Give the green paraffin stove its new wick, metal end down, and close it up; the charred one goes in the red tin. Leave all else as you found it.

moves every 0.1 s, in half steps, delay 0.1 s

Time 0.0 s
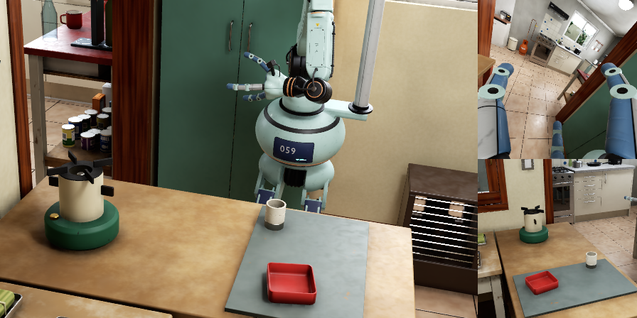C525 R516672764411507544544502590142t500418647i571541647m429541647e571595784

hold
B503498500
B509494500
B518489500
B528483500
B536478501
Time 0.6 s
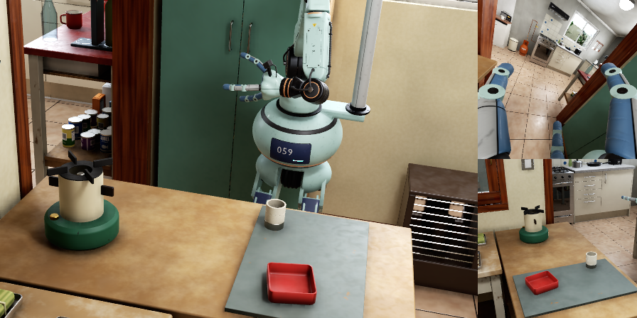C525 R512672760411507544544502590142t500418647i571541647m429541647e568595781

B543473501
B548470501
B552468500
B554467500
B556465501
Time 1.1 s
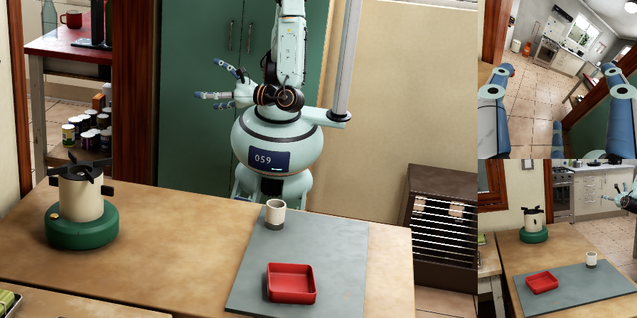C525 R490672739410507544544502590142t500418647i571541647m429541647e548595761

B556465501
B555466501
B551469501
B547471501
B540475500
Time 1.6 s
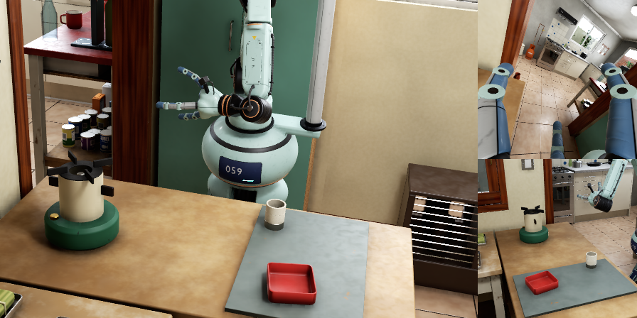C525 R465672714410507544544502590142t500418647i571541647m429541647e523595736

B533480500
B525484500
B516490500
B507496500
hold
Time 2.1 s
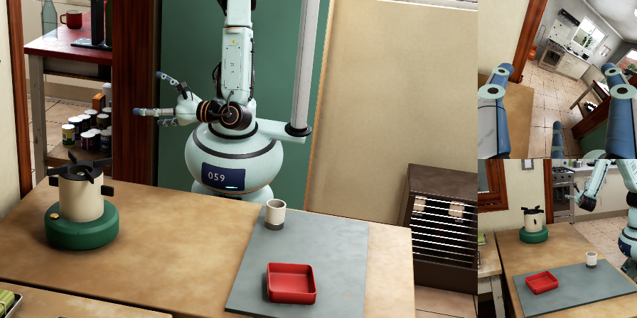C525 R452673702410507544544502590142t500418647i571541647m429541647e508595723

hold
hold
hold
hold
hold
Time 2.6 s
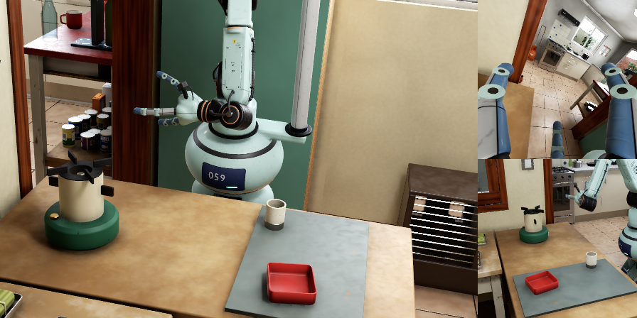C525 R453672702410507544544502590142t500418647i571541647m429541647e508595722

R496498493487506501500t500503500i497498500m503498500
R489496485471514504500t500505501i494497502m506497502
R481496474449526509500t500517505i478488506m522488506
R475494461431536514500t500505501i493496502m507496502
R471492456424544518500t500514503i480488503m520488503
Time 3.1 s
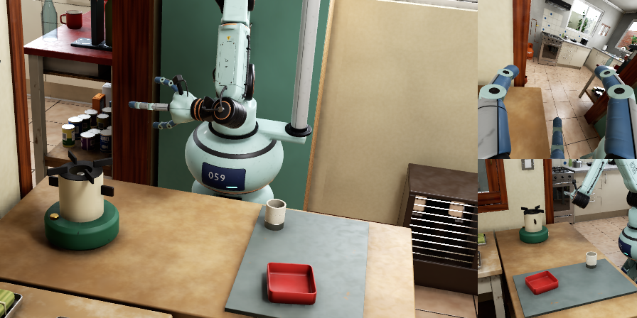C525 R451672699415514551553523582131t500425648i563537649m437537649e507595722

R469492458423550522500t500497499i503501499m497501499
R469492458422552525500t500491497i512507496m488507496
R469492458425554528500
R471494459429558529500
R471494459432560530500
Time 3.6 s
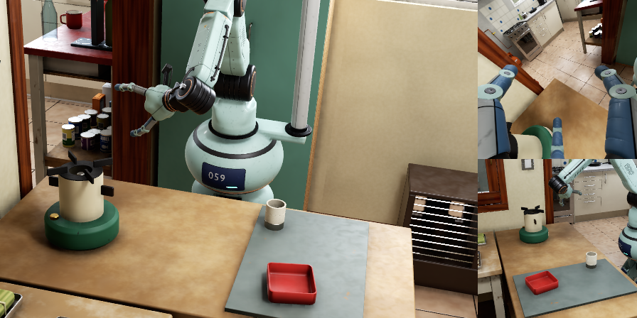C525 R443670687440544567563577506135t500423647i565537648m435537648e500598718

R471494459436562531500i502501499m498501499
R471496462439564531500
R471496462442568531500
R471496462443570530500
R472498463445572529500
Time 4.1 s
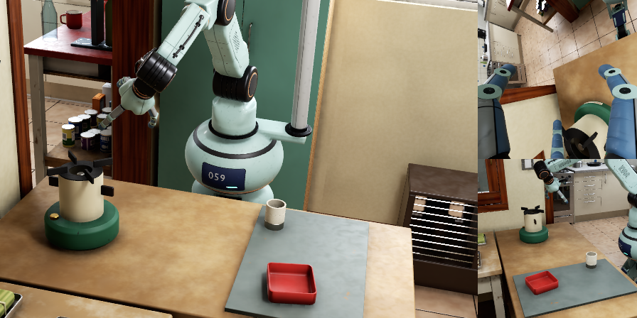C525 R435670676465569563517571432140t500422647i567539647m433539647e491604714

R472500463448576529500
R472498463451578526500
R472500463454578523500
R470500465455582522500
R470502465455584519500
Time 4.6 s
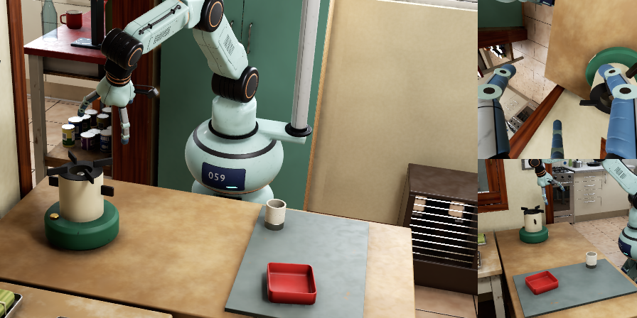C525 R428670665485589543445529422140t500422647i568539647m433539647e483608712

R473504465458584517500
R473504465460586515500
R473504465461586511500
R473506465460586507500
R475510463460586504500
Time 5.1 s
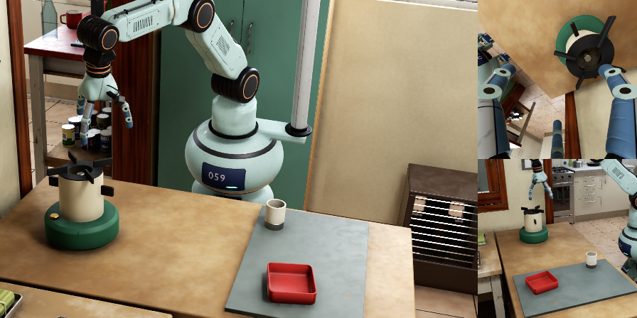C525 R421671656495598517403500476140t500422647i568539647m432539647e476609715

R475512466460586501500
R475514466462584497500
R476518468463580496500
R484522477473560495500
R491520487482536495500
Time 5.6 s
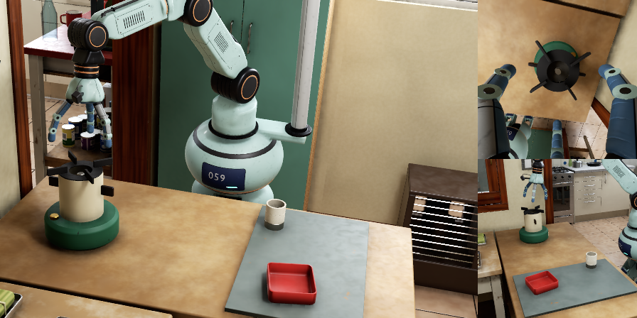C525 R413675644496598482419507558140t500422647i568539647m432539647e474606720

R496512493490516498500
hold
hold
hold
hold
R500510500t500506500i496498500m504498500
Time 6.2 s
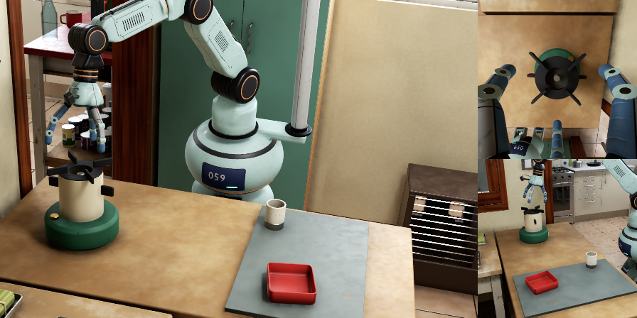C525 R413677643495597476426512566140t500422647i568539647m432539647e475605721

R500522500503500500500
R501538499t500505500i496498500m504498500
R503552497504500499500t500502500i496498500m504498500
R503558497504500499500i496498500m504498500
R502562496504502499500t500502500i496498500m504498500
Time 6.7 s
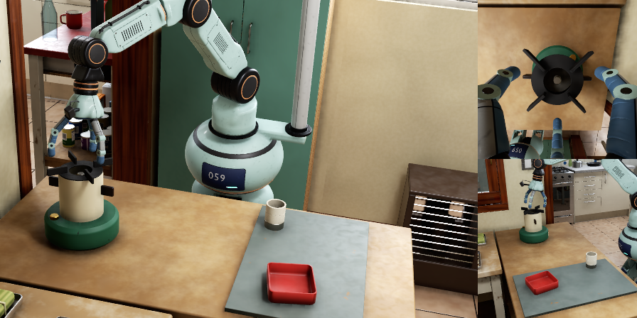C525 R413687643495598479426511567127t500428647i561536647m439536647e474607719

R503560497504502499500t500503500i496498500m504498500
R501556499506500500500t500503500i496498500m504498500
R501542499t500503500i496497500m504497500
R501526499503500500500t500503500i501500500m504497500
R500512500t500503500m504497500
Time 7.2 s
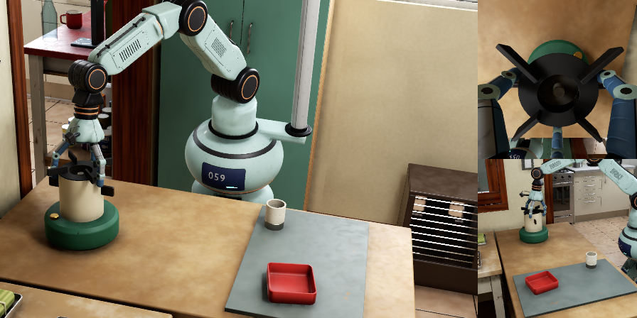C525 R413701642495598483427509568116t500433647i557533647m444532647e471612715

R500504500t500503500m504498500
Rt500498500m504498500
Rm504498500
Rm504498500
Rm504498500
Rm504497500
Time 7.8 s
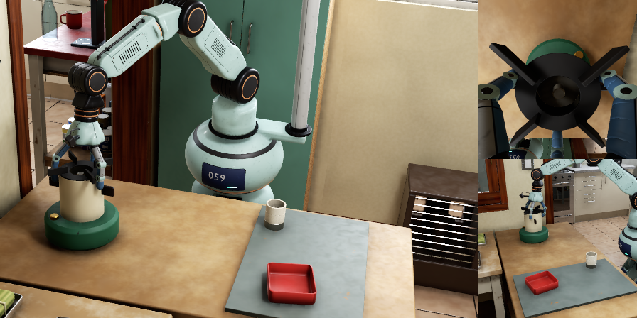C525 R413702642496599483427508568112t500433647i558534647m451529647e471612714

Rt500506500i496497501m504497500
Rt500518500i480489501m518489498
Rt500531498i464479497m534481492
Rt500538495i452472490m545475484
hold
hold
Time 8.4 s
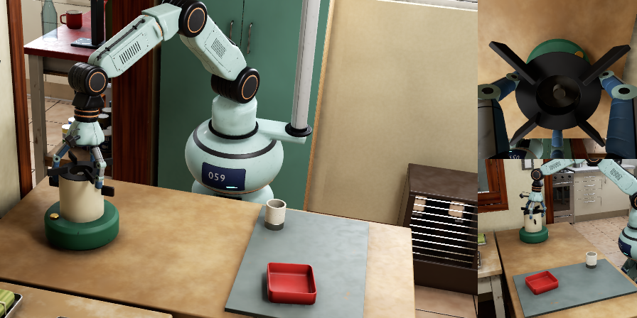C525 R413702642495599484427508568102t500439647i555533647m455527646e471612714

Rm542474484
R500498500i453471489
R500486500
R500466500
R500434500
R500408503500500500500
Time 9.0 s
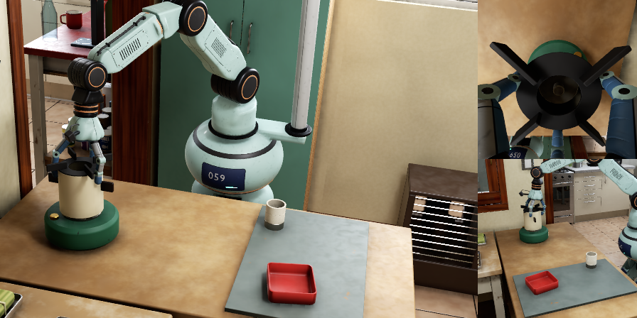C525 R413697642496599484427508568102t500439647i555533647m455527646e471612715

R500396506500502500500
R498398510499504501500
R493416531494510503500
R488432557490518504500
R482462581486524505500
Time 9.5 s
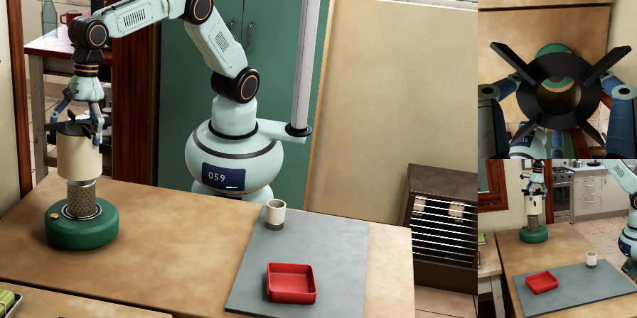C525 R412672647493598481431509572102t500439647i555533647m455527646e475605721

R477488597486526505500
R477510599493526504500
R477524597497522503500
R478538591500520500500i454470489m543474484
R481550583501516499500
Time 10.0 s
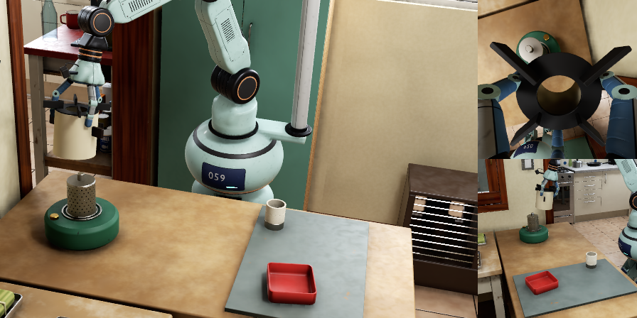C525 R406673672485596475448514584102t500439647i555533647m455527646e483592738

R483564573503516497500
R486578562504516496500
R489586545506514497500
R491592535507512496500
R496594522510512493500
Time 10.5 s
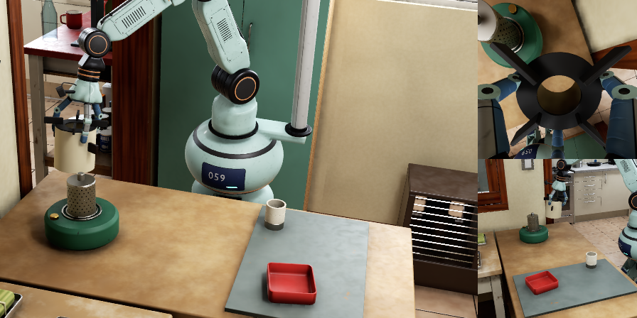C525 R402694689484597480462513591102t500439647i555533647m455527646e480593740

R498588513510510493500
R498566504509508495500
R499540501504504496500
R501516501501502499500
R501502501
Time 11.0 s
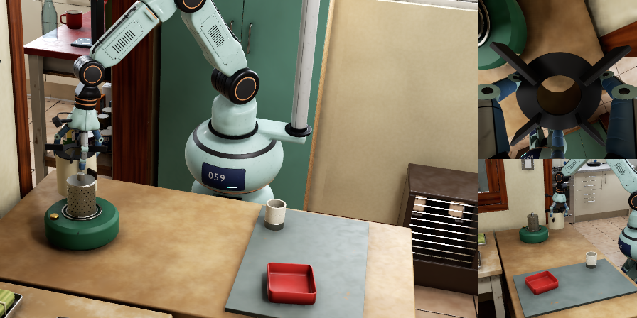C525 R401713692489599488469508595102t500439647i555533647m455527646e470600734

hold
Ri455469489
R500500500
R500512500
R500526500
R500526500
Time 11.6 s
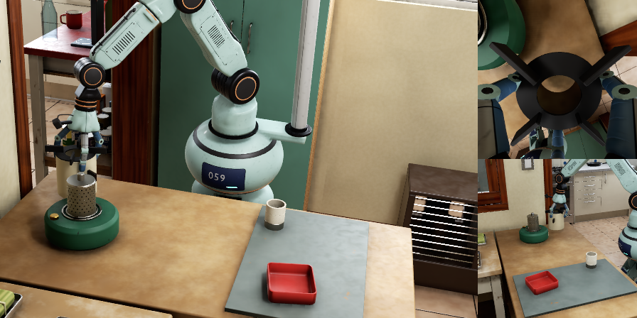C525 R402715692488599488469508595102t500439647i555533647m455527646e470600733

R500516500
R501504501
R503500500
hold
hold
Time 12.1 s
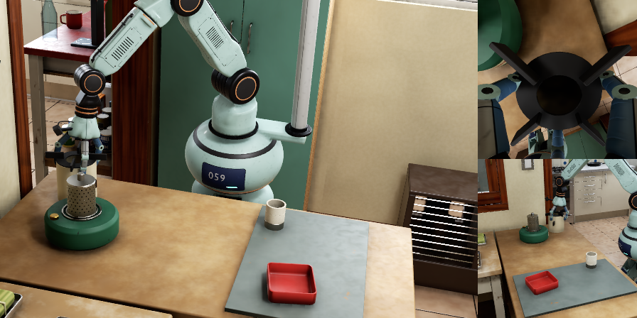C525 R402719692488599488469508595102t500439647i555533647m455527646e468602732

R500498500
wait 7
Rt500534496i456471491m541475486
R501502501t500517500i478486500m521487497
R500502503500498500500t500499500i500500501m500500501
Rt500498500i502501500m498501500
R499500501t500496500i503502500m497502500
R500488500t500490500i510506500m484509500
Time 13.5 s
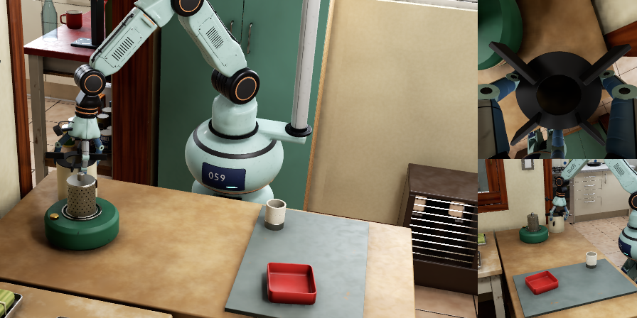C525 R402719692488599488468507595107t500436646i557534647m454528647e468602732

R500470500500502500500t500488499i513507499m481510499
R500444500t500491499i507504499m486507499
R500430500t500498500i499499499m495502499
R500440500i495497500
R500458500
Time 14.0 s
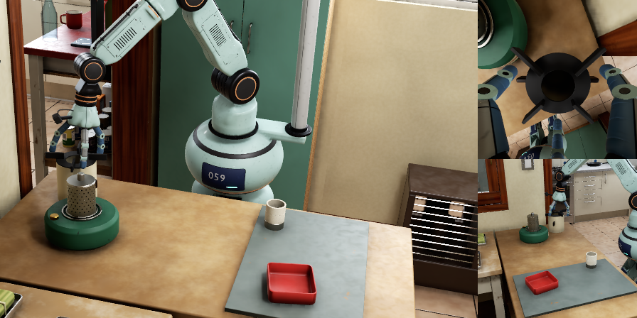C525 R402708692488599488469507595136t500424646i567539647m436538646e472598735

R500478500
hold
hold
hold
R500494500498496504500t500512500i490494500m511494500
R502486496495490510500
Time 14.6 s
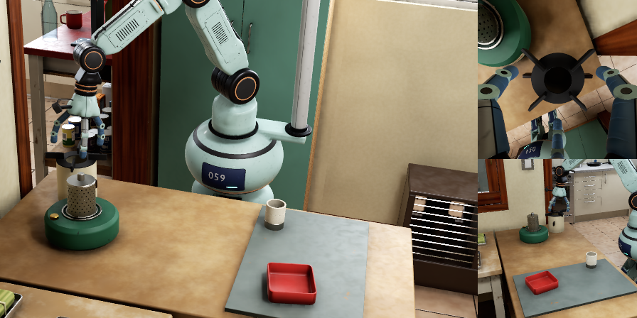C525 R402703692488599488469507595132t500426646i564537647m436537646e474597736

R505476487492484515500t500510500i490494500m510494500
R508472479491478519500t500505500i496497500
R511474468492474524500t500504500i496497500m504497500
R513480461492472524500t500505500i496497500m504497500
R513486455493470522500t500499501i493496500m507496500
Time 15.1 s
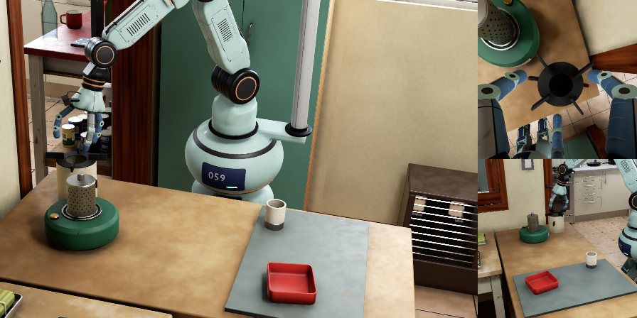C525 R403697687476595479453507588104t500440646i552530647m448530646e482592739

R513490452493470522500t500512501i478488498m522487498
R515494451495468518500t500502500i495497500m505497500
R515494448496466517500i505503500m494503500
R515496448499466514500
R515498448502466511500
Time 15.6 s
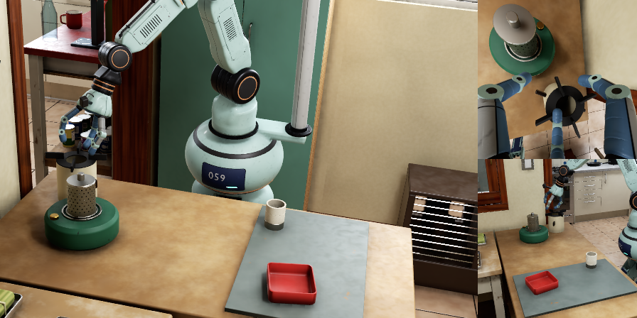C525 R406694674466588466428499569085t500445647i542524647m459524646e486591739

R512498445502464509500m497502500
R512498445504464507500
R514498447507464507500
R515500448510464508500
R514500447510464508500
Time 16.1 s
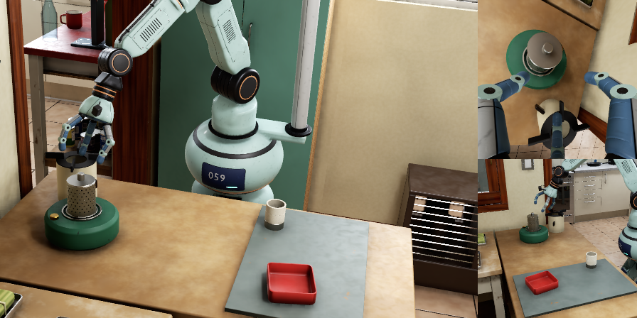C525 R410693660470587460411490545096t500443647i548528647m451528647e484594734

R512502448511464506500
R512506451511466506500
R510512458511470506500
R508514471510476505500
R505512485506484503500
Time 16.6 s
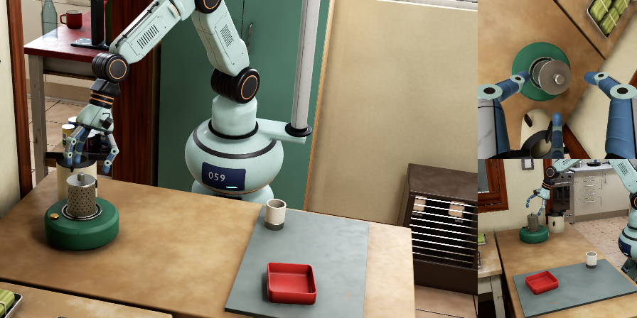C525 R414695646478590461402480509096t500443647i548528647m451528647e480599726

R500506494
R500502500500498500500
hold
hold
R497512497501500499500t500506500i496497500m504498500
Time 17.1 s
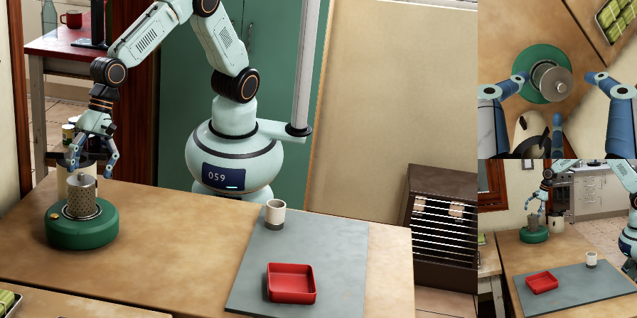C525 R414696644480591462402479501096t500443647i548528647m451528647e479600724

R496526496504500499500
R493546493506500497500i496497500m504498500
R490558492507500496500t500504500i496498500m504497500
R490550492507500496500t500504500i495498500m504497500
R495536494t500504500i495498500m504497500
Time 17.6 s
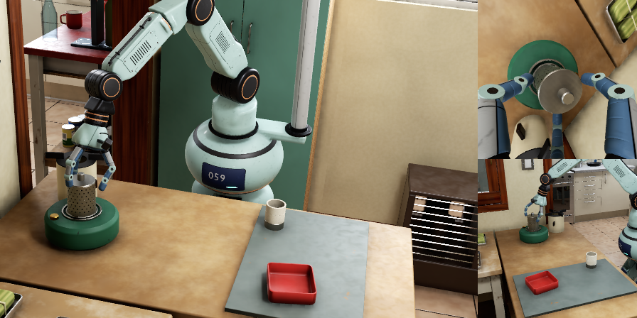C525 R413707642483593467402482500084t500450647i544525647m456525647e475605720

R497518497503500500500t500505500i501501500m504498500
Rt500505500m505498500
Rt500505500m505498500
Rt500505500m504498500
Rt500505500m504497500
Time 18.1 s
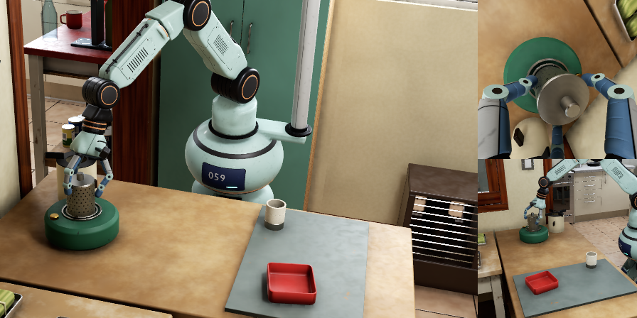C525 R412710642483593469402482499076t500457647i543525647m462522647e473608717

Rt500500499m504497500
R500500500t500499500m504497500
R500500500t500501500m501500500
Rt500515497i483490497m515492495
Rt500528491i467481490m530483486
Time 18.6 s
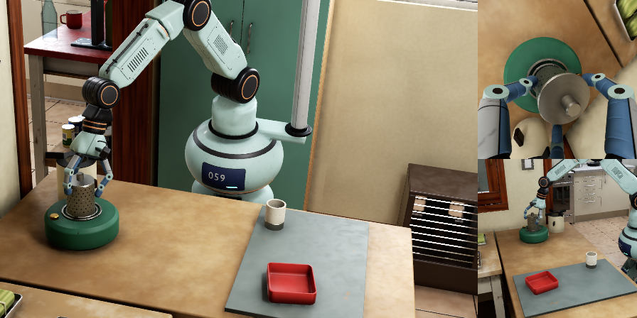C525 R412710642483593469402482500071t500458647i543525647m466519647e474608717

Rt500535485i458475481m540477476
Ri460476483m539477478
R500496500
R499484499500500500500t500533487
R499466499501500499500
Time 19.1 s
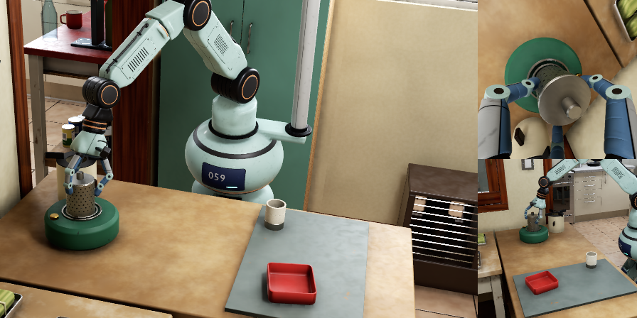C525 R412710642483594469402482499065t500462646i539524646m468519646e474608717

R499438499503500497500
R501420501504500499500
R506422500
R517436498499498501500
R548456494490496504500
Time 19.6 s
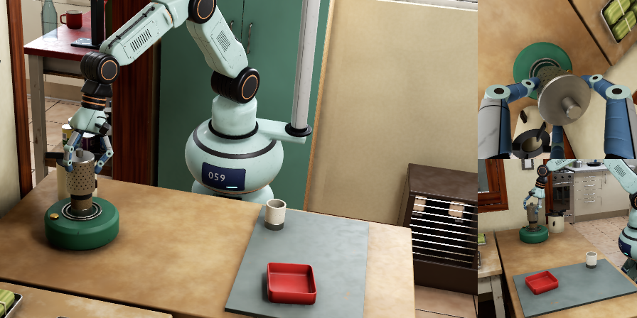C525 R413692642484594471401483499065t500462646i539524646m468519646e477604721

R578472491484494506500m538476478
R597484490483494508500
R604494489485492508500
R602506488491492505500
R598516486497494500500
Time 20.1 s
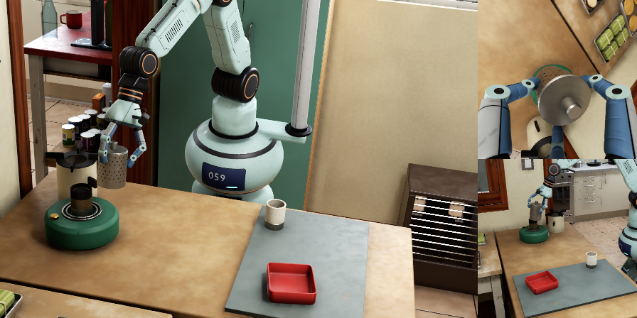C525 R436687638480588458403476496065t500462646i539524646m468519646e490594729

R590538486501496499500
R578560488504496499500
R560580491507496496500
R540590493509496495500
R524596497512496495500
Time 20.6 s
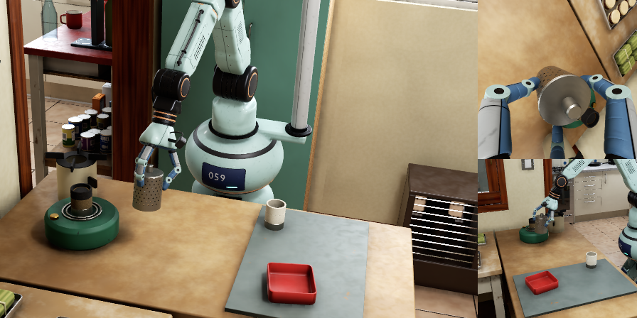C525 R457702635483590460403478491065t500462646i539524646m468519646e496594726

R513590496513496494500m537475478
R506568497513498494500
R503544500509498495500
R501520501
hold
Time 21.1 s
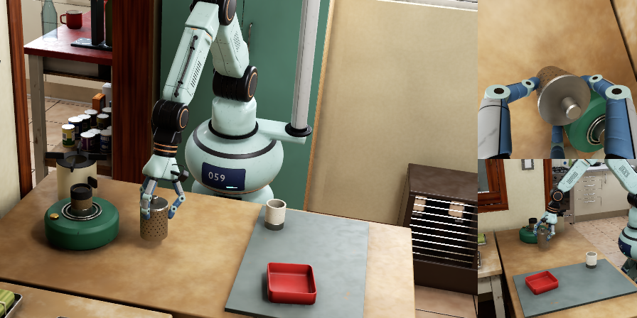C525 R460721634489594469402484487065t500461646i538524646m468518646e492603714

hold
hold
R499516499
R497530500501500501500
R499528501
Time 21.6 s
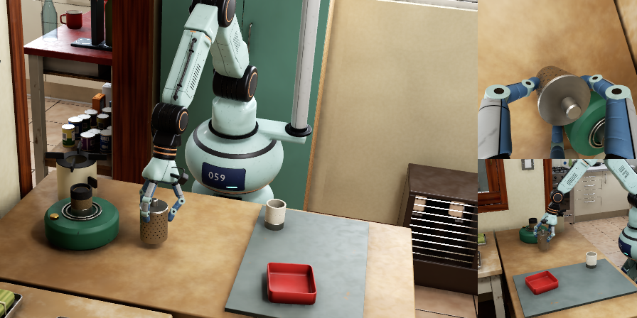C525 R460724634488594469402484487065t500462646i538524646m468518646e491604713

R500516500
R501510501
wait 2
R500498500
Rt500526491i470481489m530480486
Rt500509498i489493498m511493497
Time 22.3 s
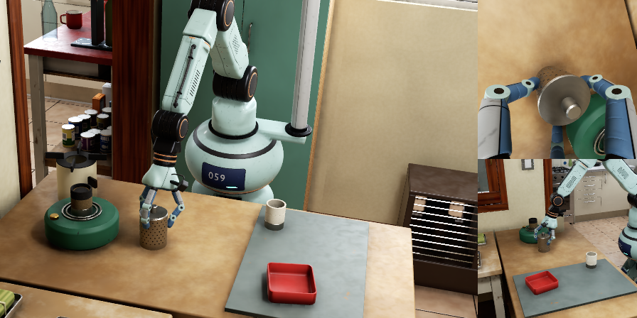C525 R460727634488594469402483487065t500461646i538524646m468518646e491607710

Rt500499500i501500500m499500500
Rt500497500i503501500m498501500
R500496500t500496500i504502500m496502500
R500484500t500492500i506503500m491506500
R500468500i504502500m492505500
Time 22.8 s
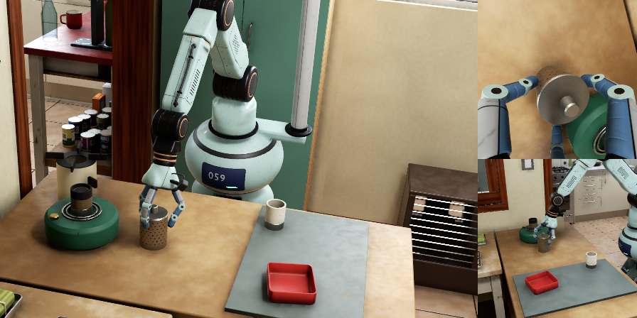C525 R460727634488594469402483487073t500457646i542525646m464520646e491606711

R496440501499502501500i500499500m495503500
R486418502496504501500t500499500i497498500
R460420510488508505500
R433434513483512508500
R413452517481516509500t500500501
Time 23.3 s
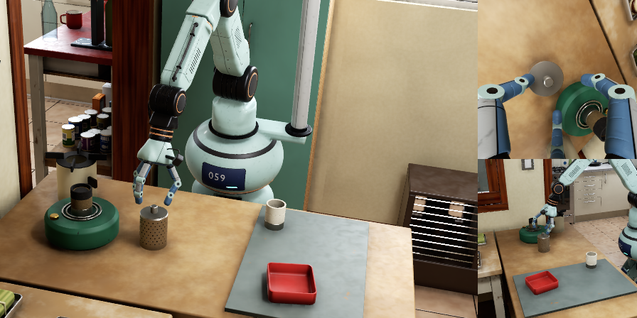C525 R453709636484592464402480492082t500451646i543525646m458524646e493599719

R403470518481518509500
R400480518488518505500
R397484518499518501500
R399490517504518499500
R406496516507518496500
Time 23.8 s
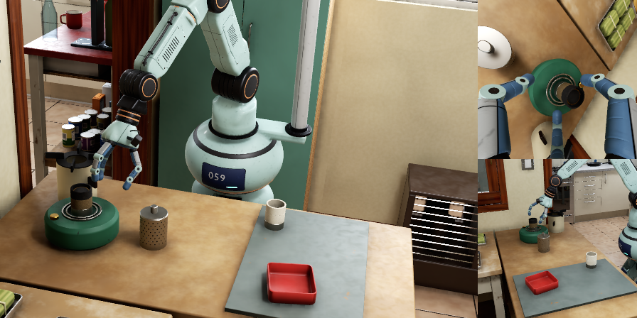C525 R426701641474587459404476510082t500451647i542525646m458524646e487597725

R433506513506514495500
R460512507504508496500
R483510502
hold
hold
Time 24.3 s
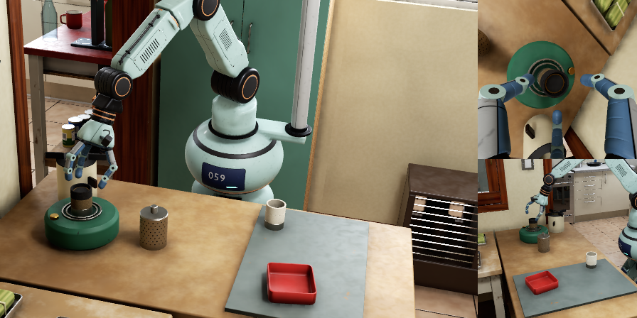C525 R413703643474590465404479517082t500451647i542525646m458524646e479602722

hold
R500510497503500500500t500505500i496497501m505498501
R499524496504500499500
R495544494504500496500t500505499i496497500m504498500
R493556493506500495500t500505500i496497500m504497500
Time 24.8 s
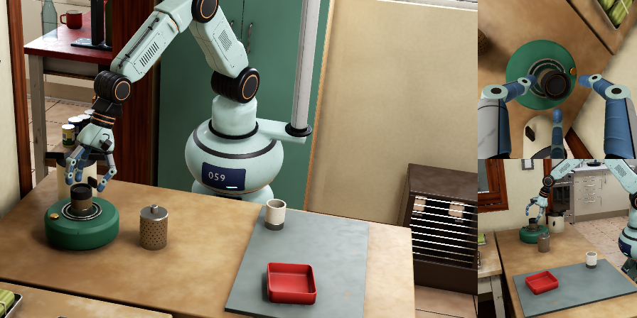C525 R413706643474591467404479517074t500455647i539523647m462523647e478603720

R493548493507500496500t500505500i496497500m505497500
R497532494t500505500i496498500
R500516497501500499500t500505500i495498500m505497500
R500504500t500505500i495498500m505497500
Rt500505500i495497500m505497500
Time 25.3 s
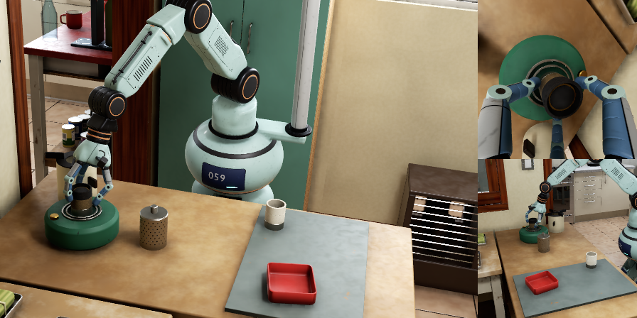C525 R412716642477593470403481516061t500462647i534520647m467519647e474610715

Rt500502500i495497500m505497500
Rt500499500i500499500m505497500
Rm505497500
Rm505497500
Rt500509498i489494497m508496497
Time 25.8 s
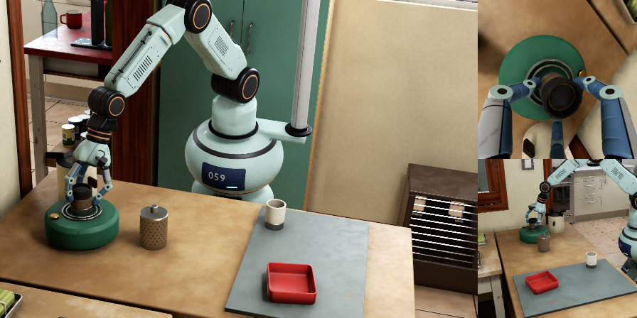C525 R412716642477593470403481516054t500463647i532518647m474515647e474610715

Rt500522493i473485489m522487489
Rt500533486i461478477m534480477
Rt500534484i459477474m537479473
hold
Ri461477475m536479474
hold
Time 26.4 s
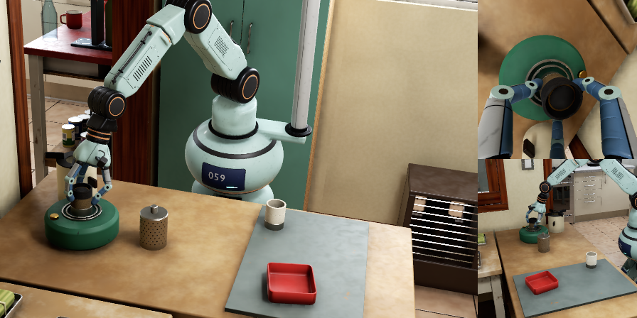C525 R412716641477593471403481516047t500467646i529518646m476514646e474610715

R500496500t500532485i461476475
R500482500501500499500
R499462501
R499436501503500497500
R501418499504500496500
R517426492
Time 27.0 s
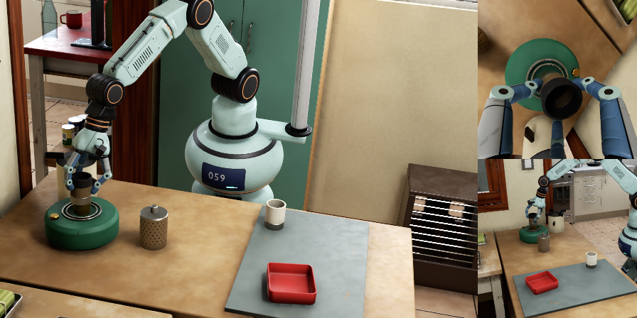C525 R412705642479594472403483516047t500467646i529517646m476514646e475607717

R537448485500498500500
R569470472497494503500
R592484465497490503500
R604494459494486503500
R604500459491484502500
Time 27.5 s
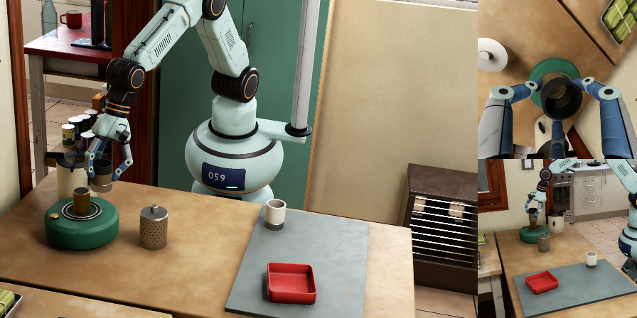C525 R426695636479593471402482512047t500467646i529517646m476514646e484601720

R604502459490480504500
R605504461490478504500
R602502461491476502500
R604502459491476502500
R604502459493476504500
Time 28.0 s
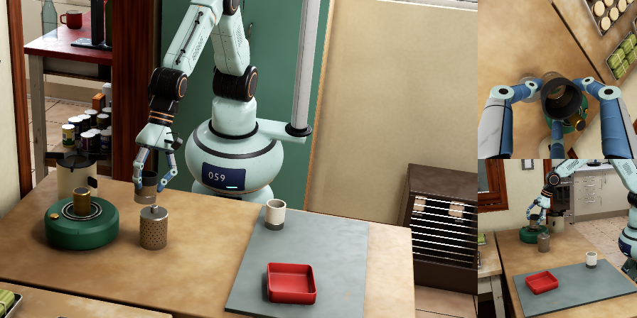C525 R458696623483589459403478493047t500467646i529517646m476514646e494598720

R601502459494478503500
R604502459497478500500
R605502458497480500500
R602502458500482500500
R601502459503482500500
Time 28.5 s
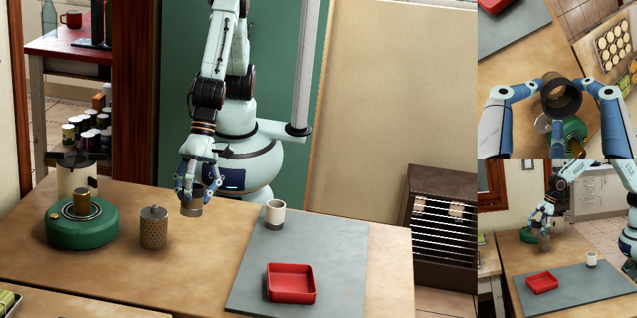C525 R486696611490588453407475475047t500467646i529517646m476514646e502599717

R601502459503482500500
R605502458503482500500
R602504458503482500500
R602508458504484499500
R601512459504484499500
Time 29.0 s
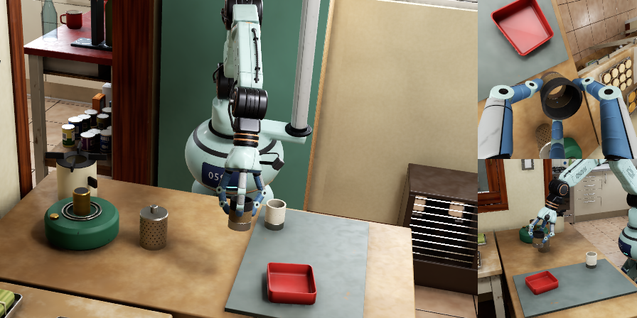C525 R514697599497589455412476459047t500467646i529517646m476514646e511605708

R602516458506482500500
R598524459507482499500
R597536460509484498500
R584552464510484499500
R568564470508484500500
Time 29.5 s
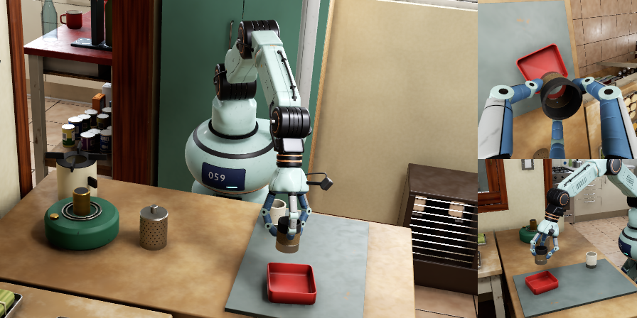C525 R542704588504592462420480444047t500467646i529517646m476514646e522620695

R540560482507488499500i462476476m536478474
R517544492504492499500
R504522499
hold
hold
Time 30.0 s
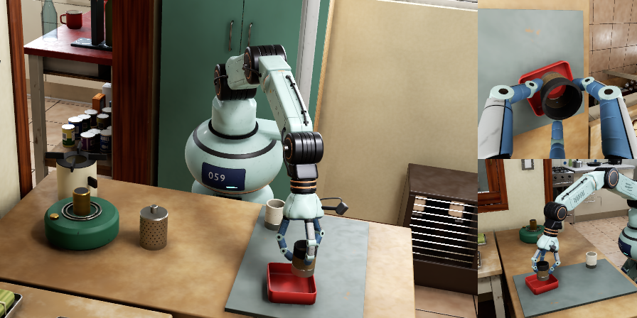C525 R550716585507594467425483437047t500467646i529517646m476514646e527635687

hold
R485498498500504500500
R471498494503506500500
R465498494504506499500
R468500494503508500500
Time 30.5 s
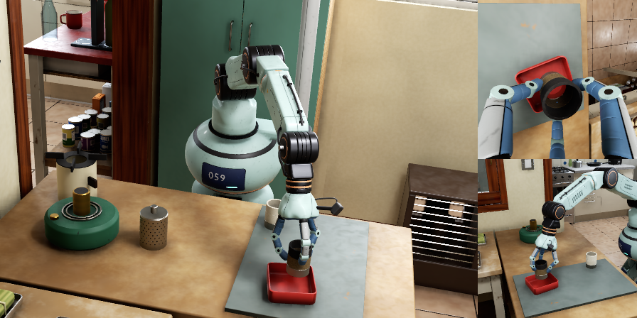C525 R547716584506594468423484438047t500467646i529517646m476514646e526635687

R480500496
hold
hold
hold
R500514500
R500532500
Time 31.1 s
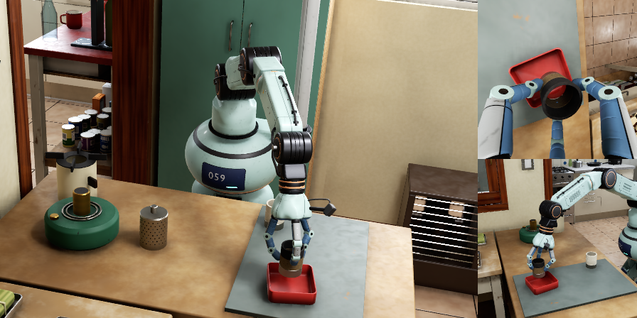C525 R542716583505595469421484441047t500467646i529517646m476514646e524636686

R500550500
R500556500
R500544500
R501526501
R501510501i463475476
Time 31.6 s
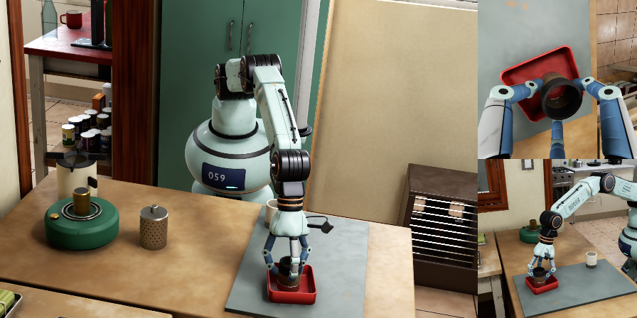C525 R542728583505595469421484441047t500467646i529517646m476514646e525640684

hold
hold
Rt500518494i479486492m520488490
Rt500501500i499500500m500500501
Rt500498500i501501500m498501500
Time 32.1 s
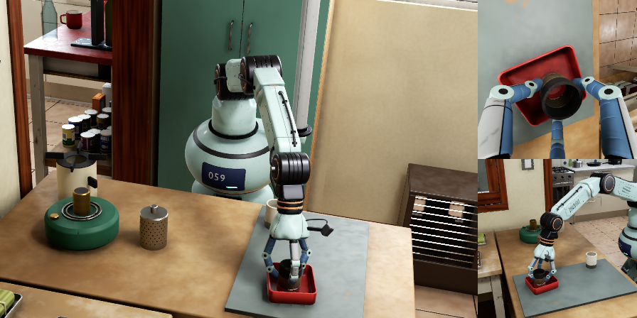C525 R542729583505595469421484441048t500466646i530517646m476514646e525641684

R500498500t500496500i503502500m497502500
R500484500t500490500i508504500m488507500
R499466501t500486500i512506500m484509500
R500452508t500492500i508504500m488507500
R500448521499500499500t500498500i503502500
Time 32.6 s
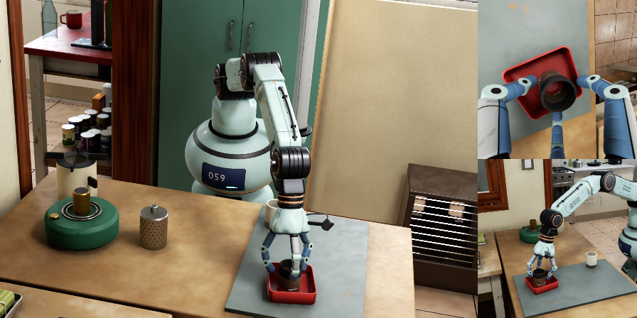C525 R542724584505595469421484441074t500453647i539523647m463522647e525639685

R500458554493498498500m499501500
R500470586486496497500
R499480606483494496500
R499490612482494498500
R499498615483494496500
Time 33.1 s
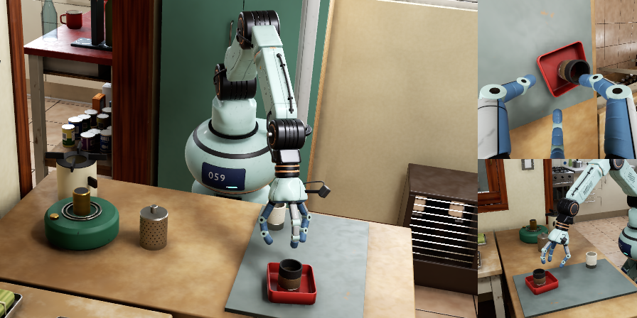C525 R542715603508590458423479440077t500453647i540523647m460524647e522615699

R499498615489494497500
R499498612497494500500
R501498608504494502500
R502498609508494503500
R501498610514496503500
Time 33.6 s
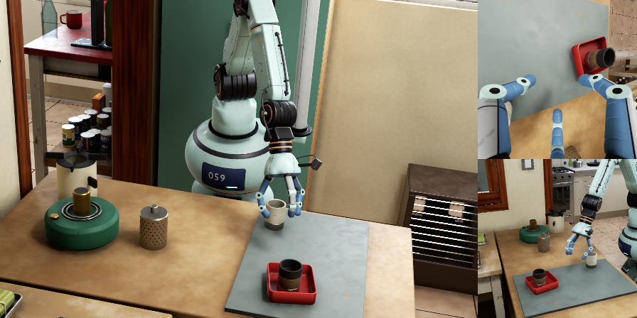C525 R543713633512587452426476438077t500453647i540523647m460524647e518597719

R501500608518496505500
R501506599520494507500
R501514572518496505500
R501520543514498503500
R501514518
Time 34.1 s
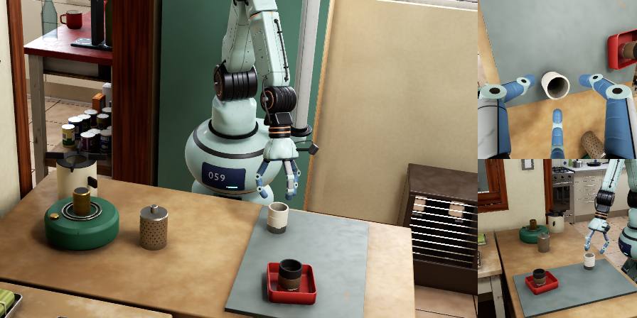C525 R543715658510593465429482432077t500453647i540523647m460524647e517590732

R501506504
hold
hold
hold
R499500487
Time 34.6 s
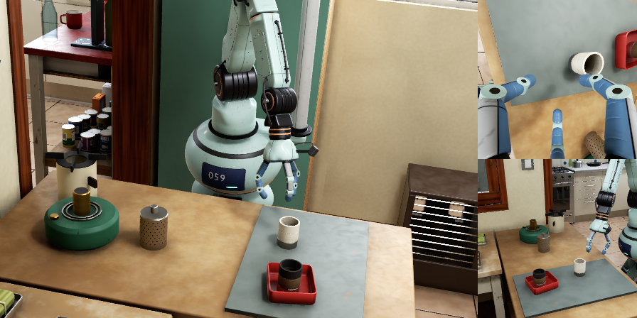C525 R544716659510594467429483431077t500453647i540523647m460524647e517590732

R498500474501502501500
R499502457
R500500443500504500500
R499500449
R500500467500502500500
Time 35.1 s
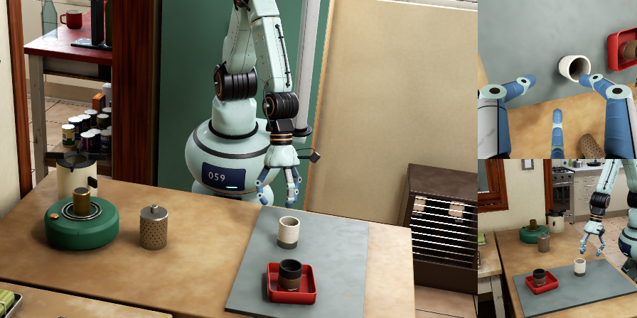C525 R543716649508594467428483433077t500453647i540523647m460524647e518593726

R499500484
hold
hold
hold
R503500492
R506500483
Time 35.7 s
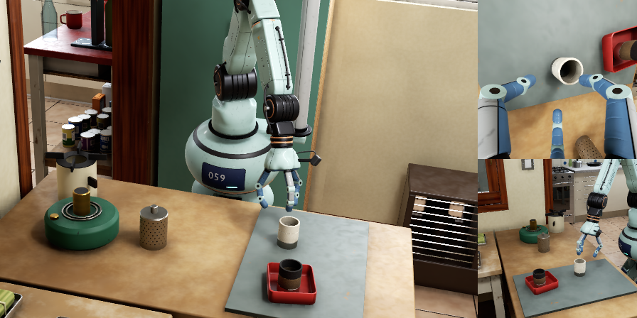C525 R543716646508594467428483433077t500453647i540523647m460524647e519594724

R511502468
R513502458
R511500465
R507500478
R503500489
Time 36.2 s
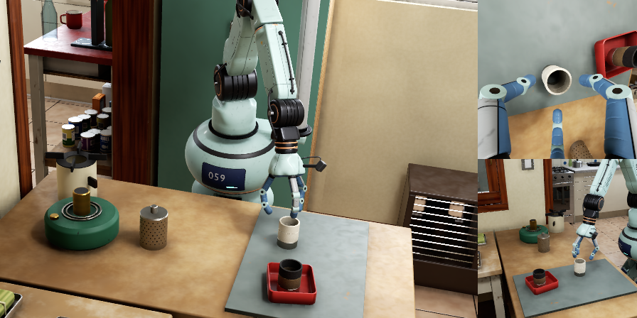C525 R546716638508594467428483433077t500453647i540523647m460524647e520598719

hold
hold
hold
R500512500t500505500i496497500m504497500
R501524499503500500500
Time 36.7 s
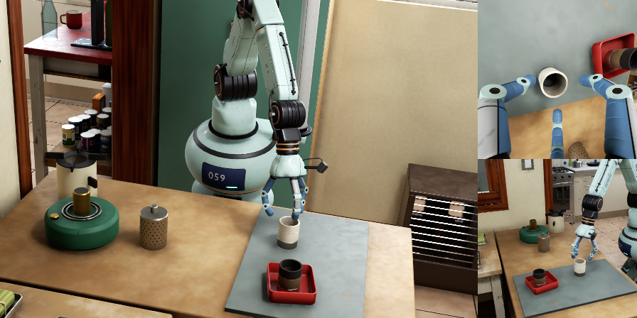C525 R546717636508594467428483433077t500454647i540523647m460523647e521598718

R502542496507500502500t500505500i496497500m504497500
R502554493508500503500t500505500i496498500m505498500
R502546493507500502500t500505500i495498500m505498500
R502532496t500505500i495498500m505497500
R500514500503500500500t500505500i496498500m505497500
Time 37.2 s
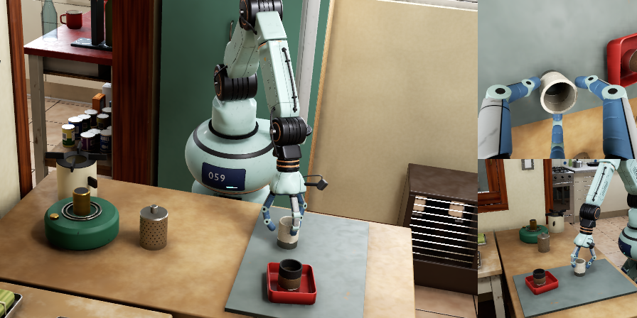C525 R547728635507596473428486432061t500462647i534520647m467520647e523605710

Rt500505500i496497500m505497500
R500500500t500505500i496497500m505497500
Rt500502500i496497500m505497500
Ri499499500m501499500
Rt500513496i484491494m516491494
Rt500526489i469482484m530483483
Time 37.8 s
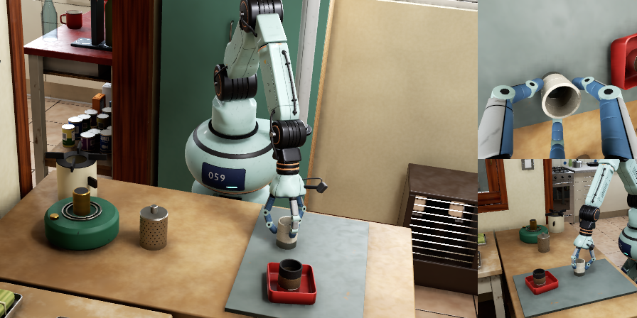C525 R546729635507596474428487432051t500467647i530517647m472516647e523606709

Rt500534483i460477474m539477473
Rm538478474
Rt500532484
Ri462477476
hold
R500496500
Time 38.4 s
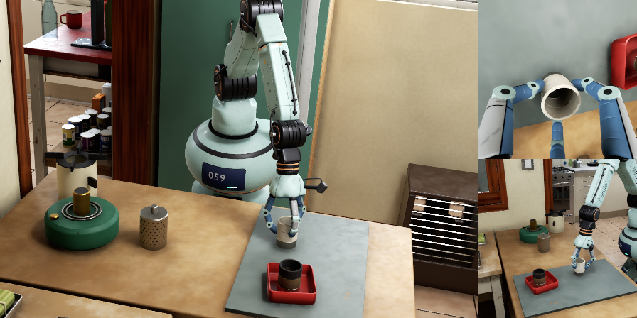C525 R547729635507596474428487432046t500470646i528517646m474516646e523606709

R500484500
R497466500
R479442500497502500500
R459422502497504500500
R438424503497508500500
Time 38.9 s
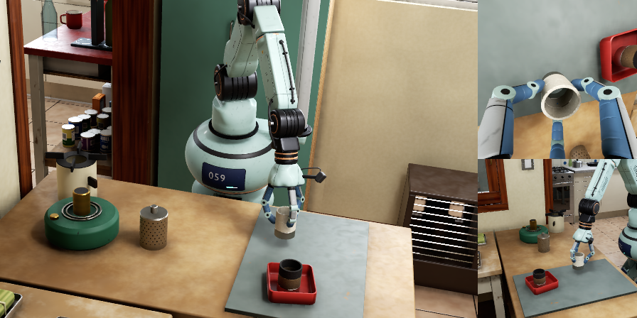C525 R543719635507596472427486433046t500470646i528517646m474516646e521602713

R421438502496512498500
R408452503494516500500
R402460503494520500500
R399470503494522500500
R397474502493522501500
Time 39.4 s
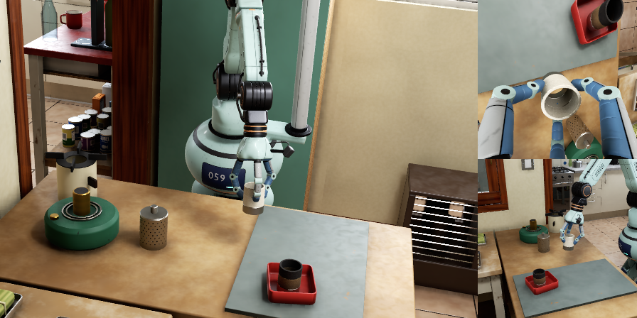C525 R520705636504594467418484445046t500470646i528517646m474516646e512593725

R397480502493522501500
R395484504494524500500
R395488504494524500500
R395490504496524501500
R395490504499522501500
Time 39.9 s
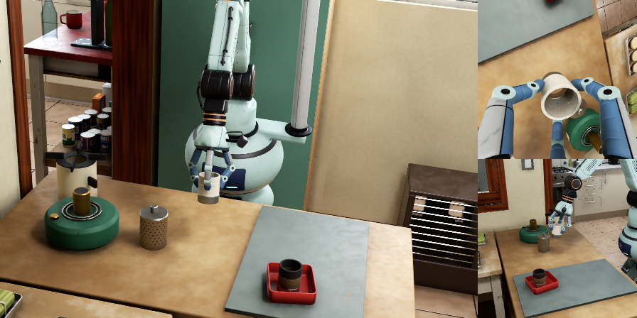C525 R494700637497592462409482463046t500470646i528517646m474516646e505591731

R395492501500520500500
R395492501501520499500
R395494501503520500500
R394492502504520499500
R392492504506522497500
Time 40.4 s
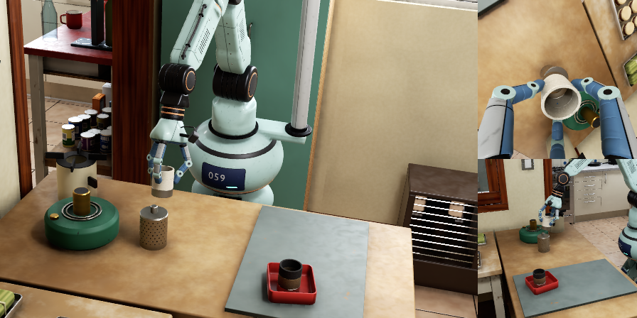C525 R461698639490593464403483483046t500470646i528517646m474516646e498592729

R394492502507522499500
R394494499507520499500
R395494501507520499500
R394494502509522498500
R395494501510522496500
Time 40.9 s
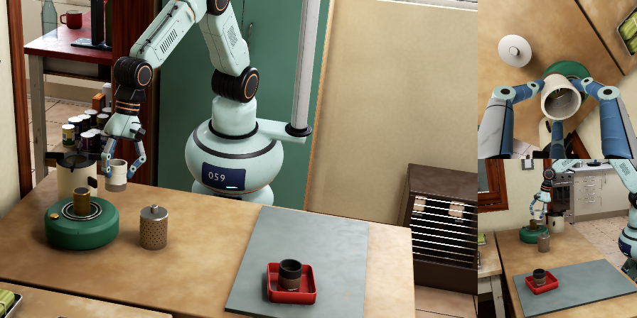C525 R432696640487595472401487502046t500470646i528517646m474516646e487599723

R404498501511520498500
R431506501507514499500
R459510500504510499500
R483508499
hold
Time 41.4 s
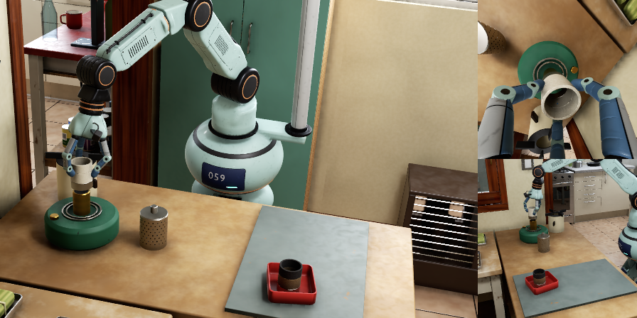C525 R413696641487597481402489514046t500470646i528517646m474516646e475609716

R500500500
hold
hold
R501508499501500501500
R501516499
R501522499
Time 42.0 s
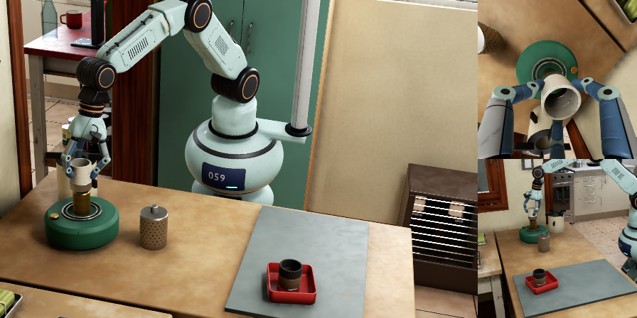C525 R413698640486597482402488515046t500470646i528517646m474516646e474609715

R500526500
R500540500
R500552500
R501556499
R501550499i463476476m538477473
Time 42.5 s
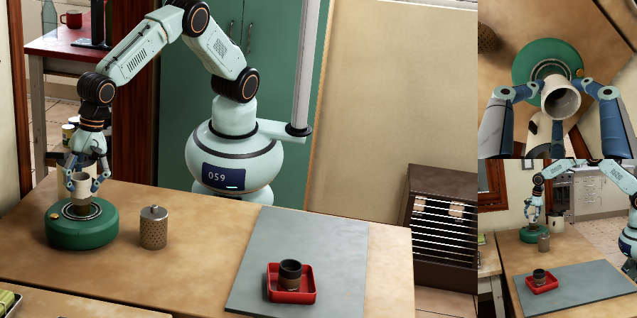C525 R413709640486597482402488515046t500470646i528517646m474516646e473612713

R500536500
R500524500
hold
R501502499
hold
hold
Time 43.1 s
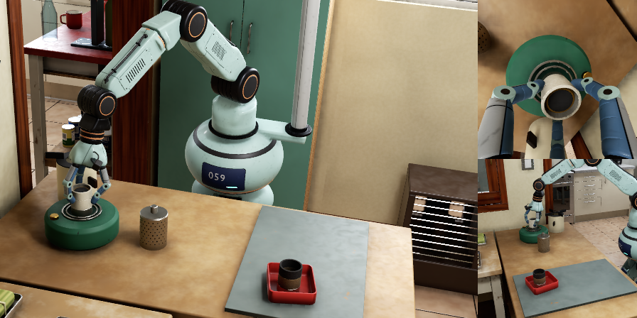C525 R413715640486597482402488515046t500470646i528516646m474515646e471615711

R500500500
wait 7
Rt500523490i472483486m528482484
R500502500t500507498i491494497m509494497
Rt500499500i501500500m499501500
R501500499t500497500i503501500m498502500
R500488497t500495500i504502500m495503500
R500472500t500481500i516509500m483509500
R504458504t500477500i519511500m476513499
R512454508499498501500t500483500i514508500m483509500
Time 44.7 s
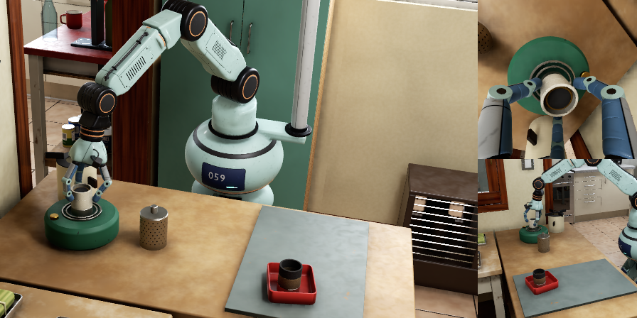C525 R413712640486597482402488515063t500461646i534520646m467520647e472614712

R534466520490496507500i507504500m493504500
R558480534480492510500
R569492540477488513500
R572502534475486514500
R581512523478486512500
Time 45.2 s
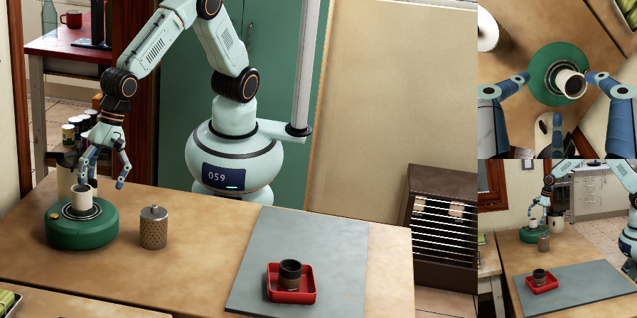C525 R424705646480593469402482511097t500444646i549528647m451528647e483600723

R592516511484484509500
R595516489494484505500
R592516467501484501500
R584520450506484497500
R570522447510486496500
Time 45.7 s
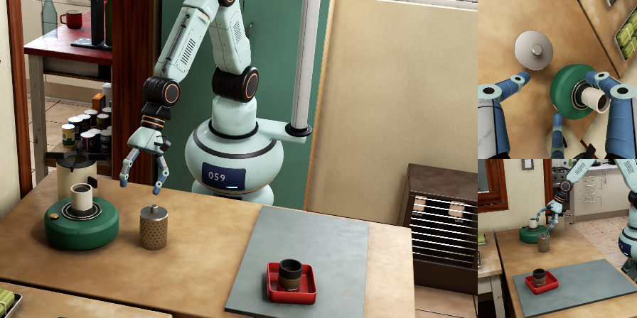C525 R446708647478587456403475500097t500444646i549528647m451528647e493594728

R550522460510490496500
R529520476509494495500
R512512489504496496500
hold
hold
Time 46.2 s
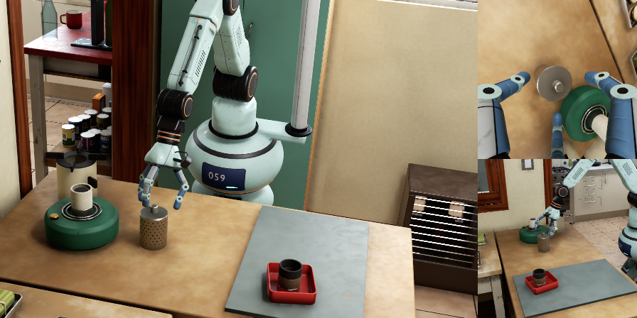C525 R460714636485591461403479489097t500444646i549528647m451528647e494598720

hold
R499514499t500506500i496498500m504497500
R499528496504500499500
R498548491507500499500i496497500m504498500
R498558489509500498500t500505500i496497500m504498500
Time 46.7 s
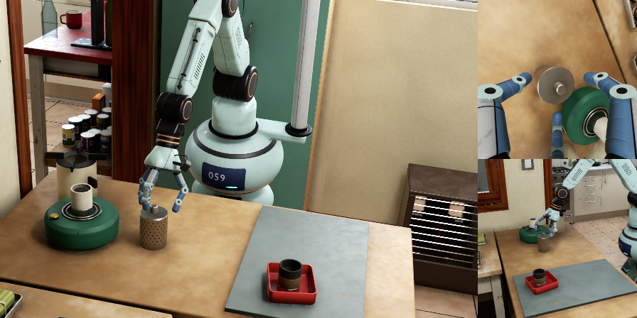C525 R460717636485591462403480488090t500448646i546527647m454526647e493600718

R498552491506500497500i496497500m504498500
R497536494504500499500t500505500i496498500m504498500
R497516497t500505500i495498500m504498500
Rt500505500i495498500m504498500
Rt500504500i496498500m504497500
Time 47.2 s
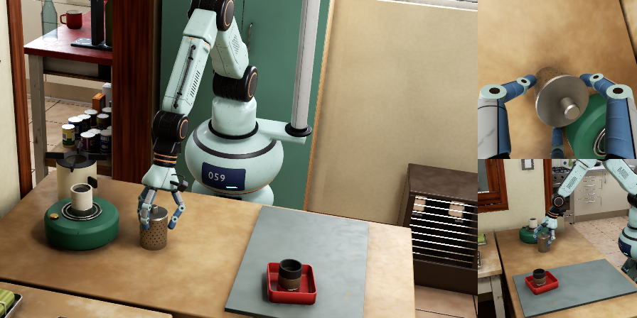C525 R459728634487593467402482487077t500455646i541523647m459524647e491607710

Rt500499500i496497500m504497500
Ri500499500m504497500
Ri501500500m505498500
Rm505498500
Rt500513498i484491496m515492496
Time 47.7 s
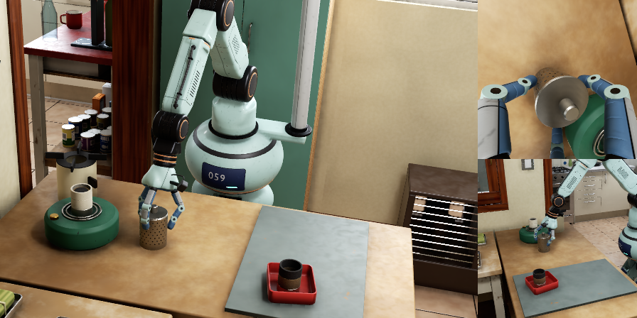C525 R459728634487593467403482487071t500455646i538522647m464520647e491607710

Rt500526493i467481488m529483487
Rt500535487i457476478m540477477
Ri459476479
hold
R500498500
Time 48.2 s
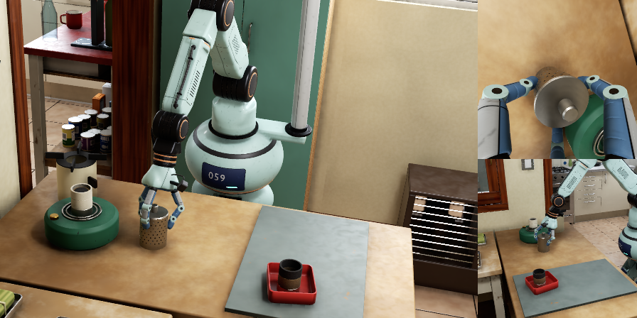C525 R459728634487593467403482487064t500459646i535521646m467519646e491606710

R500484500
R500466500
R499436501497500500500
R494412503496502501500
R483402505494504503500
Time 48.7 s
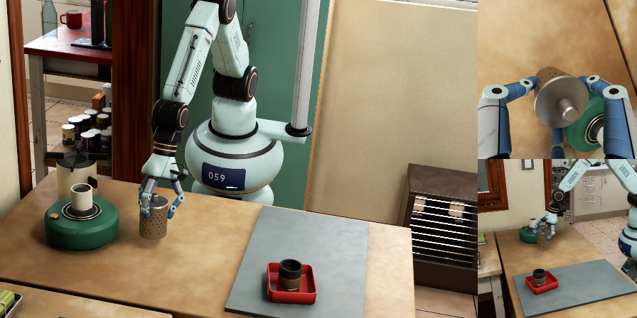C525 R459717634487593465403481488064t500459646i535521646m467519646e492603714

R470402506493504504500
R454408506490504504500
R437422509490504504500
R420440511493504504500
R407456511496506501500
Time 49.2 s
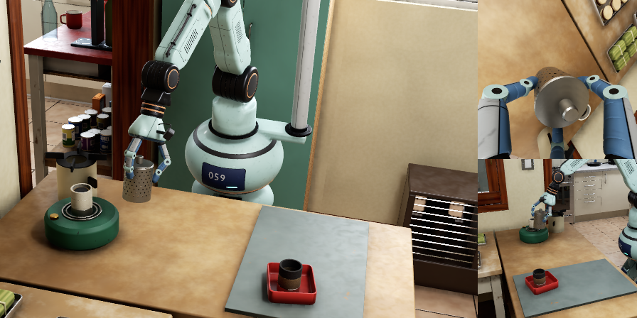C525 R446693636482589458403477493064t500459646i535521646m467519646e494594727

R402472514500508500500
R397482515506506497500
R398492512512506495500
R405500511516508494500
R433510507516508494500
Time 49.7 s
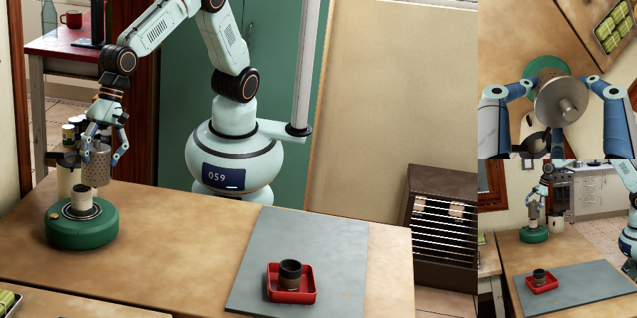C525 R419687640482592464402480498064t500459646i535521646m467519646e484598726

R463516504510504496500
R486512502504502499500
hold
hold
R501500499501500501500
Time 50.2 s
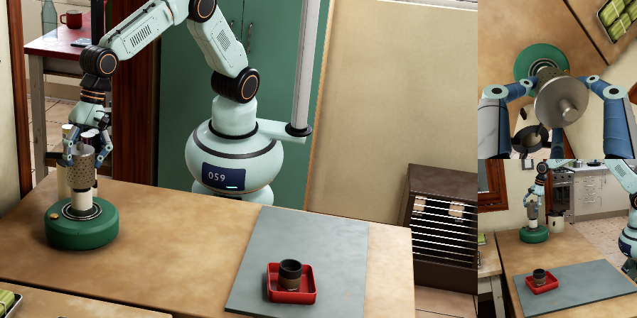C525 R412690641484594471401483500064t500459646i535521646m467519646e477604721

hold
hold
R500508500
R501520499
R503544500
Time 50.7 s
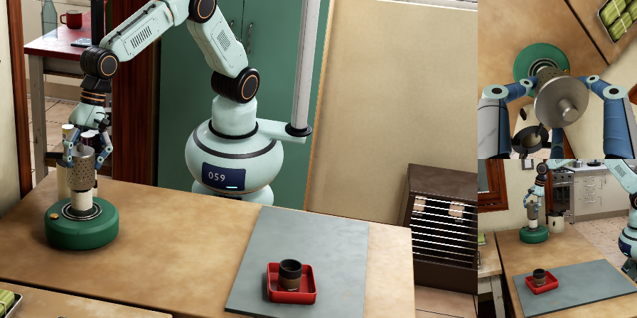C525 R412691641484594471401483499064t500459646i535521646m467519646e477604721

R503566503496500501500m538476478
R503570503491500505500
R503564503491500505500
R503542503494500503500
R501518501
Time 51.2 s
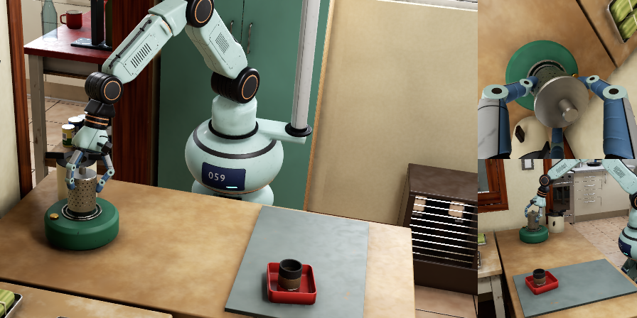C525 R413707641481593467402480500064t500459646i535521646m467519646e475606718

R501506504
R503504506
R503504506
R501504501
R499506496507498496500
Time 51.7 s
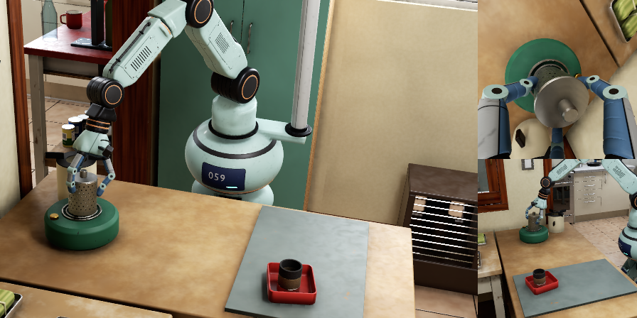C525 R413710642481592466402480501064t500459646i535521646m467519646e475607718

R496506490513498494500
R496504493509500495500
hold
hold
R500500500
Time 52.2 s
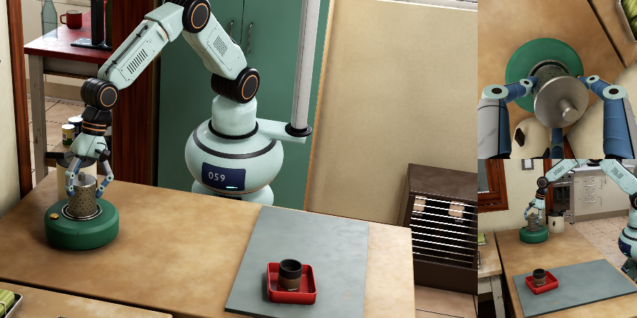C525 R413711641484595471401483499064t500459646i535521646m467519646e473610716

Rt500525492i469481487m531482486
Rt500509498i489493497m511493497
Rt500499500i501500500m499500500
Rt500497500i502502500m497501500
R500498500t500496500i503502500m496502500
R500486500t500483500i514508500m483510500
R500466500t500472500i525514500m474515500
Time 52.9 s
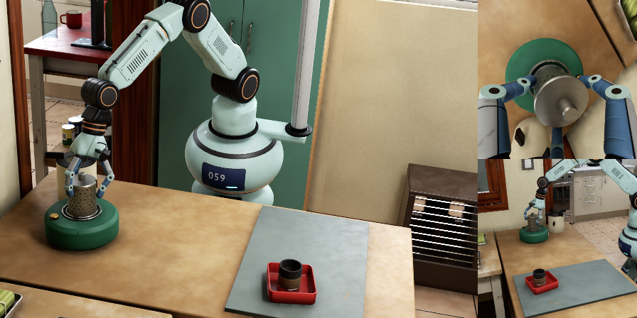C525 R413711641484594471401483499073t500454646i539523646m463521646e473610716

R499442501t500472501i527515500m472517500
R500426506500502500500t500484500m482511499
R496436522494510500500t500491500
R493454539487520498500i502501500
R491472549485528498500t500498500
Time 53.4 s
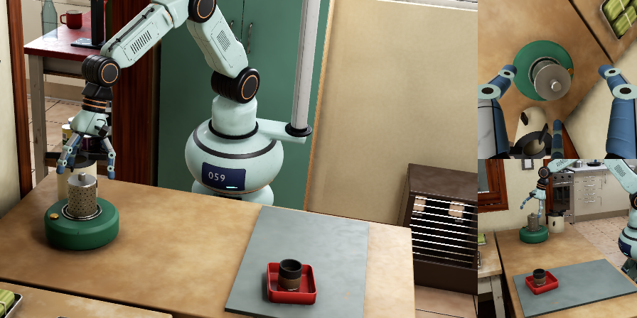C525 R412696643483594470401483503138t500423647i567539647m433539647e477604721

R491486549483530496500t500501500
R491494543483532496500
R491498541486532497500
R492498542486532497500
R494500541487532495500
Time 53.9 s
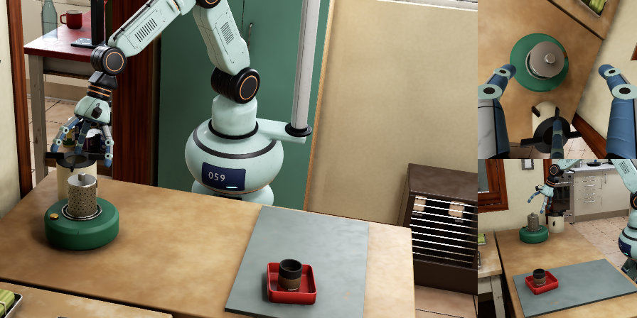C525 R409692657475589461407489535140t500422647i568539647m433539646e482596731

R491502543489534494500
R489502545490534492500
R491502549493534490500
R489504553496534487500
R488506552499532487500
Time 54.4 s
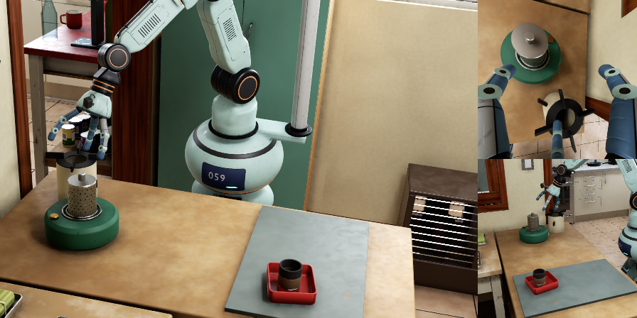C525 R407692669469587462423501564140t500422647i568539647m433539646e485592737

R488506552501532486500
R489508550502532485500
R489510550504532483500
R489514548507532480500
R488516543507530480500
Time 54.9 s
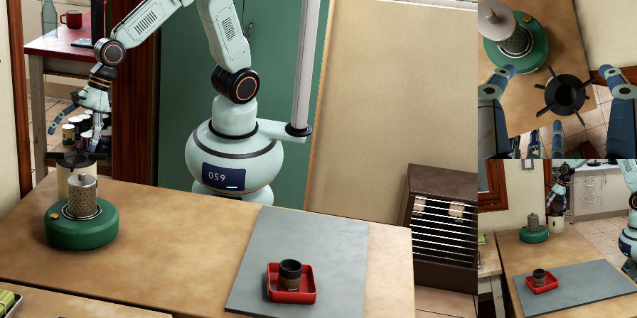C525 R404695684472592472447510584140t500422647i568539647m433539646e485591740

R488522538507528480500
R493526531507526480500
R495522518506520486500
R498518507505512490500
R500510500
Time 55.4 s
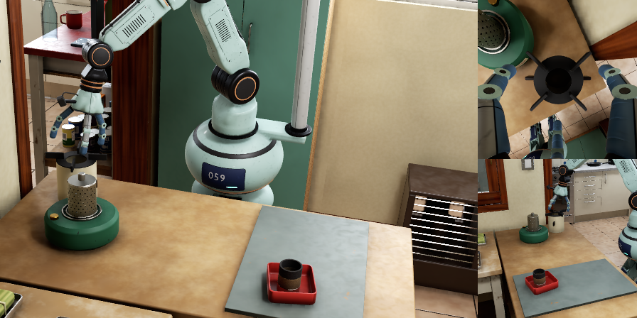C525 R402701692482597482470512595140t500422647i568539647m433539646e479593739

hold
R500500500
hold
R500502500t500505500i496498500m505497500
R500508500
R499520499501500499500t500504500i496498500m505497500
R497536497503498497500t500503500i497498500m505497500
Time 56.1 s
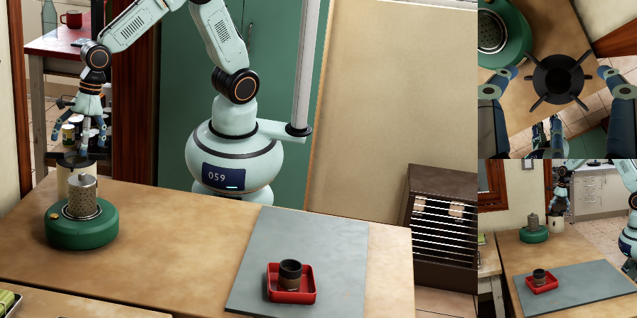C525 R402702692483597483471512595132t500426647i564538647m437537646e477594738

R496550496504498496500i497498500m505497500
R494558497506498495500t500502500i497498500m505497500
R494556497504498496500t500503500i497498500m505497500
R496544498503498497500t500503500i497498500m505497501
R499526499501498499500t500503500i497498500m505497501
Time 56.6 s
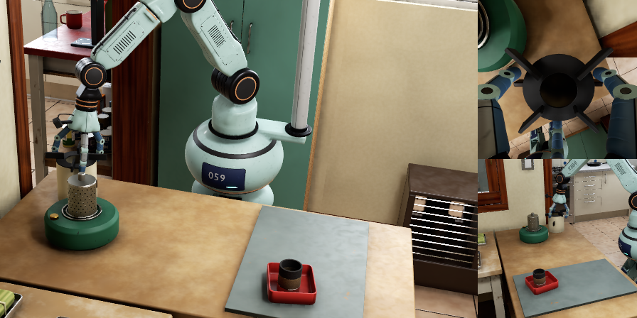C525 R401715691487598486470509595120t500430647i560535647m444533646e470600733

R500512500t500503500i497498500m504497500
R500504500t500504500i497498500m503498500
Rt500504500i501500500m503498500
Rt500504500m500501500
Rt500504500
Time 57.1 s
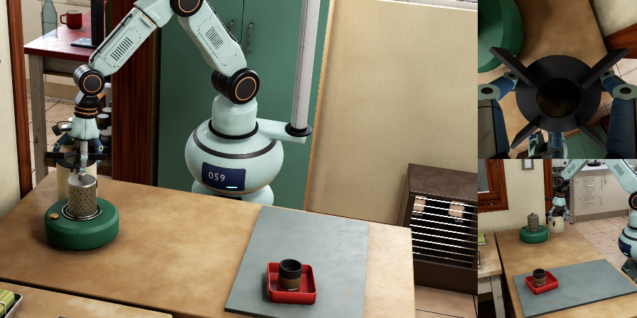C525 R401719691488598487469509595110t500436647i557533647m449529647e468602732

Rt500504500
Rt500505500i492496501m508495500
Rt500519500i473485500m526485497
Rt500533496i457475493m541476489
Rt500538494i453472490m545474486
Rt500537494
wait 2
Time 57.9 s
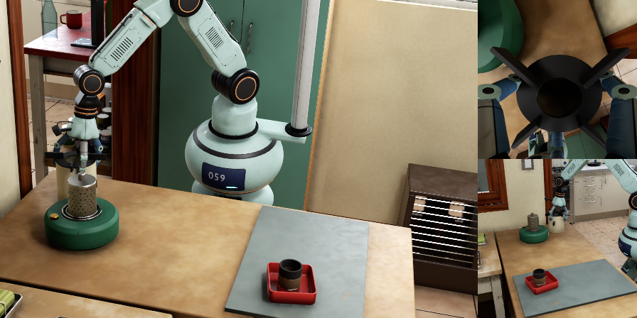C525 R401719691488598487469509595103t500441647i555533647m452528647e468602732

hold
R500484500
R500464500
R501430499499498501500i454470489
R502402496499496501500
R505392490497494503500
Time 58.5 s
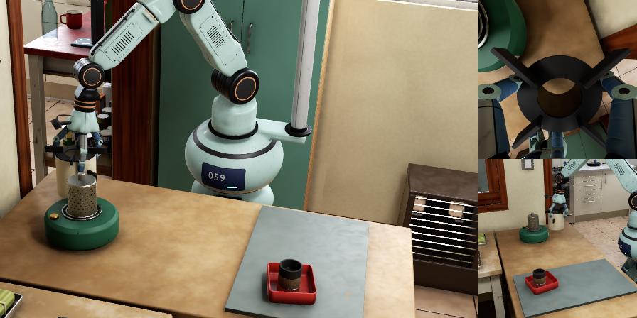C525 R401712691488598487468509594103t500441647i555533647m452528647e471599734

R505394482494490505500
R507396472491488505500
R510400461491486505500
R514412444494482505500
R519424429494480505500
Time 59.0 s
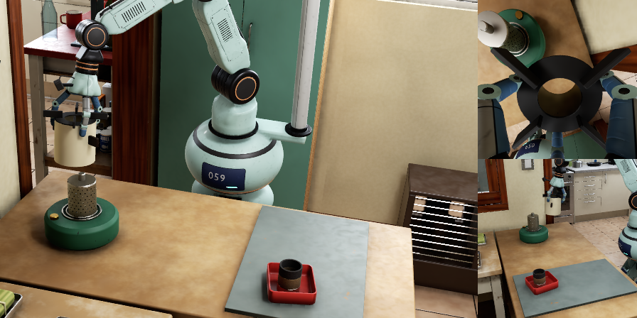C525 R403683685485597480459513590103t500441647i555533647m452528647e481592740

R522442415496480504500i455469489m544475486
R525460406497480503500
R526474401501480499500
R526484398506476497500
R524498399510474496500
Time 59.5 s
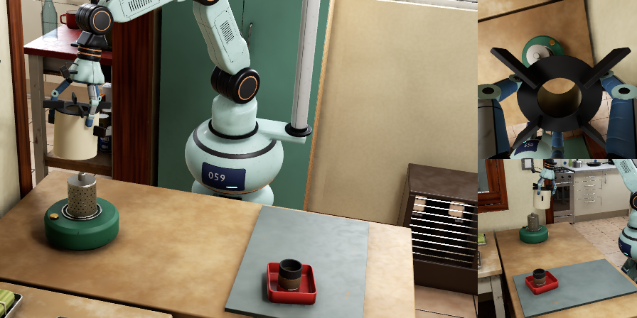C525 R409669661487596476442513580103t500441647i555532647m452529647e481595733

R522508409514474495500
R515518440510480496500
R507522472506486497500
R502510493
R500502500
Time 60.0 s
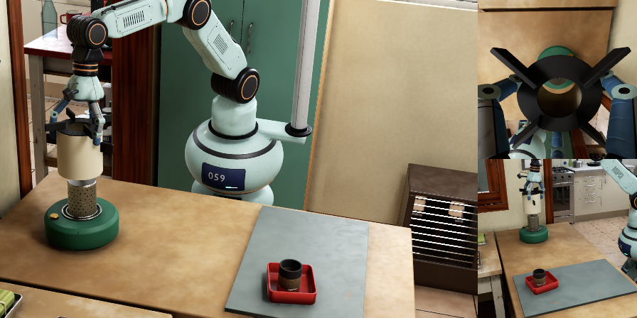C525 R414673641495599484427507568103t500441647i556532647m452529647e473608717

hold
hold
R499510501
R500526503500502500500
R501548504
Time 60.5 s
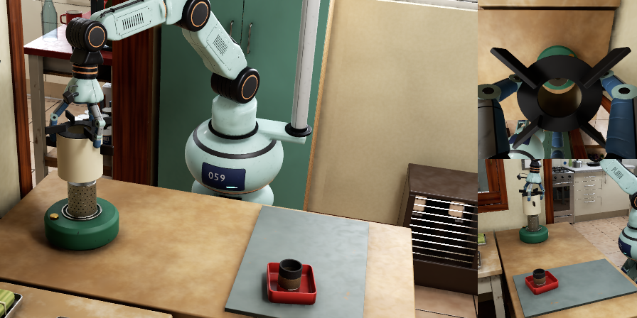C525 R413674641496599484427507568103t500441647i556532647m452529647e473609717

R503564506497502500500
R503574506
R501572507496500501500i455469489
R503562506494500503500
R503546506494500503500
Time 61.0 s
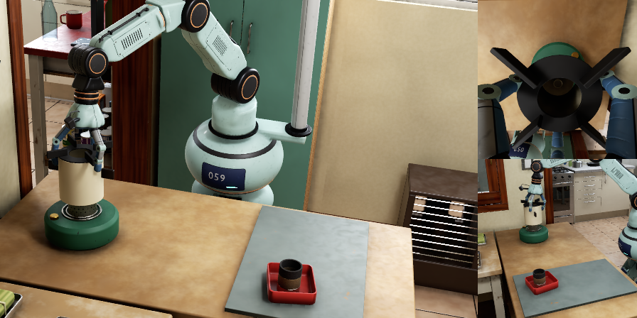C525 R414690642495598483428508568103t500441647i556532647m452529647e473609716

R501528504
R500514500
R500504497
R499500496
R499500496
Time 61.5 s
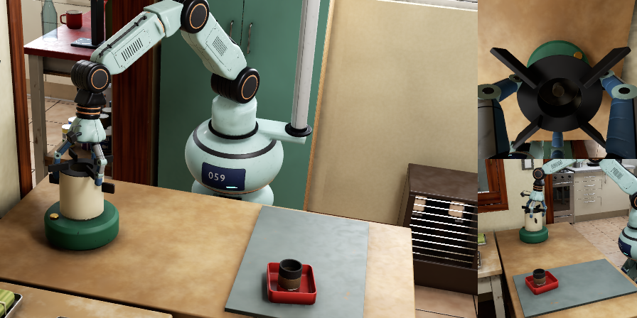C525 R414701642494598480427510568103t500441647i556532647m452529647e472610716

R499502496
R499504496504500499500
R499504496509500498500
hold
hold
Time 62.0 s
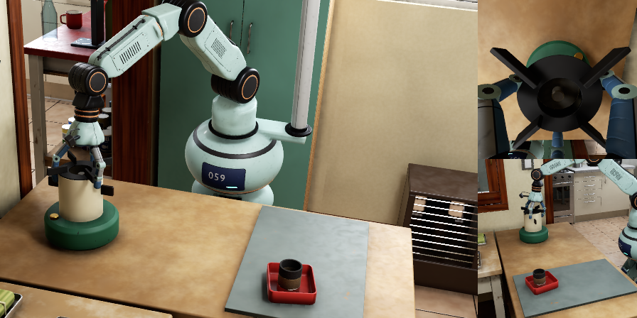C525 R413702641495599483428508568103t500441647i556532647m452529647e471613714

hold
R501502499501498499500t500527497i465476495m534480492
Rt500509500i488491501m512493500
R501500499500500500500t500499500i501500500m499500500
R500498500t500497500i502501500m497501500
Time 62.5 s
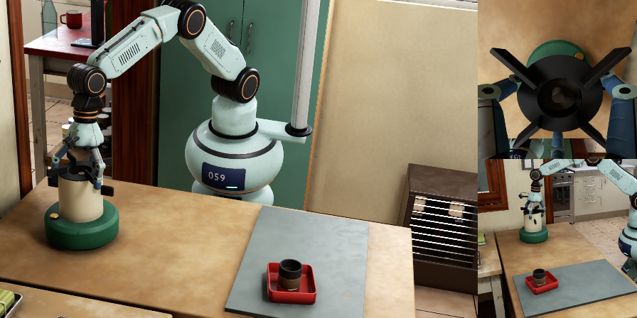C525 R413702641496599484427508568104t500441646i557532647m452529647e470614713

R500488500t500495500i504502500m496502500
R500470500t500482500i513508500m482510500
R500444500t500482500i513508499m479511499
R501420504t500489500i508505499m484508499
R505412523493500501500t500494500
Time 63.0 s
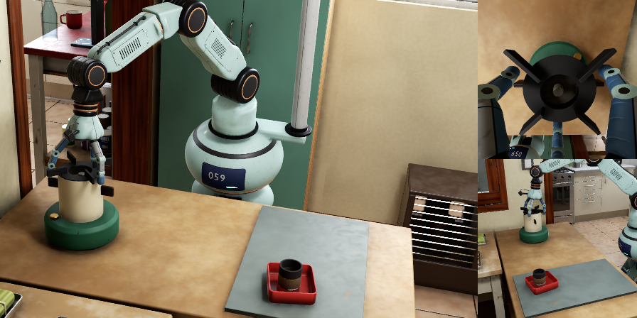C525 R413695641496599484427508568138t500424647i569540647m436538647e471612715

R511420544484500504500
R516434559476500506500t500498500
R518448567470500509500
R517462566470502509500
R514474557473500506500
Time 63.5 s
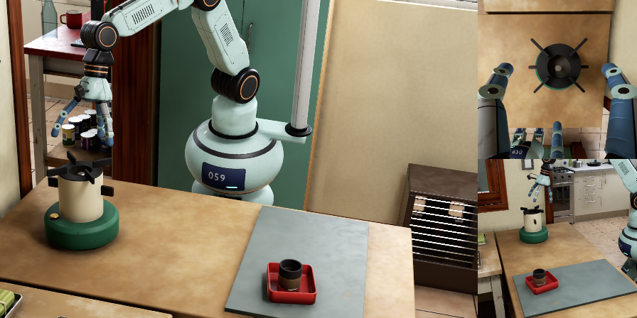C525 R417676652491594467427516566142t500418647i571541646m429541646e483595732

R510484540480500505500
R505490523487500504500
R502496509
hold
hold
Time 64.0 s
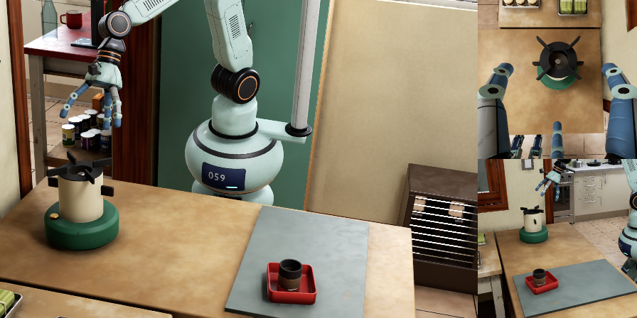C525 R419671662486586452426523563142t500418647i571541646m429541646e492588743

hold
hold
hold
hold
hold
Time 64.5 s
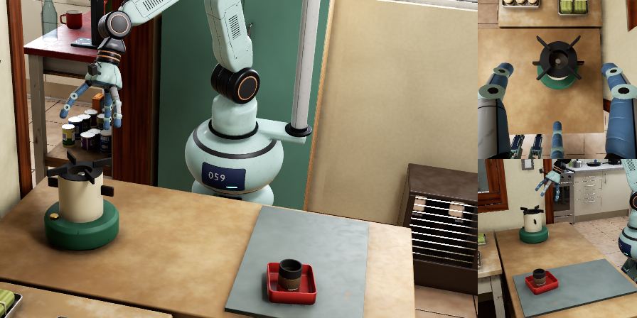C525 R419671662487587452426523563142t500418647i571541646m429541646e492588743

hold
hold
hold
hold
hold
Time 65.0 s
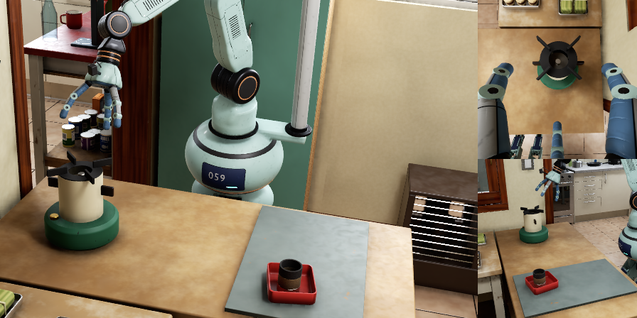C525 R419671662487587452426523563142t500418647i571541646m429541646e492588743

done
